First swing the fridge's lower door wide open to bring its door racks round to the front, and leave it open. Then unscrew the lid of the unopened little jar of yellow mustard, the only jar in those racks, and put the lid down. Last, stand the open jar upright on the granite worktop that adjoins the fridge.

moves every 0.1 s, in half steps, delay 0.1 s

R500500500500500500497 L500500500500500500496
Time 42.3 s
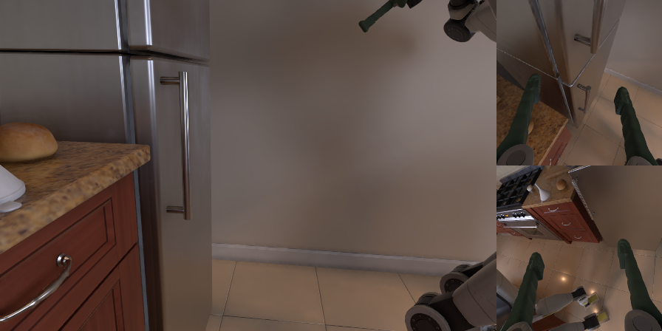C515 R585458483430556456469531590124e690448557 L467445397465555576593515533124e541423281

R492506494 L499514504
R476518487501498497490 L499534509497498497488
R456532477501498496500 L497560516494496496500
R436544469501498496489 L495584523494492494490
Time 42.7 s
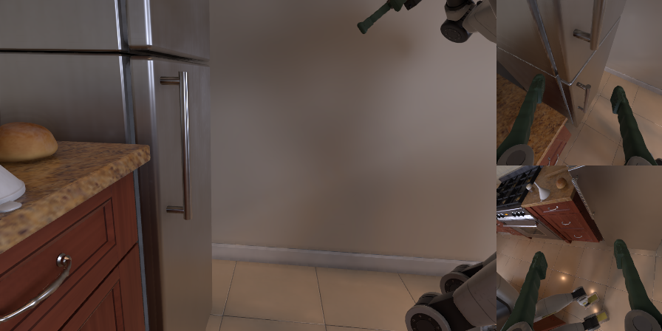C515 R582460481431557456468531590114e687449557 L467450398465556575593514533112e540423281

R427554462503500497500 L495598527495490493500
R425558456506502500483 L497604527495490493488e467514514
R427560454506504504500 L498604526495488493500e463516515
R428562451507506508482 L498604526498486494489e462516518
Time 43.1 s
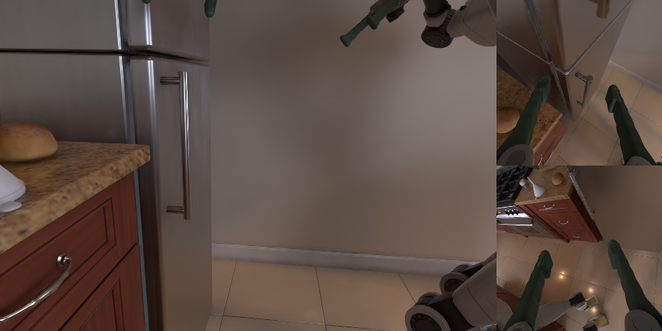C515 R567471473432559457469530590090e668454554 L466471404463561570591511539092e534424284

R430566452508506512500 L498604526500486494500e462518518
R433568453508508516485 L498604524502488495490
R437570452508508516500 L502606523502488495500
R438570450510508518495 L503606522502486495491
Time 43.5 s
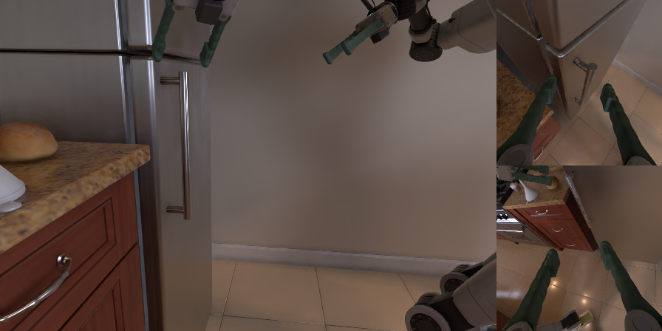C515 R552486462425555463470522593067e654467546 L466494409459562567588507548075e526428288

R438570450510508518500 L503604522505486496500
R440572449510508518500 L503606522506488498497
R443570452512508515500e493596432 L503604520504488499500
R446568453512506515500e498582435 L507604519504488499500
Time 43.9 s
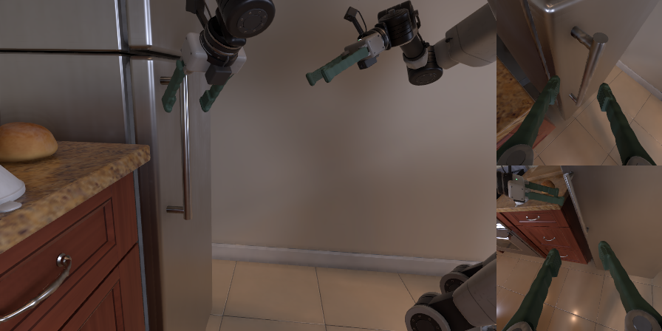C515 R539501451418549471473512596065e647487533 L466516414455562564583503556065e515432295

R453556463513504512500e499562448 L507606519506490500500
R466540476513502508500e496538463 L508606518506490500500
R481520488508502506500e497516480 L507598519504488501500
R492508496 L505586520505488502494
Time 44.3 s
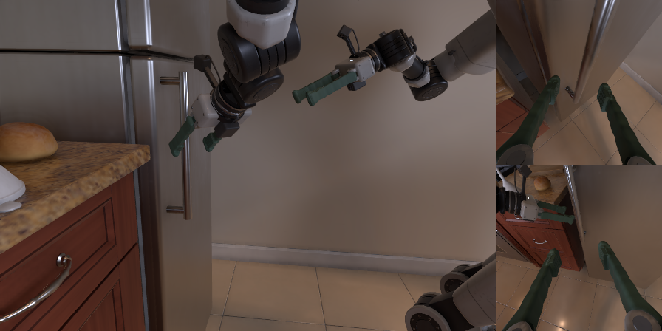C515 R530511444414546477474501597065e645499522 L468539418450560563578500562065e503442307

L497568522503490503500
L486548526501494504485
L473536533501496502500
L466536537
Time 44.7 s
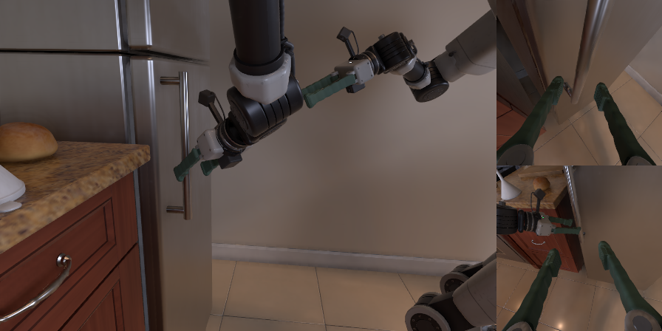C515 R529512444414545478475500597065e645500521 L466552423445558561574500567050e495453320

L468532535
L476524528500500500500e487516534
L484514516e491506522
L494504506
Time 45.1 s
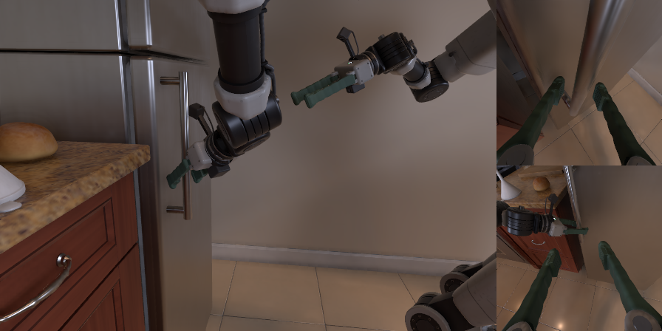C515 R529512444414545478475500597065e645500521 L460559430445558561574500567050e491458329

hold
L502500499500500500463
L500500500
hold
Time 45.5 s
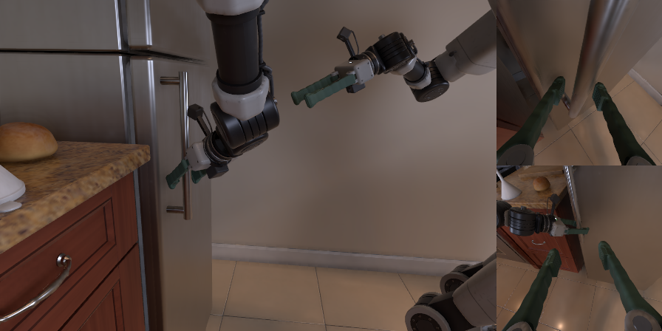C515 R529512444413545478475500597065e645500521 L460559430445557561574500567043e491459330

hold
hold
hold
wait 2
L515500501500502500500
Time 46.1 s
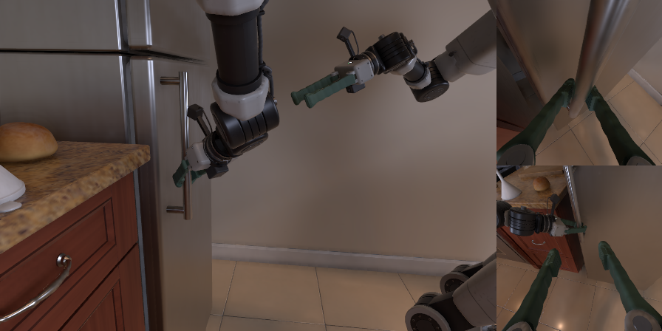C515 R529512444413545478475500597065e645500521 L460559430445558561574500567014e491459330

L532500501500504500500
L557500506500508500500
L586500508499510498500
L613500514501514496500
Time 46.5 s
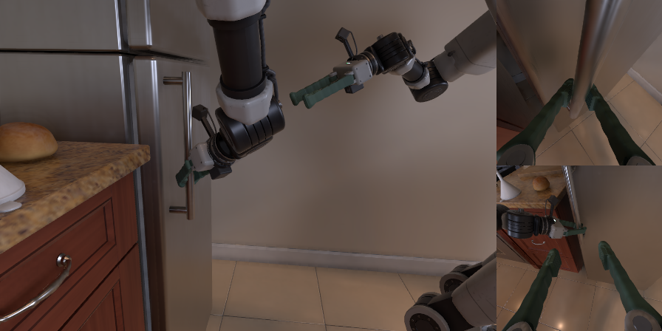C515 R529512444414545478475500597065e645500521 L464559430445556562576501565015e491459330

L610500519499514496500
L591500519499512498500e498524520
L590500522501512497500e497528527
L591500523502512499500
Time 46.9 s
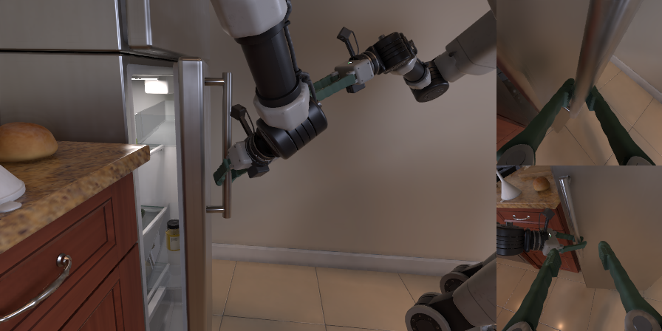C515 R529512444414545478475500597065e645500521 L486559434452558566581500558014e491464332

L592500527500512500500
L591500530498512501500
L583502531499512498500
L568502525499510498500
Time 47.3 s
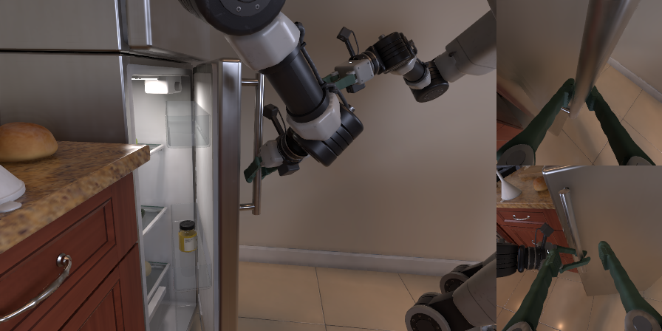C515 R529512444413545478475500597065e645500521 L504558440457557570586500552014e492474339

L555502519500510500500e505530528
L541502513
L526502508499504498500
L515502501
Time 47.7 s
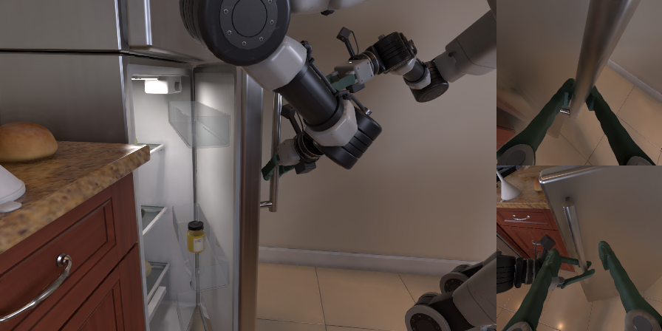C515 R529512444413545478475500597065e645500521 L514558445461557572588500548014e493481345

hold
L505502496500502500500
hold
hold
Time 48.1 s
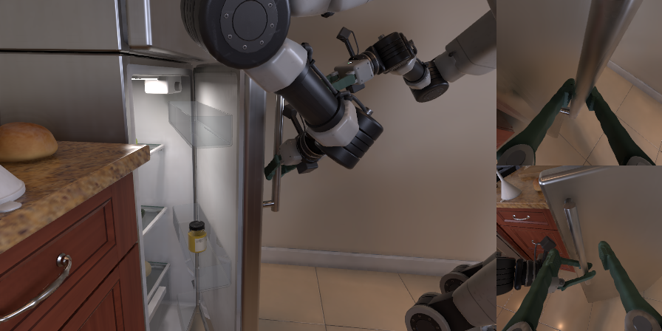C515 R529512444413545478475500597065e645500521 L514558445462557573588500547014e493482346

L503502497498502501522
hold
hold
L499500498
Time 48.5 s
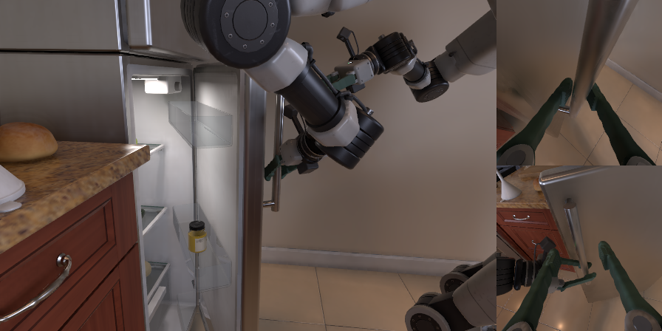C515 R529512444413545478475500597065e645500521 L515559445462557573589500546030e493482346

hold
hold
L501498497
L509486482
R497500499500500500495 L518474466
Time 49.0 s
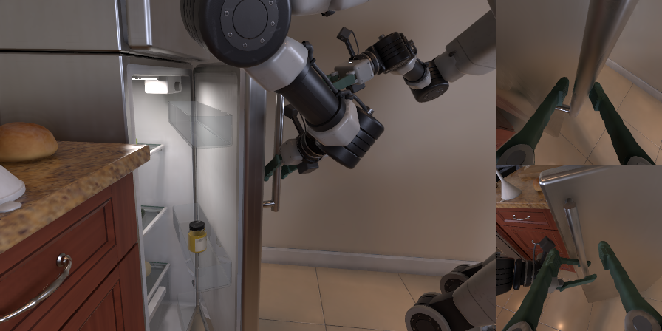C515 R529512444413545478475500597065e645500521 L515558444462557573589500546036e493481345

R485506494 L522466459e515500457
R470516492500500500487 L522470459500500500510e516500456
R456524488 L522494459497502497500
R449526486 L523520462494508496523
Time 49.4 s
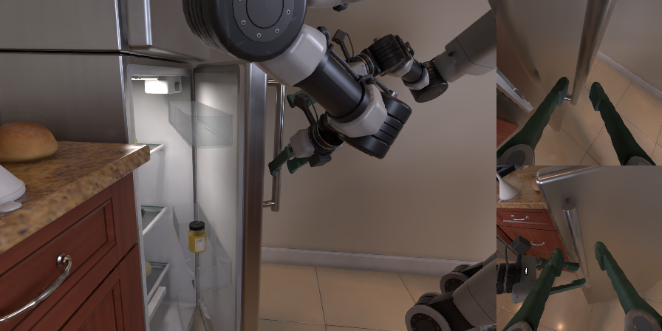C515 R525514443414545478475500597052e643500519 L520552436463558572589500546041e496481337

R447528487 L525540455487512494500
R451526487 L527548448484512491500
R463518490 L522540454485510493500
R477512495500500500497 L516528467488508496500
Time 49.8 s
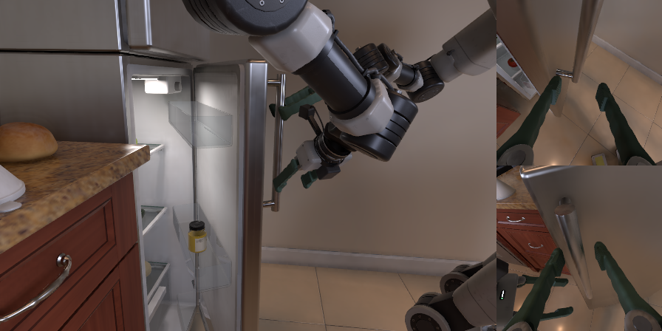C515 R514520440414545477475500597052e637500514 L525560426471566569592500539060e496476331

R490506497 L509514484
L502504495497502499500
R500500500
R500500500500500500464 L500500500
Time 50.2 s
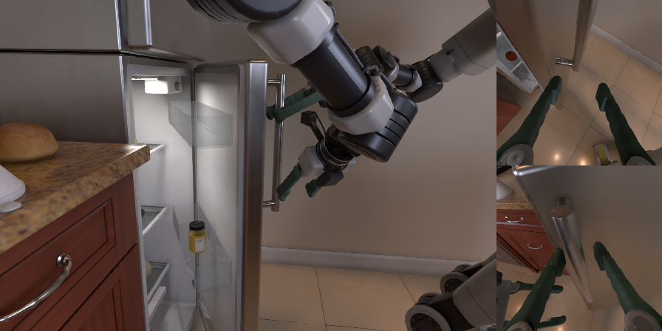C515 R512521440414545477475500597049e635500512 L526563423474569567593500537060e496473329

hold
hold
hold
hold
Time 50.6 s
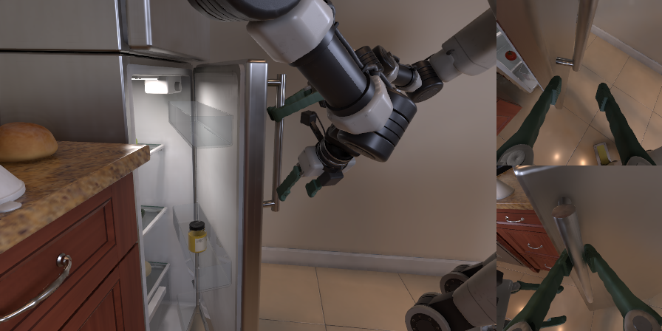C515 R512521439414545477475500597014e635500512 L527563423474569567593500536060e496473329

hold
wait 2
R515498512
R531498521
R550500533
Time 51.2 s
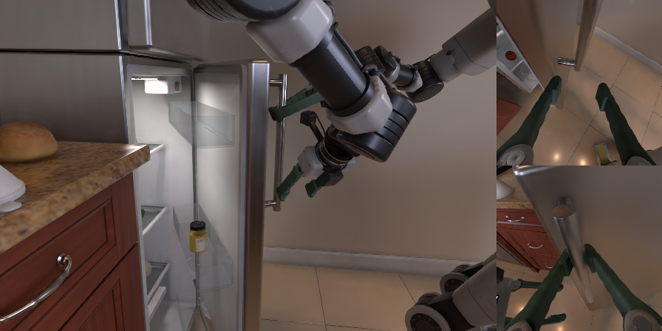C515 R514521440414545477474500597014e636500513 L526563423474569567593500536060e496473329

R564500543501498502500
R577500556
R582500565502498499500
R584500570
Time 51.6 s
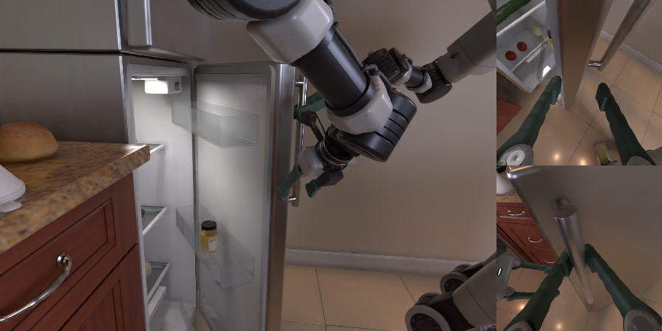C515 R528521450414545476473500596014e648501522 L526563423474569567593500536060e496473329

R581500575500498500500
R578500579
R575500582500496500500
R571500583
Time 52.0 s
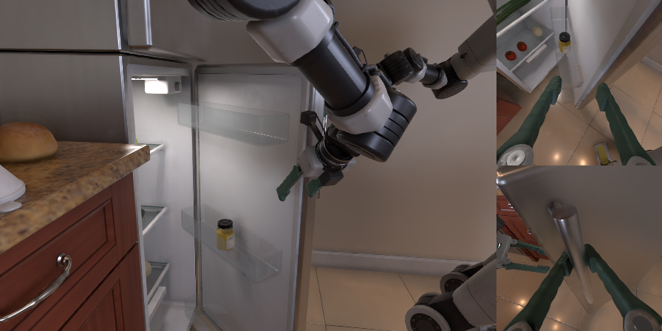C515 R546521465414545474472500596014e669498534 L526563423474569567593500536060e496473329

R569500588
R563500590500498500500
R560500593
R556502595502498499497
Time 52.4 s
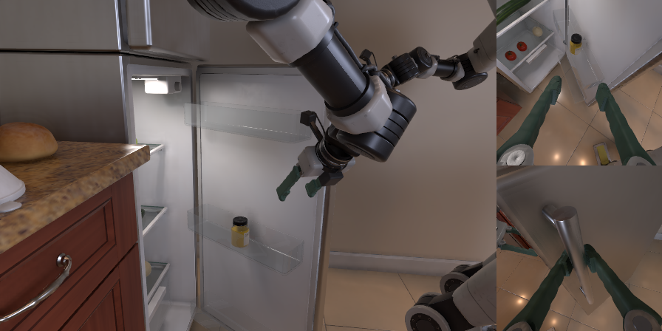C515 R559520484415545472469501595014e690490543 L526563423474569567593500536060e496473329

R553502596502498499509
R547502598502498499500e570450514
R544502601500498500500
R539502605
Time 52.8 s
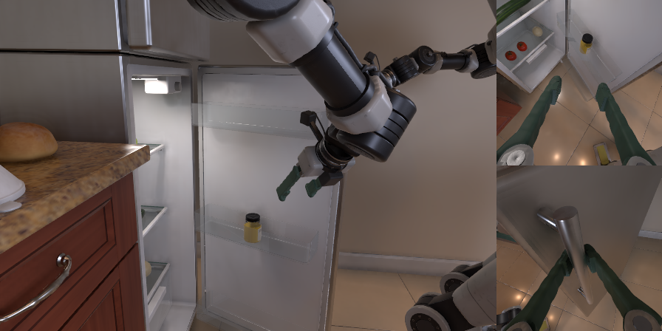C515 R570520505416545470467500594014e707481546 L526563423474569567593500536060e496473329

R533502607502498499500
R527502607
R523502608501500497500
R517502610499500498500
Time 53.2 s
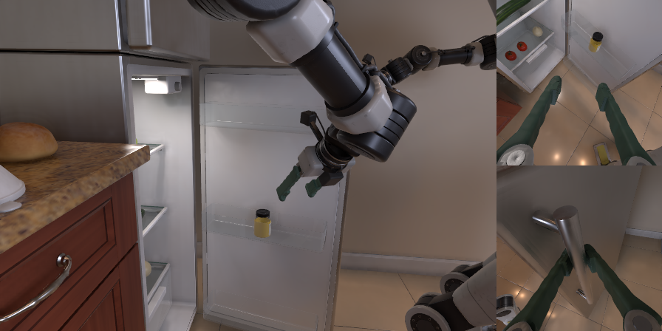C515 R576520527416545468465500593014e716473547 L526563423474569567593500536060e496473329

R513502612500500500500
R508502614502500499500
R503502613502500499500
R497502613502500499500
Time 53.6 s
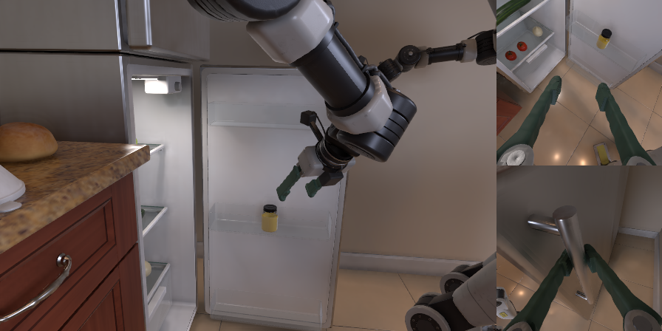C515 R578520550417544466463500593014e714469549 L526563423474569567593500536060e496473329

R492502611501500497500
R488502606501500497500
R485502598502500499500
R486502581502500499500
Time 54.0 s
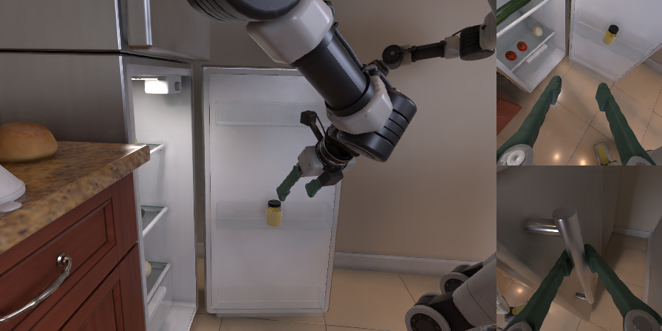C515 R576520572418544465461501592014e701466553 L526563423474569567593500537060e496473329

R486502564
R492502543
R495502529
hold
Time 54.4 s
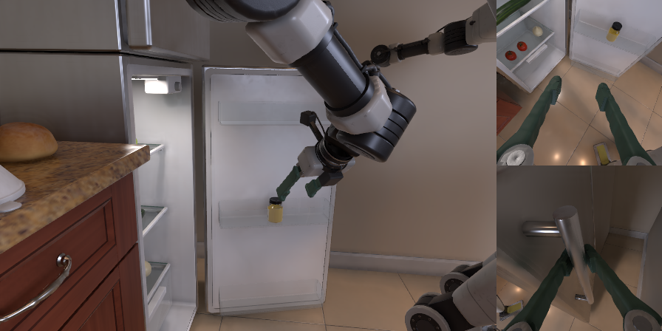C515 R573520584418544464460500592014e687462554 L526563423474569567593500536060e496473329

R503502508
hold
hold
R503502503502500499522
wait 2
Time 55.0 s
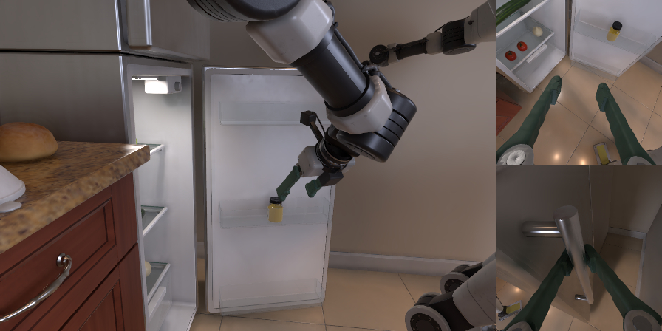C515 R573520585418545465460500592014e685461555 L526563423474569567593500536060e496473329

hold
hold
hold
R508498506 L500502513499502498503
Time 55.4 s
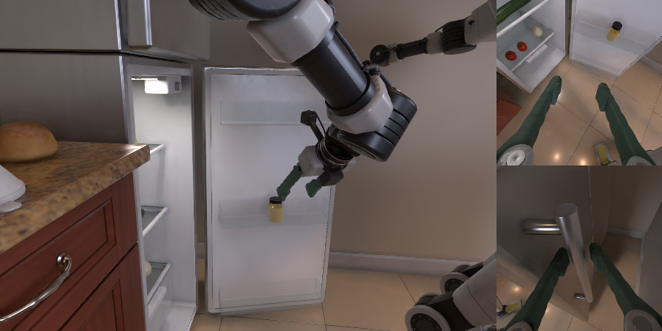C515 R573520585418545465461499592036e686461555 L526563423474569567593500536060e496473329

R527496518 L502506535497504497500
R544494529 L503512563496506495509e480502547
R550492533498500501500 L504516585495506491500
R550496521496500501513 L504518598492506490506
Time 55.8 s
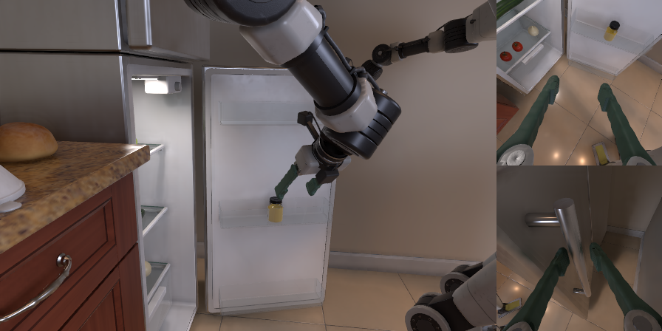C515 R578519589418545465461499592036e688460555 L527564430477571567594498534069e494473334

R547502494497498503500 L502520603491506493500
R551514465496500506524 L501520601490506495506
R558518442494502506500 L503518601490506495500e477492612
R566520428496504506519 L503516601490506495506
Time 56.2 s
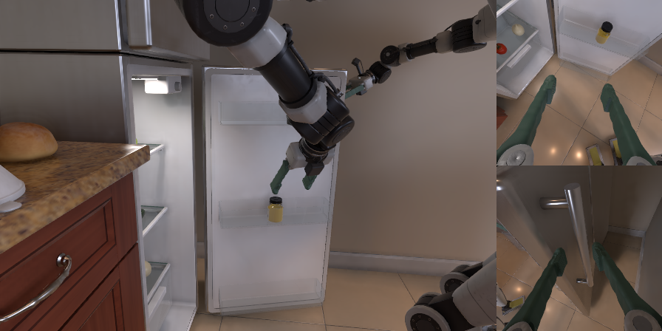C515 R589520588417542464461501592051e697461554 L527569451483575564595495530081e488474353

R566520422498506507500 L503518601490504497500
R562520415496508508513 L503520601493504498506
R558522412496510506500 L504520602493504498500
R556520411498510505514 L502520603494504500500e518506608
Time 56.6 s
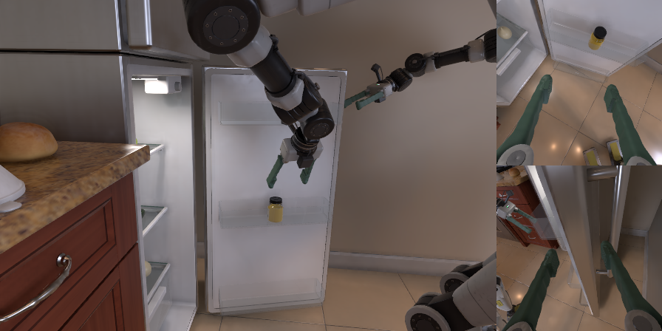C515 R602525572414538467465501594077e724467546 L528573473487579560596495527094e487475376

R553520409498512505500 L504520602494504502500
R551518408498514505516e582476455 L502520603496506501500
R548516407498518507500e572468458 L502518603497506503500
R545516404500518506506 L502516603499506504500
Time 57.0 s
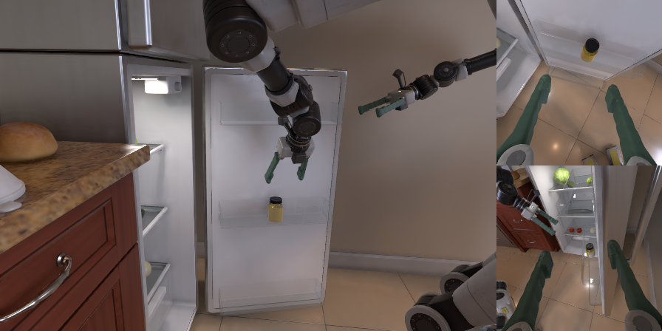C515 R614529553410536476474502597099e744465536 L528577496489581558597496524093e492477398

R545518404499520504500 L504518596501506504500
R544516406499520503500 L502514584504506505500
R544518406499520503500 L501510559
R541516410501520502500 L499506534503502503500
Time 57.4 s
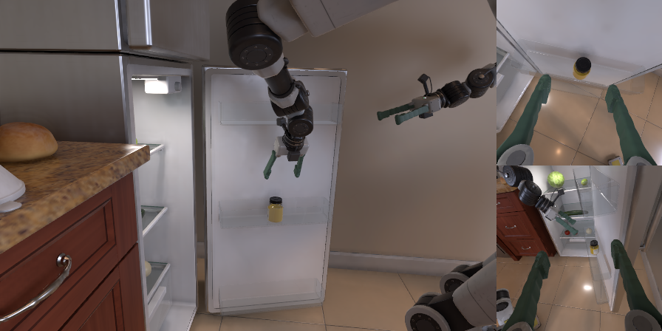C515 R623532533406533489489501599105e756459528 L529580516489580558598499520093e501480414

R538516419503518501500 L499502515503502501500
R530512434503514501500
R519508457501508502500 L499500498
R509504478
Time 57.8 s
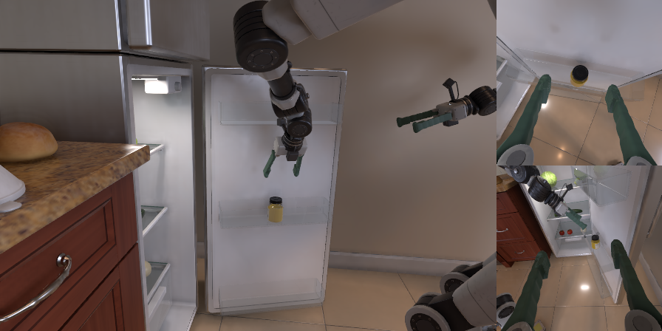C515 R631536516406533503503500600105e760458524 L529581521489579560598500518093e503480417

R503502490500500500500
hold
hold
hold
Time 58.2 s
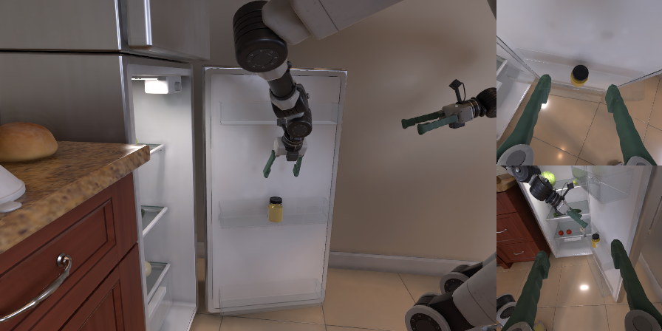C515 R633536512406533504504500600105e760459524 L529581521489579560598500518093e503480417

R500504500 L502504499
R499516498e501516497 L502518499e501530491
R501534497498500501500e503534497 L503536497499500498500e501558485
R501546497e502546495 L502552495e500572483
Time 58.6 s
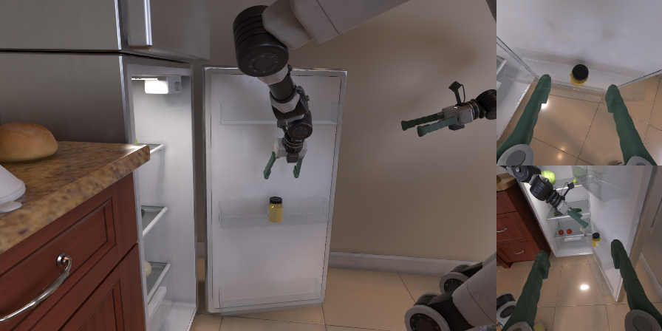C515 R633539512406533504504500600105e760461523 L529584521489580559598500519093e503482416

R500550500e502550495 L500550500500500500500e502570487
R501548502e502548495 L501548502e502564489
R501544502e502544495 L499542503e501558491
R498538501e501538497 L498536501e497552492
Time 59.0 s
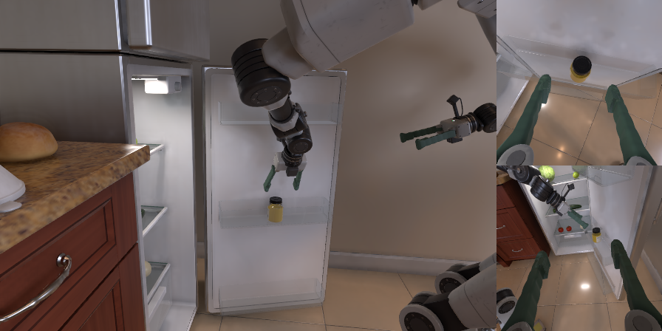C515 R633549512405532504504501600105e761471522 L529595520489580559598500518093e504497413

R498538501e501538497 L498536501e497552491
R498538501e503540497 L499536503e499554490
R500534500e503536497 L499532503e499554490
R499518503e504524499 L499518503e496544489
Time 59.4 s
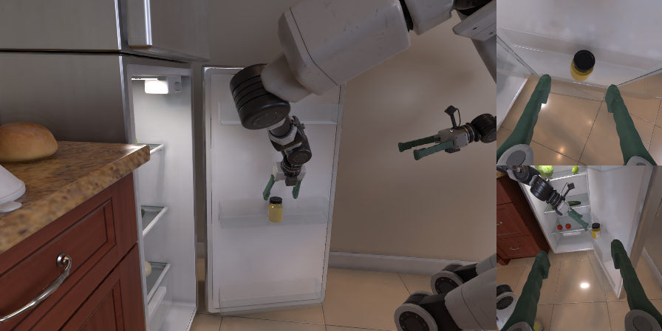C515 R633558512405532504504500600105e761480522 L529603521489580559598499518093e504509411

L498504501e499522492
L498498501503500501500
hold
L502504499
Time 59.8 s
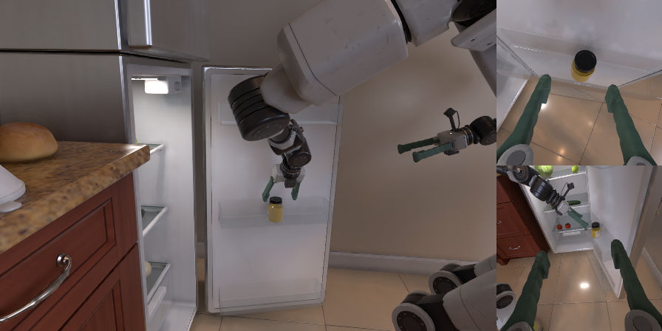C515 R633559512405532504504500600105e762483521 L529604521489579560598500518093e503514409

hold
L499502509
L498506524
L498512543
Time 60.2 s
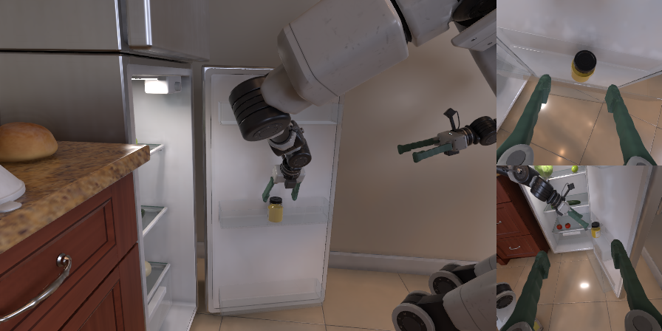C515 R633559512405532504504500600105e762483521 L528604522489579560598500519093e504515410

L496520556498502501500
L496528556498502501497
L496536548
L494544538500500500491
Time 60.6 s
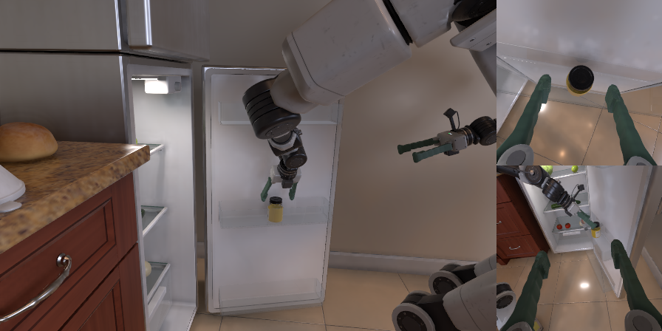C515 R633559513405532504504500600105e762483521 L528609533489580559598500518093e510515419

L494544532
L495538527
L496530520
L496518514
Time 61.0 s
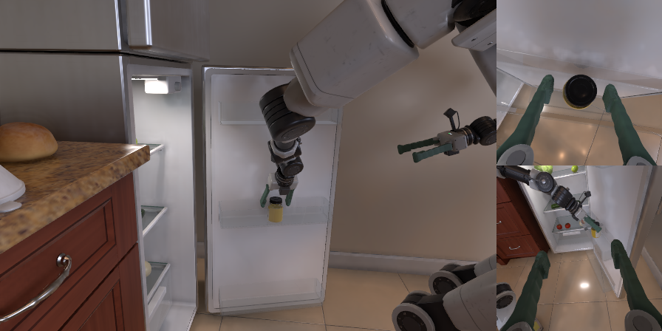C515 R633559512405532504504500600105e762483521 L526618540490580559598500517084e520518427

hold
hold
hold
L500502500500500500460
L500502500500500500460
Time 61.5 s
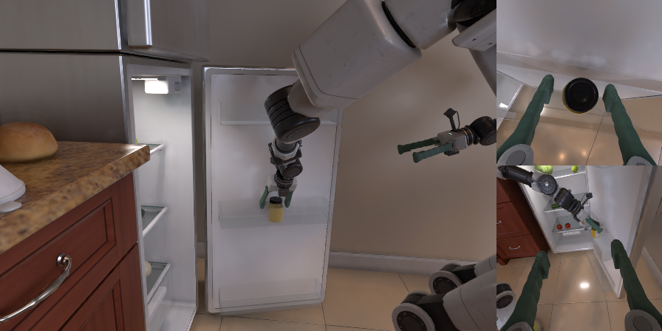C515 R633559512405532504504500600105e762483521 L526619541489580559598500517084e523519430

L500500500500500500460
hold
L500500500500500500460
L500500500500500500460
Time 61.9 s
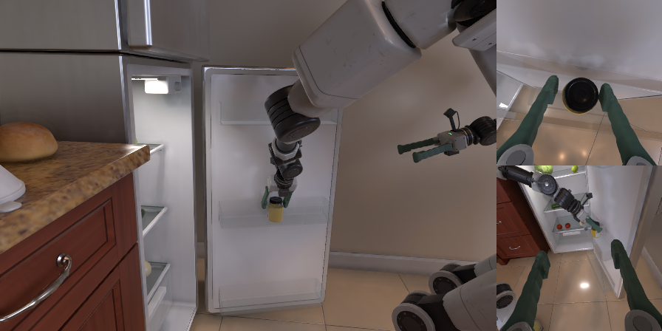C515 R633559512405532504504500600105e762483521 L526619541489580559598500517063e523519430

L500500500500500500490
L500500500500500500490
L500500500500500500490
hold
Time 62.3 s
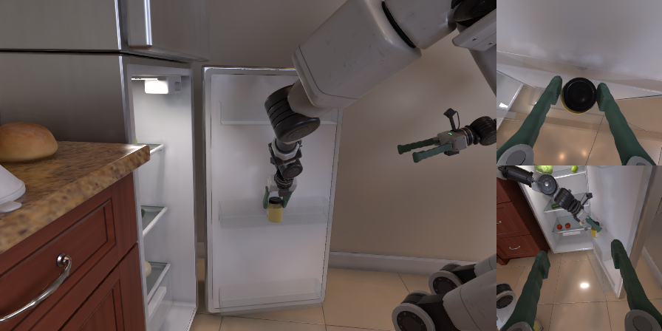C515 R633559512405532504504500600105e762483521 L526619541489580559598500517057e523519430

hold
hold
L500478500
L500456500
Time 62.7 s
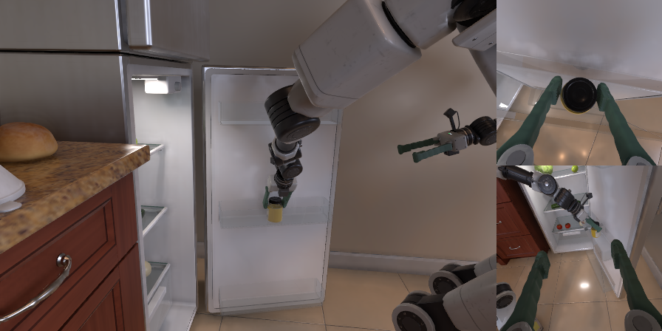C515 R633559512405532504504500600105e762483521 L526619541489580559598500517057e523519430

L501438502
L500430500
L501428502
L499430498
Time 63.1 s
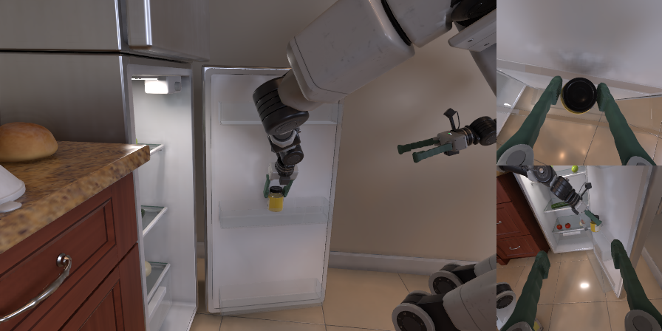C515 R633559512405532504504500600105e762483521 L526606541489580559598500518057e516514427

L504442486500502500500
L507452470500506500500
L512470443500508500500
L515480423500508500500
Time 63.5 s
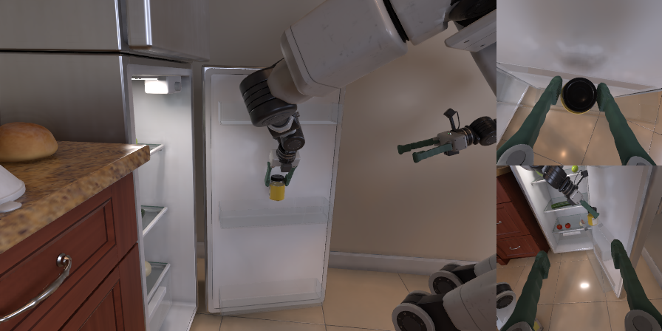C515 R633559513405532504504501600105e762483521 L527594537490580560599501515057e509510423

L519492419
L519496432499504498500
L515498452
L507498472
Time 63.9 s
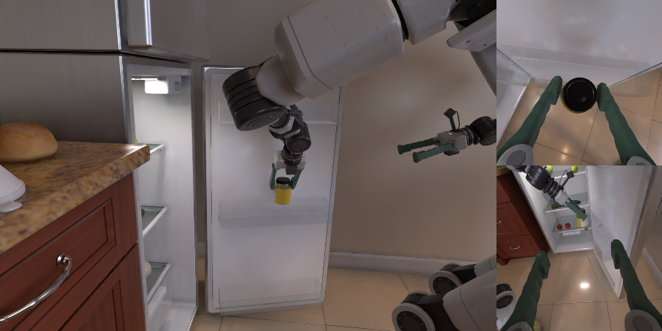C515 R633559512405532504504500600105e762483521 L531593521493580560599500511057e501510410

L504500486
hold
hold
hold
R500496500 L501494502
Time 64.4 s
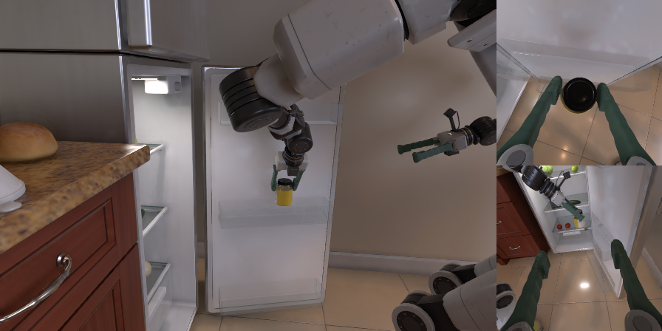C515 R633559512405532504504500600105e762483521 L532593519493580560599500511057e499510407

R500488500502500499500e503490497 L501484502e501492497
R500476500e504480494 L498470501e504482492
R500462500e506468492 L498458501501500502500e506470492
R500452500e504458494 L498450501e504462492
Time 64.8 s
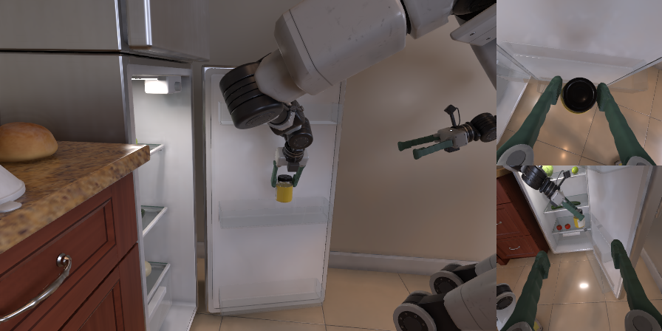C515 R632555513405532504504500600105e762480521 L531588519493580560599500511057e500508407

R500446500e505452496 L501444502e504460494
R501448502501500502500e503454497 L500446500e502460495
R500456500e503462497 L500456500e502460495
R500460500e502464495 L498458501502500499500e504462494
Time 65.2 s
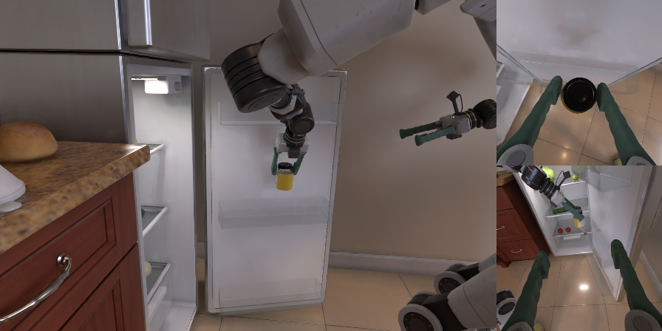C515 R632544513405532504504499600105e763471520 L531577519493580560599501511057e501500406

R500458500e504462494 L500456500e504460494
R500456500e504460494 L500454500e505458496
R500458500e504462494 L500456500e506458498
R500458500e504464492 L500456500e506458498
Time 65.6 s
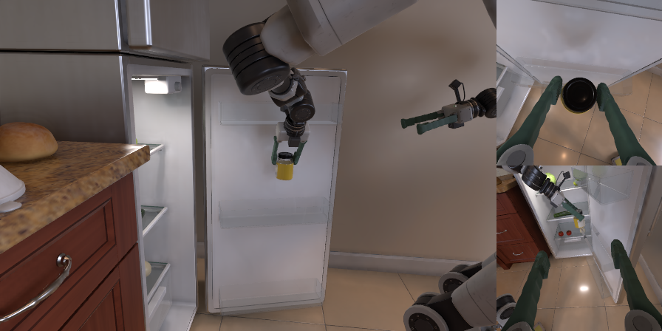C515 R632535513405532504504499600105e764462519 L531568519493579561599500511057e501491405

R500460500e504464492 L502460499e508458497
R500460500e506464492 L500458500e508456497
R500462500e505466490 L500460500e509456497
R502462499e507464489 L501460497e511456496
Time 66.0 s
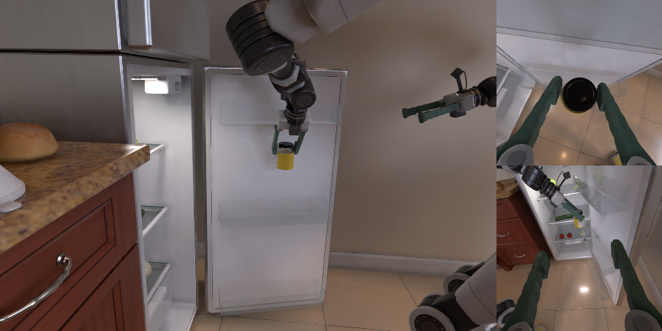C515 R632526513405532504504499600105e765454517 L531559520493579561599500511057e503482404

R502464499e507468485 L501462497e513456495
R501474497e506476481 L503476497e516460497
R501488497499500498500e505490485 L504492494497500499500e514480497
R501500497 L504502494
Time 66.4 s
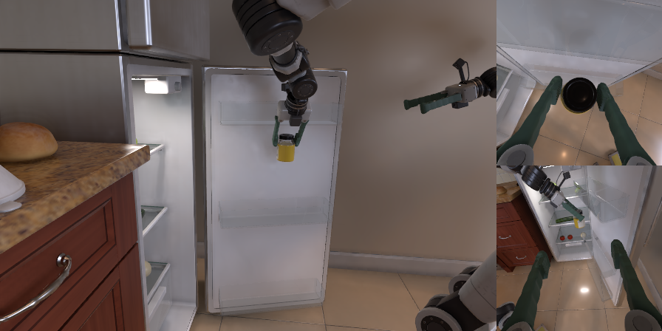C515 R632519513405532504504499600105e766448514 L531553519493579561599500511057e506473404

hold
hold
hold
hold
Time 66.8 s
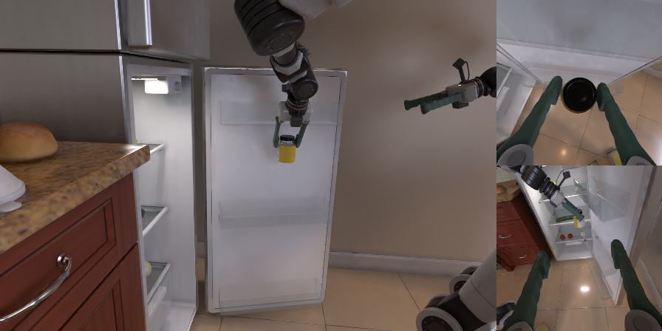C515 R633520512406532504504500600105e767448513 L532554519493580560599500511057e507473403

R485500488497502503500 L496492482500506500500
R468504475494502508500 L493486460500512500500
R447510457494502513500 L490482434500516500500
R432512445493502515500 L490478417500522500500
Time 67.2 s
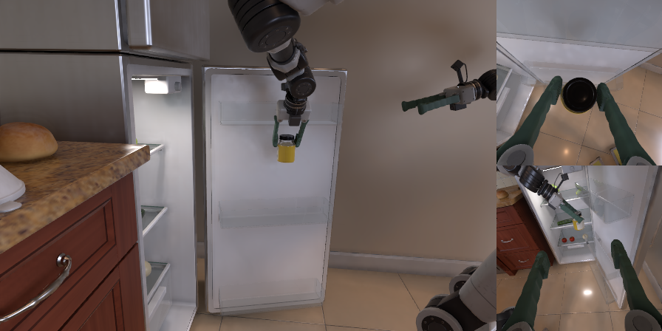C515 R628521509404529504505502600105e766454511 L531552513497580560600500506057e504472399

R421514437493500515500 L490476404500526500500
R418514435493498515500 L489476400500528500500
R418516435492494513500 L488476398500528500500
R418516435493492511500 L488476398499528498500
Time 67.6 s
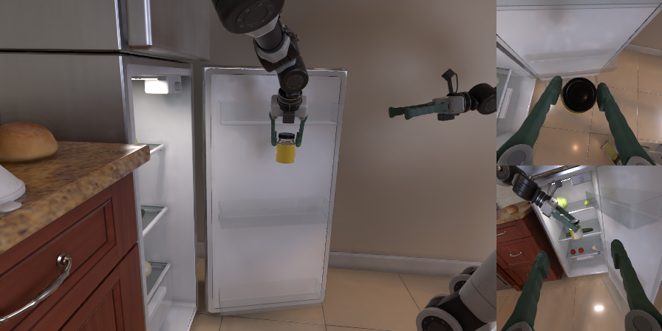C515 R611524496402518502504509600105e759477500 L528547493507580560599501487057e495466381

R416516436493492509500 L488476398499528498500
R416516436494490508500 L490476398500528500500
R418518435496488508500 L489476396500528500500
R418518435498488507500 L487478396500528500500
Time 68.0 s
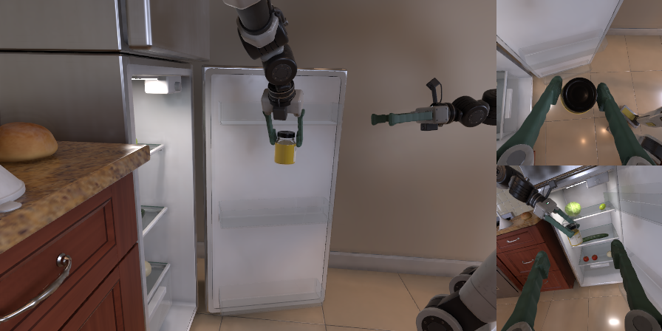C515 R593528482401510495497513599105e746495492 L526542471519580558595501468057e490458361

R419518437498488505500 L486478399499530498500
R418518435499486504500 L488478398497530499500
R418518435499486504500 L486476399498530501500
R418516435501486504500 L486478399500528500500
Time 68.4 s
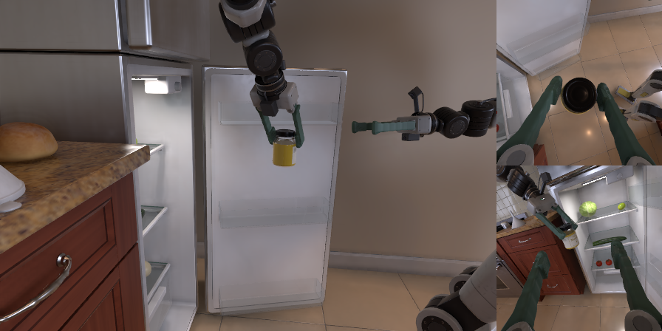C515 R575532468401505486487514598105e729506487 L524538449531580552586500449057e489448343

R418518435503484501500 L487480407500526500500
R420518435504484501500 L488482422500522500500
R420518435505486502500 L489486444499516498500
R419518433507486502500 L493490467499510498500
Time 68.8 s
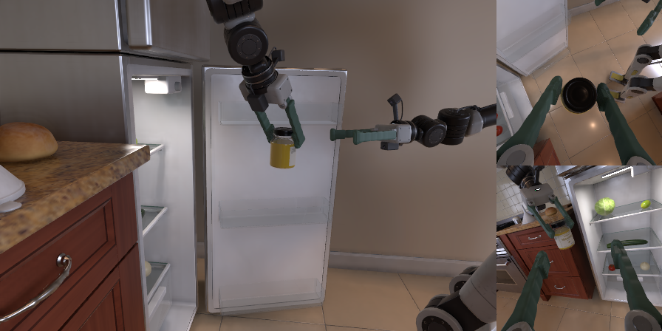C515 R558536454403503475476511596105e709513484 L521534431539580546576501435057e492439329

R421518432509484501500 L497494484498506501500
R424516433511484500500
R432516439510486499500e409494506
R443514446510490499500e417488516
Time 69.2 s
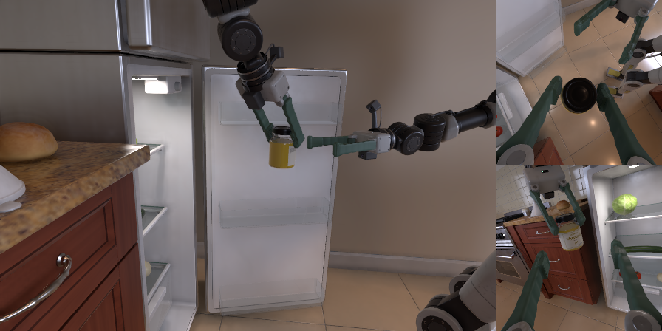C515 R541539439406503465465505594105e689515481 L520533428541580544573500432057e493437327

R460510463508494499500e440488517
R478506478504496501500e463492509
R491504493502498499500e485494505 L500498500
hold
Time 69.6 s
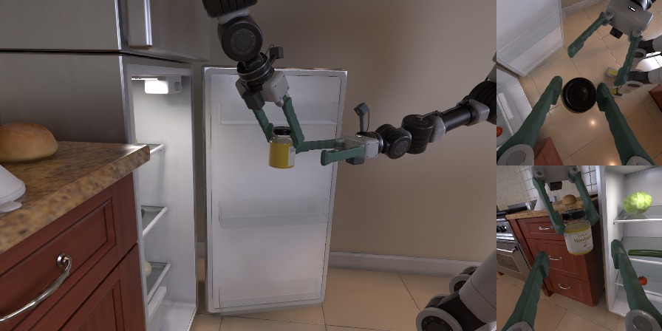C515 R533541432408504461461500592105e675513484 L520533428541580544573500432057e492437327

hold
hold
R483500493500500500492
R465502485500500500479e461494490
R450504477e443490488
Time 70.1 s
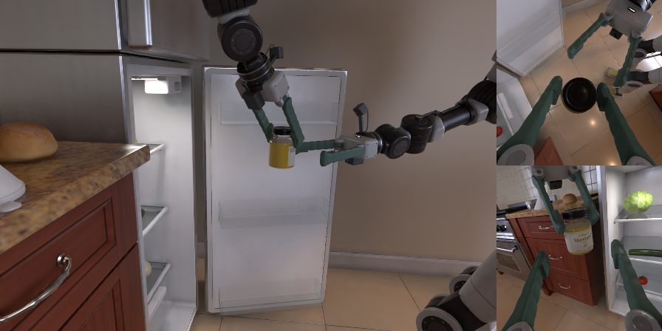C515 R532542432408505461461500592105e674513483 L520533428541580544573500432057e492437327

R445506477500500500481e435484489
R443504475e435484483
R446504479e440484474
R460504482
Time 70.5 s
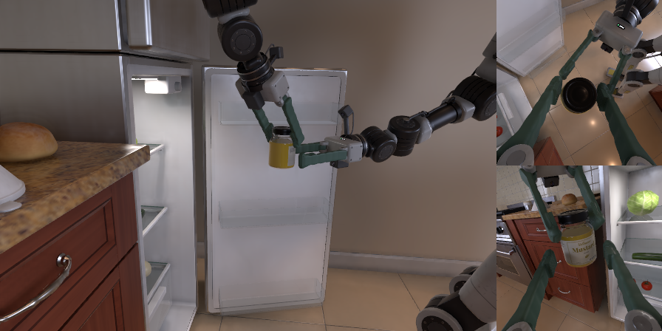C515 R521542427408504461461500592080e660510480 L520533428541580544573500432057e492437327

R473500490502500499460
R488502496501500497460
R495500498500500500460
R500500500500502500460
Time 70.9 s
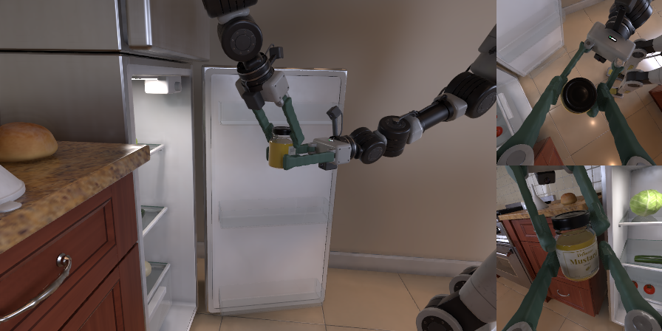C515 R514543425408505461460500592060e653508477 L520533428541580544573500432057e492437327

R502500499500502500490
R500500500500500500490
R500500500500500500490
hold
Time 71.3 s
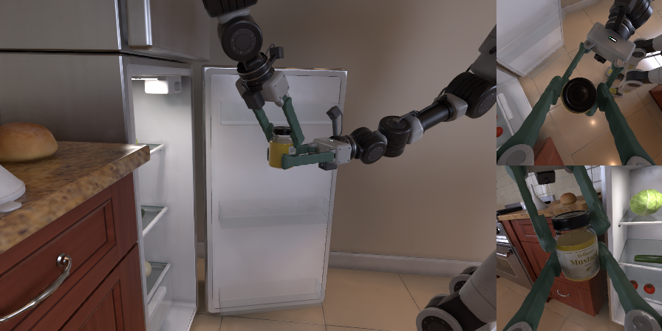C515 R514543424408505461461500592055e653508476 L520533428541580544573500432057e492437327

L500500500500500500518
hold
hold
hold
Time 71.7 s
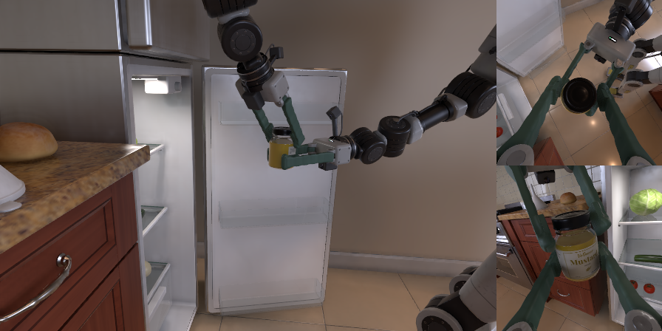C515 R514543425408505461461500592054e653508476 L520533428541580544573500432064e492437327

hold
hold
hold
L499500498501504502500
L499498498500510506500
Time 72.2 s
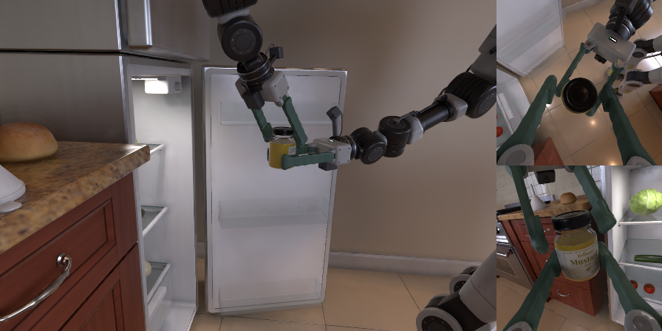C515 R514543424408505461461500592054e653508476 L520533428541580544573500432075e492437327

L499496498500516513500
L500494500498524520500e490492520
L499494498497532527500
L497490499494540532500
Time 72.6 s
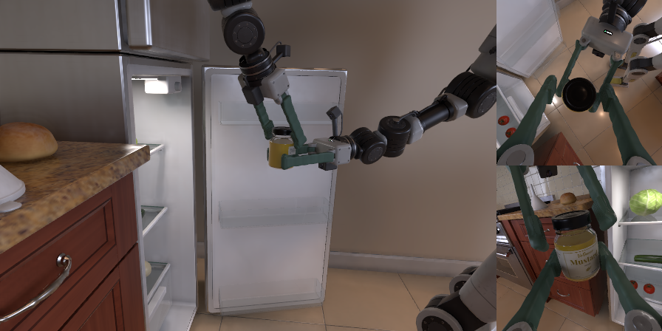C515 R514543424408505461461500592054e653508476 L520532428537585538562508422075e491437329

R501500502 L498490494489546536500
L496490495485548537500
L494490496482548538500
L497490497481544536500e477490599
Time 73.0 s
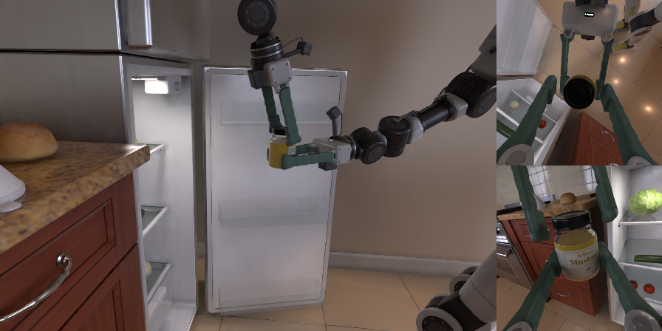C515 R514543425408505461461500592054e653508476 L519530427524595521530513406075e488437340

L495490498481536532500e480470600
L495492498482530527500e484462593
L497492497486520520500e492470575
L499496498490512514500e497482552
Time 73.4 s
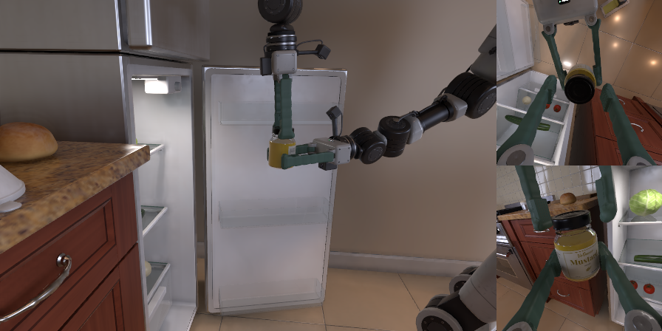C515 R514543425408505461461500592054e653508476 L518528426506600505503505400075e484432359

L499498498494508508500
L499500498495506504460e498484524
L500500500496502501460
R500498500 L500498500498500501460
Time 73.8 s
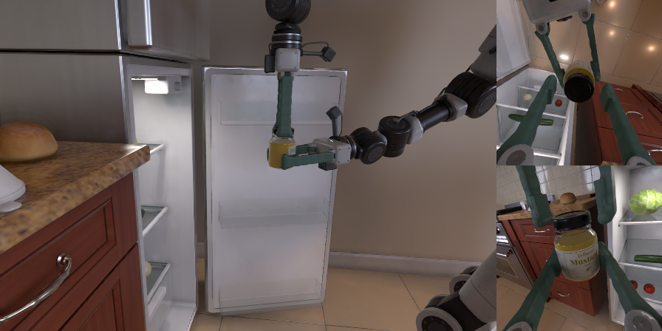C515 R514543424408505461461500592054e653508476 L518528426500600500497500400075e483429367

L502498499500500500460
L502500499500500500460
L500500500500500500460
L500500500500500500490
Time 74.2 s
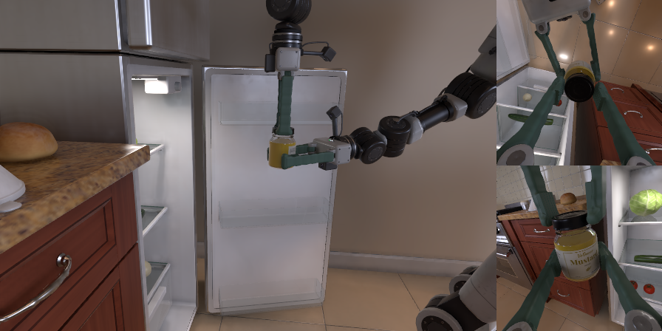C515 R514543424408505461461500592054e653508477 L518528426500600500497500400049e483428368

L500500500500500500490
L502500499500500500490
hold
hold
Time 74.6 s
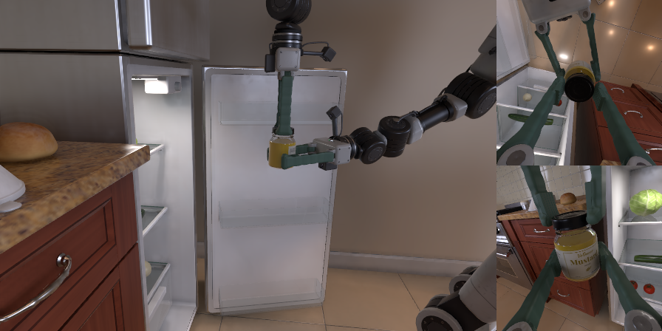C515 R514543425408505461461500592054e653508477 L518528426500600500498500400048e483428368

L500500500
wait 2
L500500500500478500500e499484503
L502498499500452500500e498466507
L499496503500422500500e500472506
L500498500500404500500
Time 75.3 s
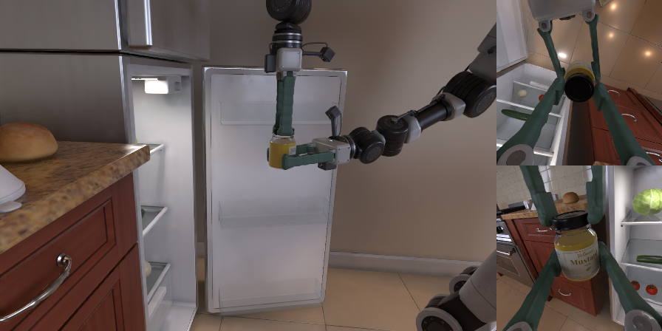C515 R514543424409505458458500591054e653507478 L518528426500600500511500401048e483425369

L499498498500398500500e499498498
L501500497500400500500
L500498500500404500500
L501496502500404500500
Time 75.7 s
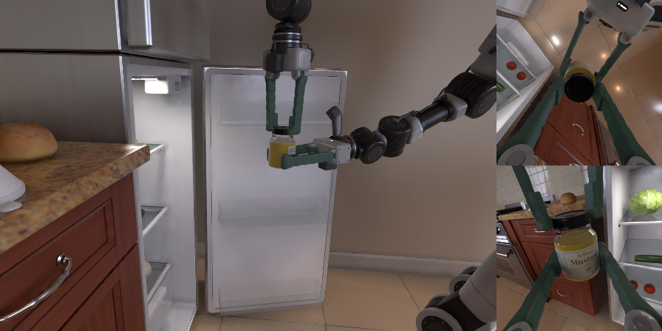C515 R514543424408505461461500592054e653508476 L518528426500600500573500431048e483424369

L501498502500404500500e499498498
L500498500500404500500
L500496500500404500500
L500496500500404500500
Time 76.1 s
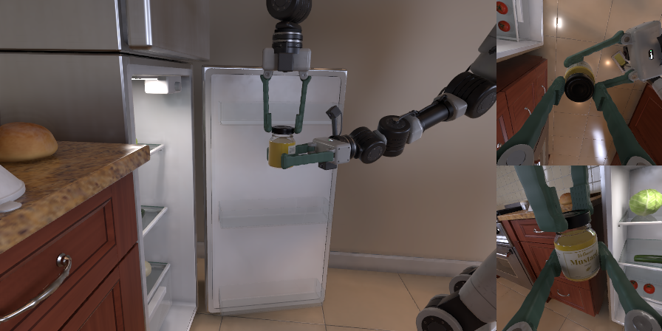C515 R514543425408505461461500592054e653508477 L518527426500600500600500494048e483424369

L500496500500404500500e499498496
R502502499 L500496500502404499500
L500496500500404500500
L500496500500404500500e500496500
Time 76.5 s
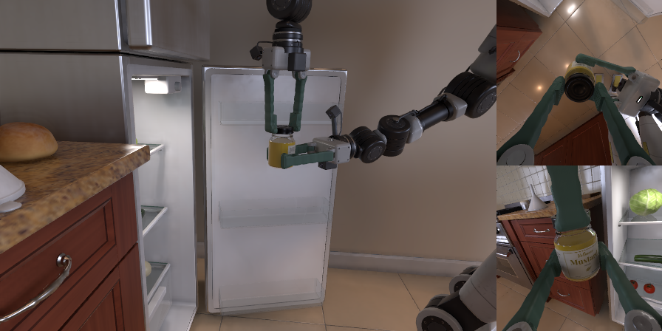C515 R514543425408505461461500592054e653508477 L518527426500600500580500561048e483425369

L501496502500404500500e499480503
L499494503500404500500
L500494500500404500500e499494498
L500494500502404499500
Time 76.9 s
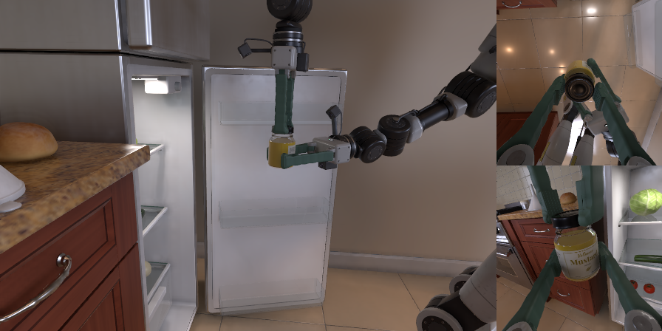C515 R514543425408505461461500592054e653507476 L518527426500600500521500598048e483424370

L498494501502404499500e500498494
L498494501502404499500
L498494501500404500500
L500494500500404500500e499498496
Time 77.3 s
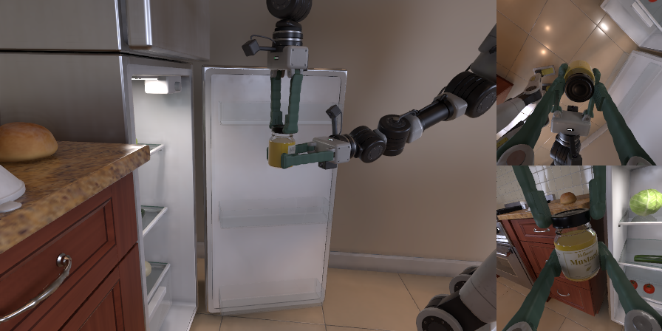C515 R514542424408505461461500592054e653508477 L518527426500600500453500588048e483424369

L500494500500404500500
L500494500502404499500
L500494500502404499500e501494496
L500494500500404500500e499478503
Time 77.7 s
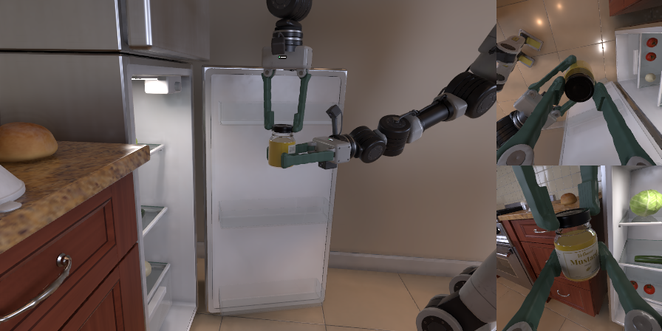C515 R514542424408505461461500592054e653508477 L518527426500600500407500537048e483425369

L500494500500404500500
L500494500500404500500e499492498
L499496498500410500500e500486500
L500498500499420498500e500478506
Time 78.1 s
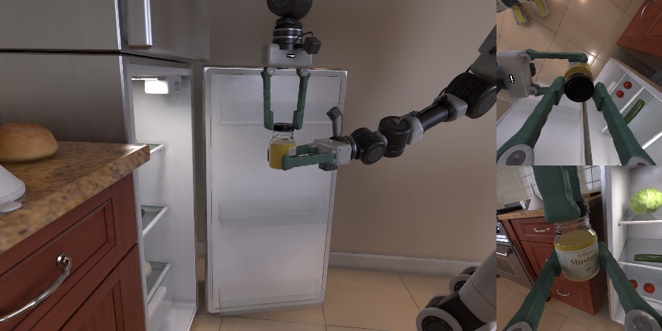C515 R515543425408505461461500592054e653508476 L518526426500600500405500468048e483422369

L502500499499442498500
L502500499500472500500
hold
hold
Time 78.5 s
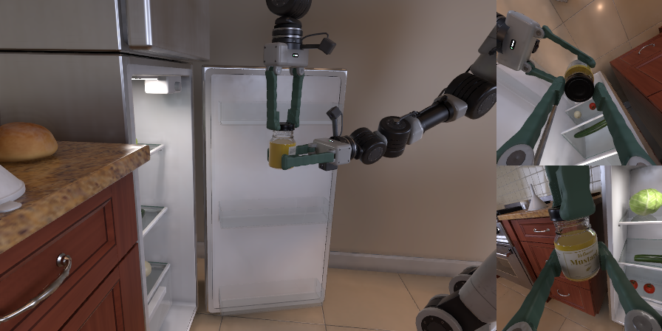C515 R514543425408505461461500592054e653508477 L518525426500600500427500431048e483420370

L500500500500500500500
L500494500500502500500
L500482500500506500500
L497476497502514499500
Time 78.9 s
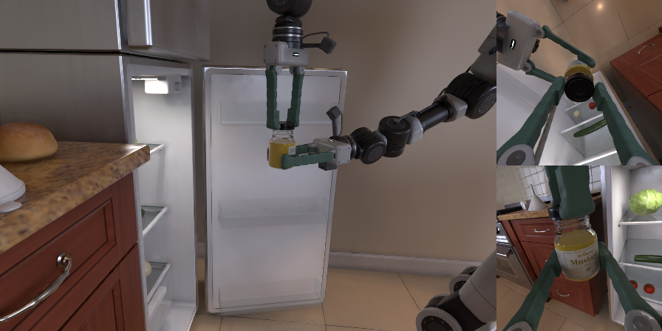C515 R514543425408505461461500592054e653508477 L518525426500600500427500432048e483420370

L488480491502526499500
L476490479502538499500
L458494466502548499500e503494435
L444496454503554501500e507488421
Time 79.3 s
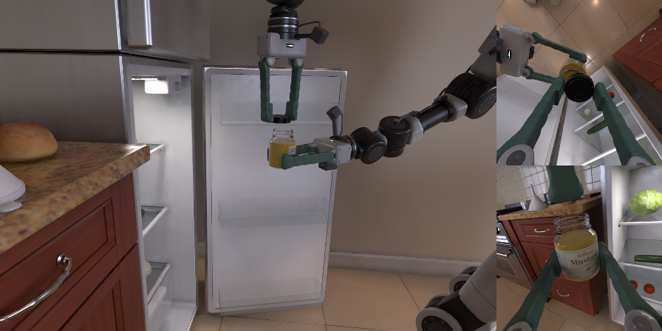C515 R514543425408505461461500592054e653508477 L514521423501600502413501450048e483418364

L433498447503556503500e510482414
L428502440503556503500e515494410
L425500437501554504500e519506409
L420498435501554504500e524510411
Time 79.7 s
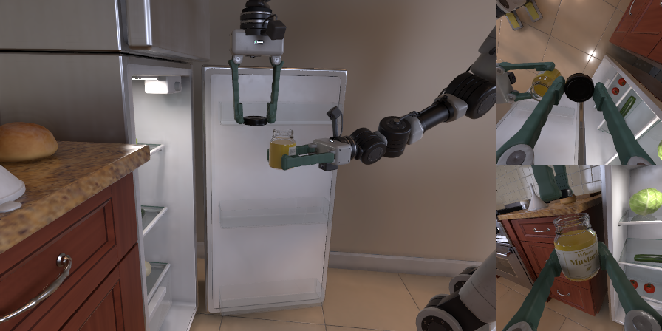C515 R514543425408505461461500592054e653508476 L500521411501600504401501488048e485416346

L419502433501554502500
L418500435501554504500
L419502431499554504500
L417500432499554504500
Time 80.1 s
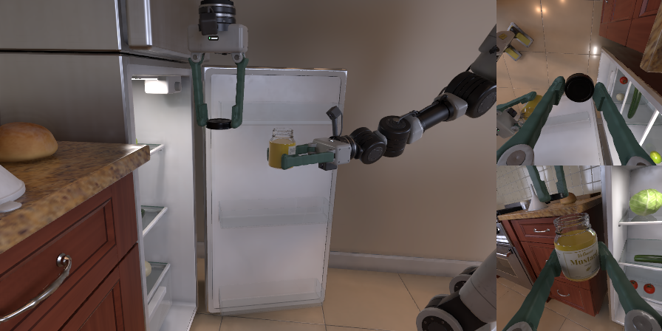C515 R514543424408505461461500592054e653508476 L483521397501600505404500527048e491419328

L417500432499554504500
L416502430499554504500
L416502430499554504500
L416500430499554504500
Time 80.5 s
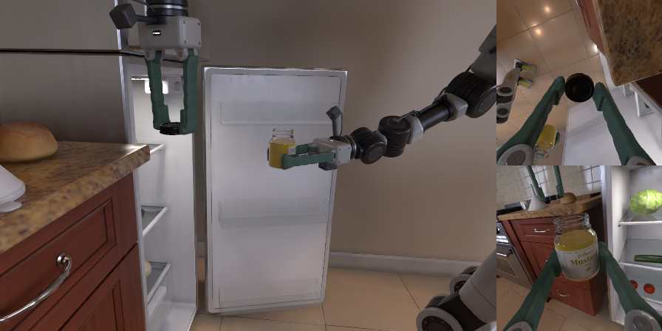C515 R514543425408505461461500592054e653508476 L465521382501600505422498562048e495421319

L415500432499556504500
L417500432498558505500
L418502433498558505500
L420502435496560506500
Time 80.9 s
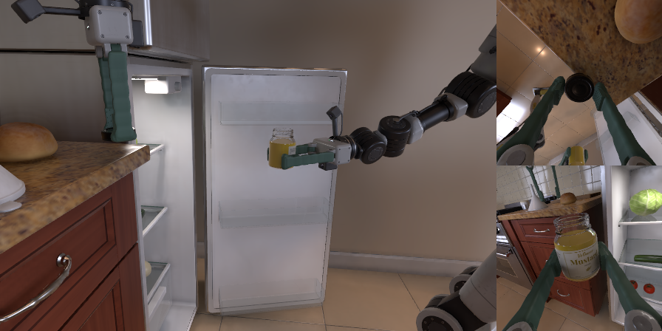C515 R514543425408505461461500592054e653508476 L447521367501600504453497588048e496422317

L430504444495560504500
L444506456495556504500e481488532
Re500502500 L463508473495548504500
L480506486497538503500
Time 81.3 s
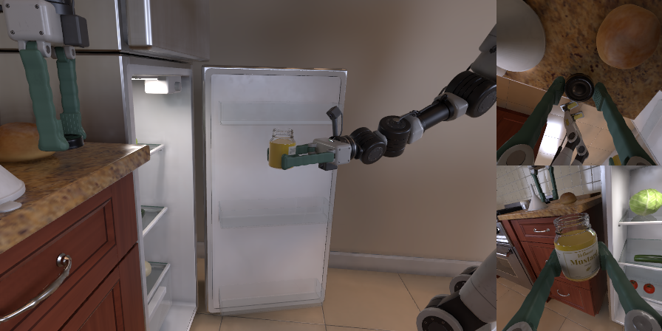C515 R514543425408505461461500592054e653507476 L433522356501600502492498600048e493421323

L495518491496524499500
L497526499498510501500
L501536502e495500510
L501534502
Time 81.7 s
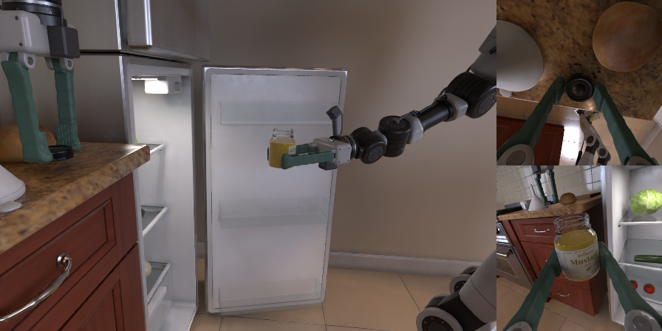C515 R514543425408505461461500592054e653508476 L432527355500600499507501600048e492422326

L500520500
L501508497
L501508497
hold
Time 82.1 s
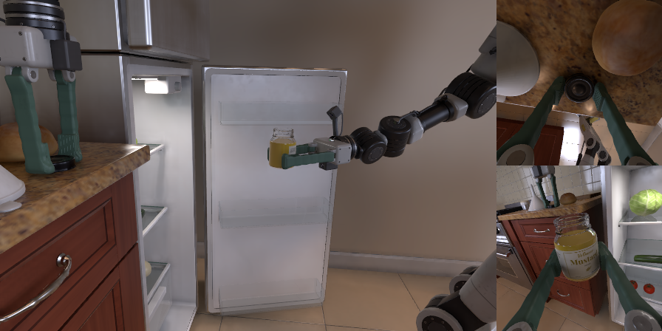C515 R515543425408505461461500592054e653508476 L431530355500600500507500600048e491421327

L501508497502500499517
hold
hold
hold
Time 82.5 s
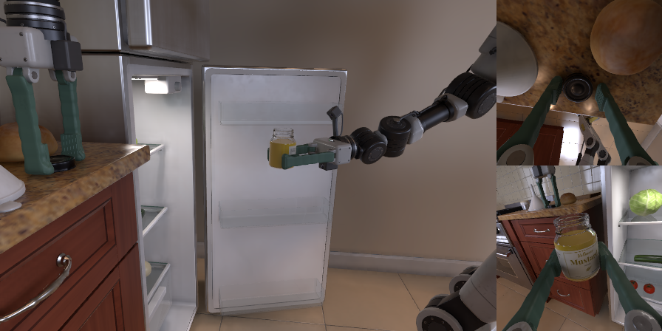C515 R515543425408505461461500592054e653508476 L432530356500600501508499600063e491422327

L499506492
L499488492
L499464492500500500503
L503460501502508499500
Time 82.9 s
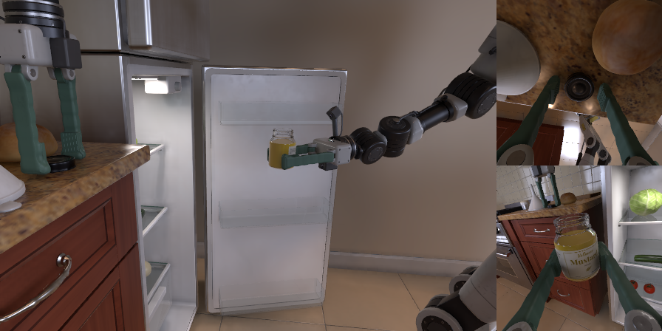C515 R514543424408505461461500592054e653508476 L431528355500600500507500600066e491421327

L510474509504516499506
L524488521506526498500
L541494532509536497503
L559498549512542498500
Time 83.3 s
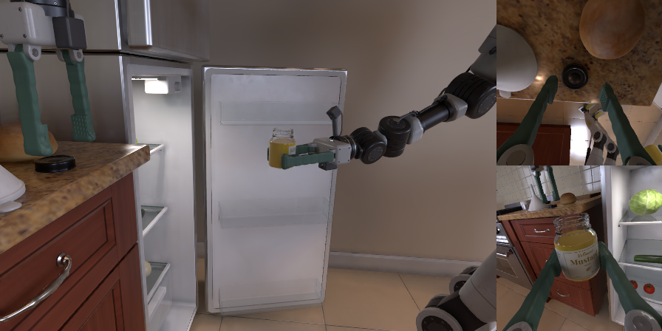C515 R514543425408505461461500592054e653508476 L435523358501600503522497597074e493420323

L574498559512544498503
L582498567513546500500
L585500568515544499503
L585502568515542499500
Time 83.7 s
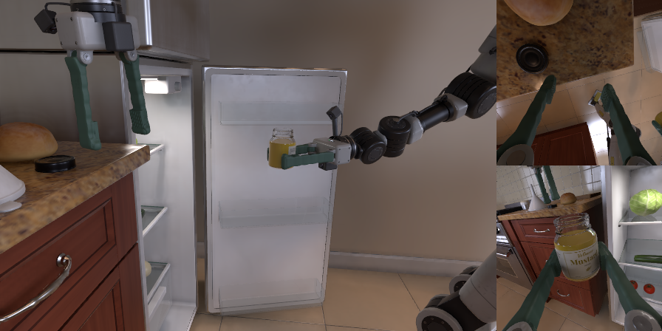C515 R514543425408505461461500592054e653508476 L451523370504599511552489584080e497422316

L582502567515540501503
L584502566515540501500
L586500565516540503503
L584500566516542503500
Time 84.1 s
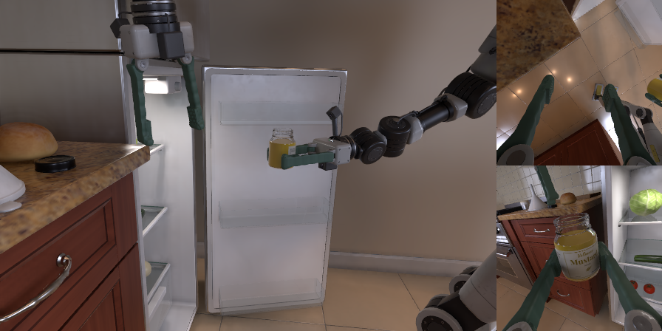C515 R514543424408505461461500592054e653508476 L468523385507598519575483563086e499424312

L584500566517542505503
L584500566517540505500
L586500563519540506500
L586498563520542508500
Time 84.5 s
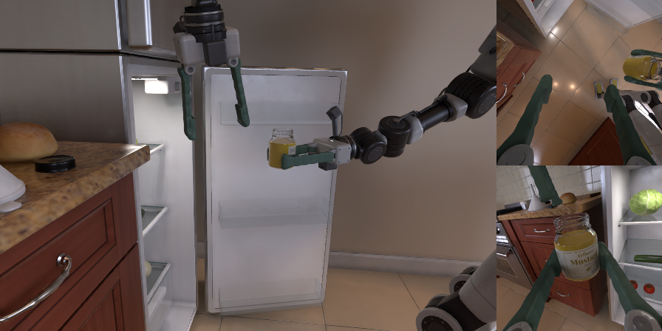C515 R514543425408505461461500592054e653508476 L486523399509596527591481536089e500424311

L586498565520542508500
L584498566522542509500
L584500564525544510500
L575502558525544512500
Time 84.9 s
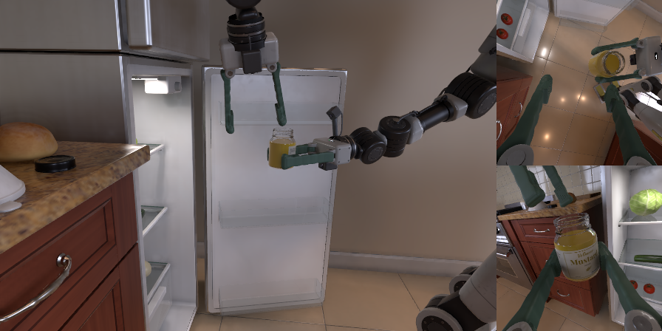C515 R514543425408505461461500592054e653508476 L505523412513592538599485503089e498424314

L564504550526540514500
L542508536524534513500
L523514524518526511490
L512528523513514506500
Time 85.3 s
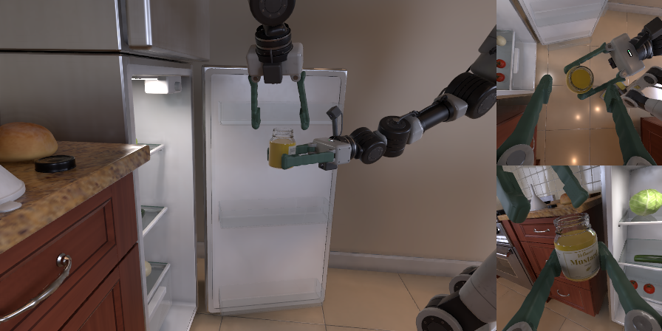C515 R514543425408505461461500592054e653508476 L516524422516586549596497474089e497426316

L509542526
L507544527
L505534521500500500460e480506541
L504520511500500500460
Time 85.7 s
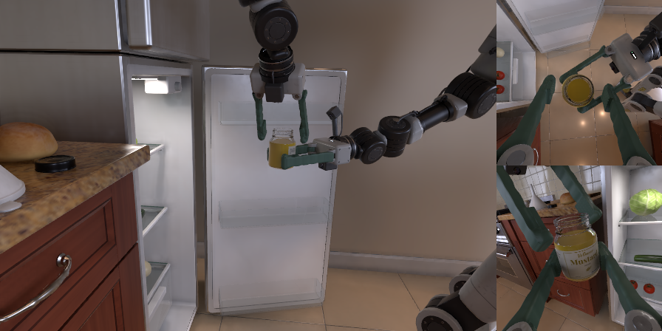C515 R514543425408505461461500592054e653508476 L518532427516584551595500470077e494428322

L501506504500500500460
L501500497500500500460
L499500498500500500490
L500502500500500500490
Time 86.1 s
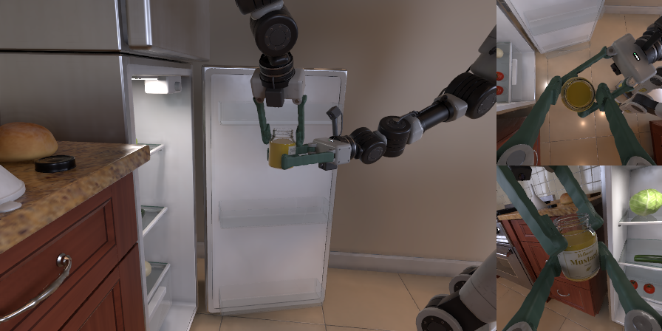C515 R514543424408505461461500592054e653508476 L519533428517584551595500470059e492428325

R500498500500500500527 L500502500500500500490
R500498500
hold
hold
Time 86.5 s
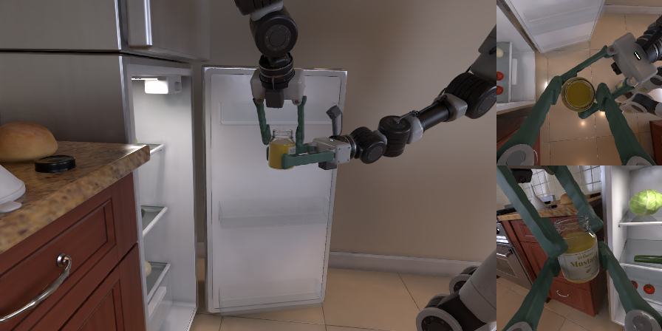C515 R514543424408505461461500592066e653508476 L519534428517584551595500470058e492428325

hold
hold
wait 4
L500496500
hold
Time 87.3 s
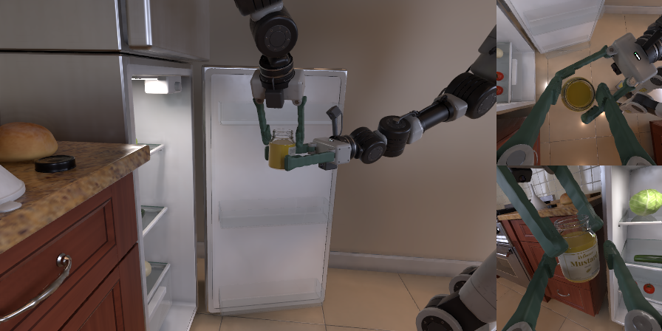C515 R514543424408505461461500592082e653508476 L519534428517584551595500470058e492428325

hold
hold
R520500508500500500508 L490488495500492500500
R542500517500500500518 L476478487500484500500
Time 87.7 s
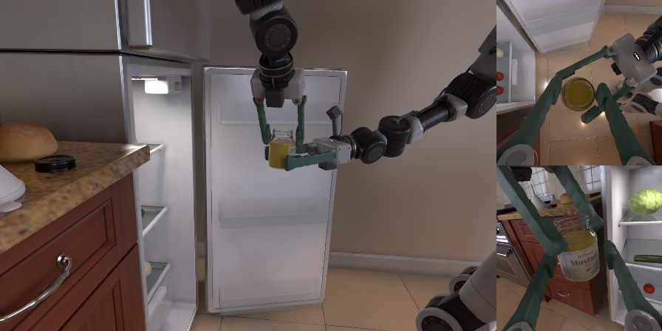C515 R515543425408505461461500592082e653508476 L519533428516584552595500470058e492428325

R560502526 L455468475500476500500
R567500528500500500521 L432460464500470500500
R569502527 L417460457500468500500
R567502528499500503513 L412462454501468502500
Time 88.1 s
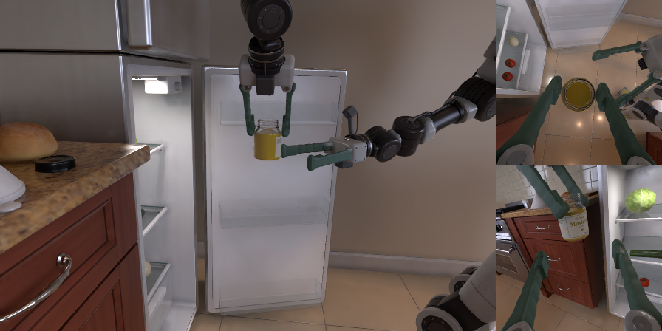C515 R527543430408506461461500592110e665511483 L507526422507584554599499489058e497426315

R567504528 L411466452498468501500
R565502528501498502507 L410466453498470501500
R550500521500498500500 L410468455500470500500
R532500514 L410470455501470502500
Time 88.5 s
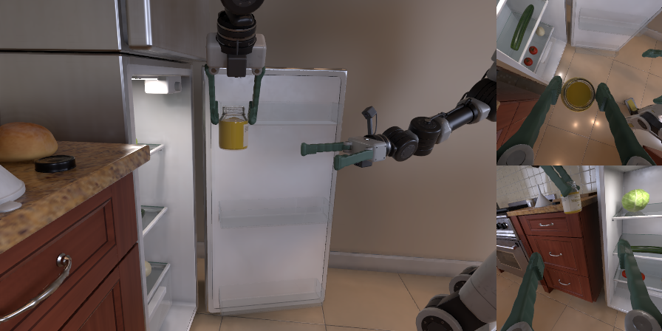C515 R541544436408505461461500592124e679512491 L488519412494584553599499511058e506425303

R517500505 L410470453501470502500e523504475
L409470451500470500500e519506481
L408472454500470500500e512504487
L408472456498470501500e506500494
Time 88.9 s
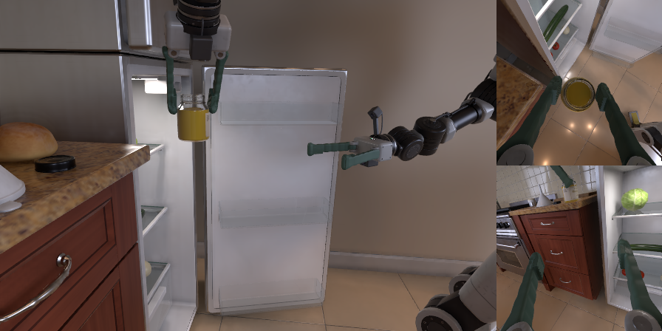C515 R544544437408505461461500592124e683512493 L469513402483584551594499533058e511426298

L408476456499470503500e501500497
L408478454501470502500e500502500
R500500500 L407480452500470500500e495500504
L408486454498470501500e489498510
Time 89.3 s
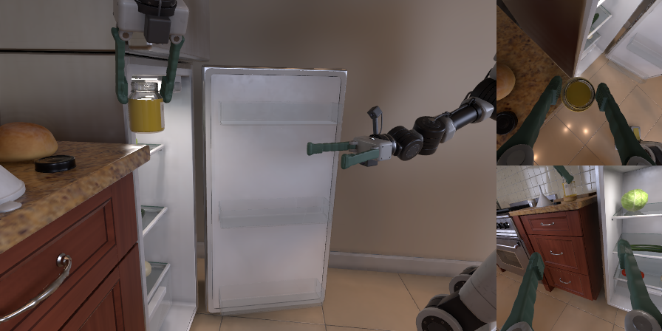C515 R544544437408505461461500592124e683511493 L449508392472584546585499553058e512426297

L416492459499470503500e488498513
L431500467499470503500
L457508479501478502500
L484518491500486500500
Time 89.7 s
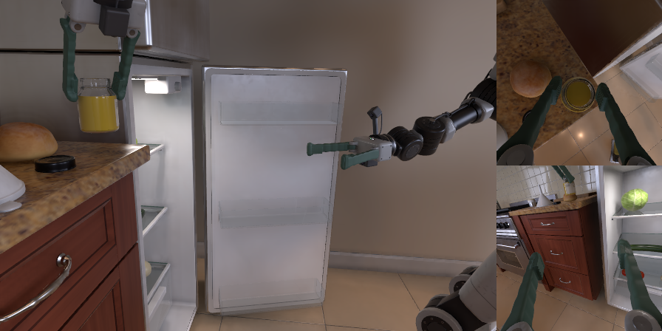C515 R544544437408505461461500592124e683511493 L432507384463584539572500570058e510425299

L497528499
L503534501
L500534500
L500530500
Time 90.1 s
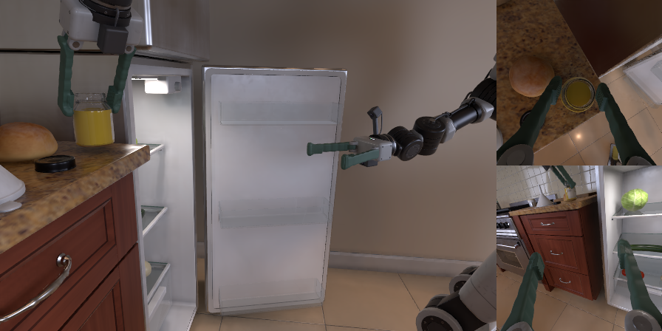C515 R544544437408505461461500592124e683511493 L431514384461584537569500572058e508425301

L502516499
hold
hold
hold
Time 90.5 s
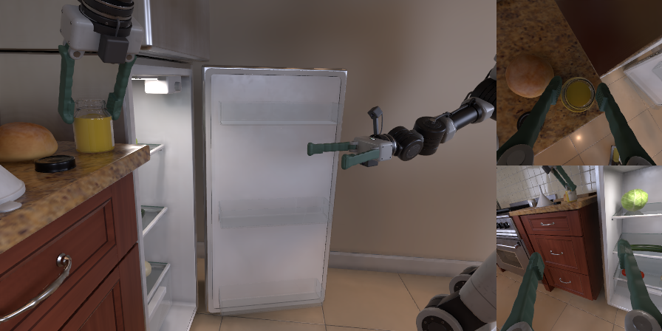C515 R544544437408505461461500592124e683511493 L431516384461584538569500572058e508425301

L504510499500500500521
hold
hold
hold
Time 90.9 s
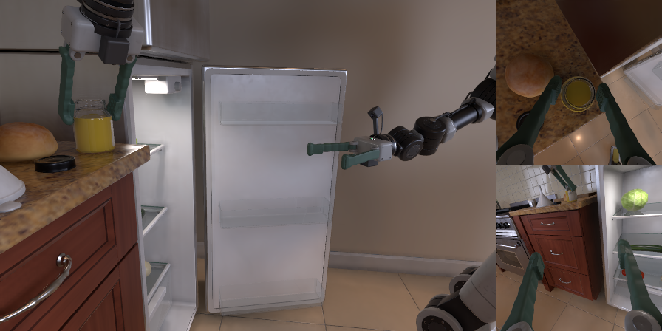C515 R544544437408505461461500592124e683511493 L432517384461584538569500572065e508425301

hold
hold
L502490495
L509474490
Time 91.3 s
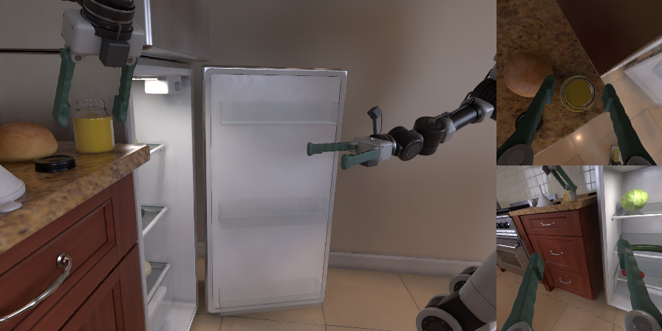C515 R544544437408505461461500592124e683511493 L432517384461584538569500572079e508425301

L516454484
L522438479e527504469
L524430477499500498523e530508471
L524432477e528508476
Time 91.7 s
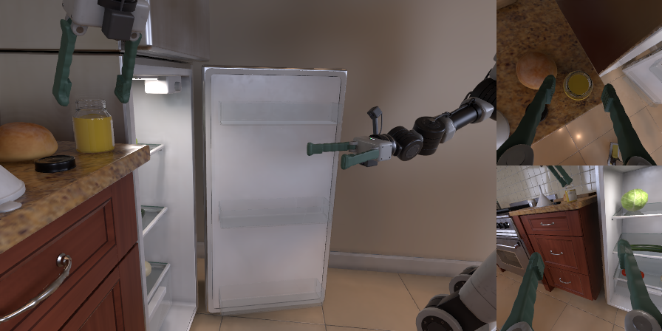C515 R544544437408505461461500592124e683511493 L435506380461584538569500572079e512425296

L521444480499500498540
L514462487500500500540
L506478494
hold
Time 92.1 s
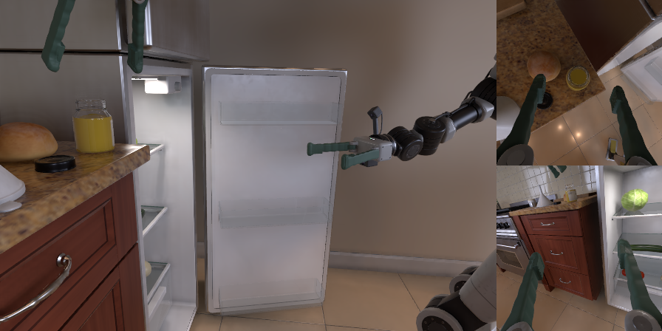C515 R544544437408505461461500592124e683511493 L439496376461584538569500573117e517426292

L500498500
hold
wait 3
L501502502
hold
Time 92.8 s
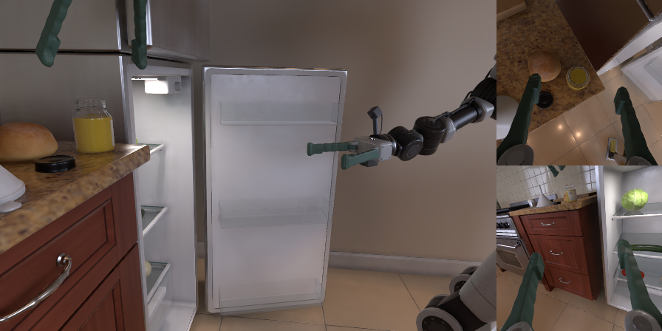C515 R544544437408505461461500592124e683511493 L439495376461584538569500573124e518426292

hold
hold
hold
hold
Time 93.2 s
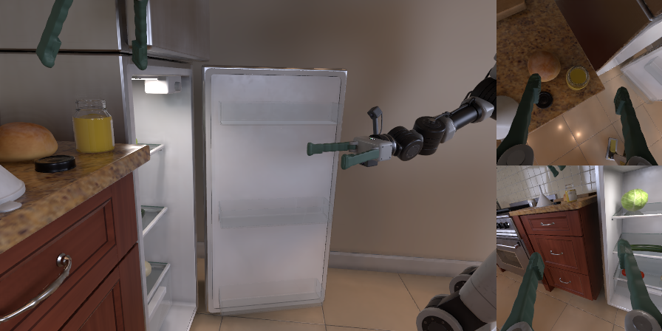C515 R544544437408505461461500592124e683511493 L439495376461584538569500573124e518426292

hold
hold
hold
hold
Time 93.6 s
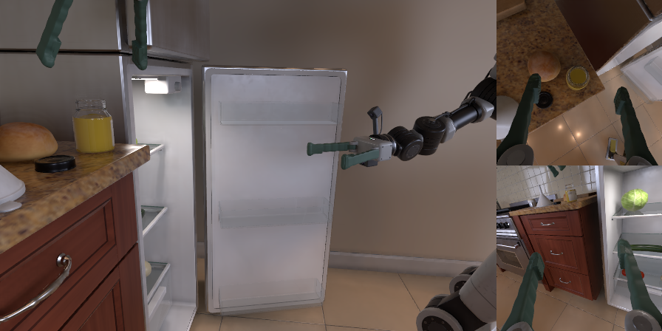C515 R544544437408505461461500592124e683511493 L439495376461584538569500573124e518426292

done
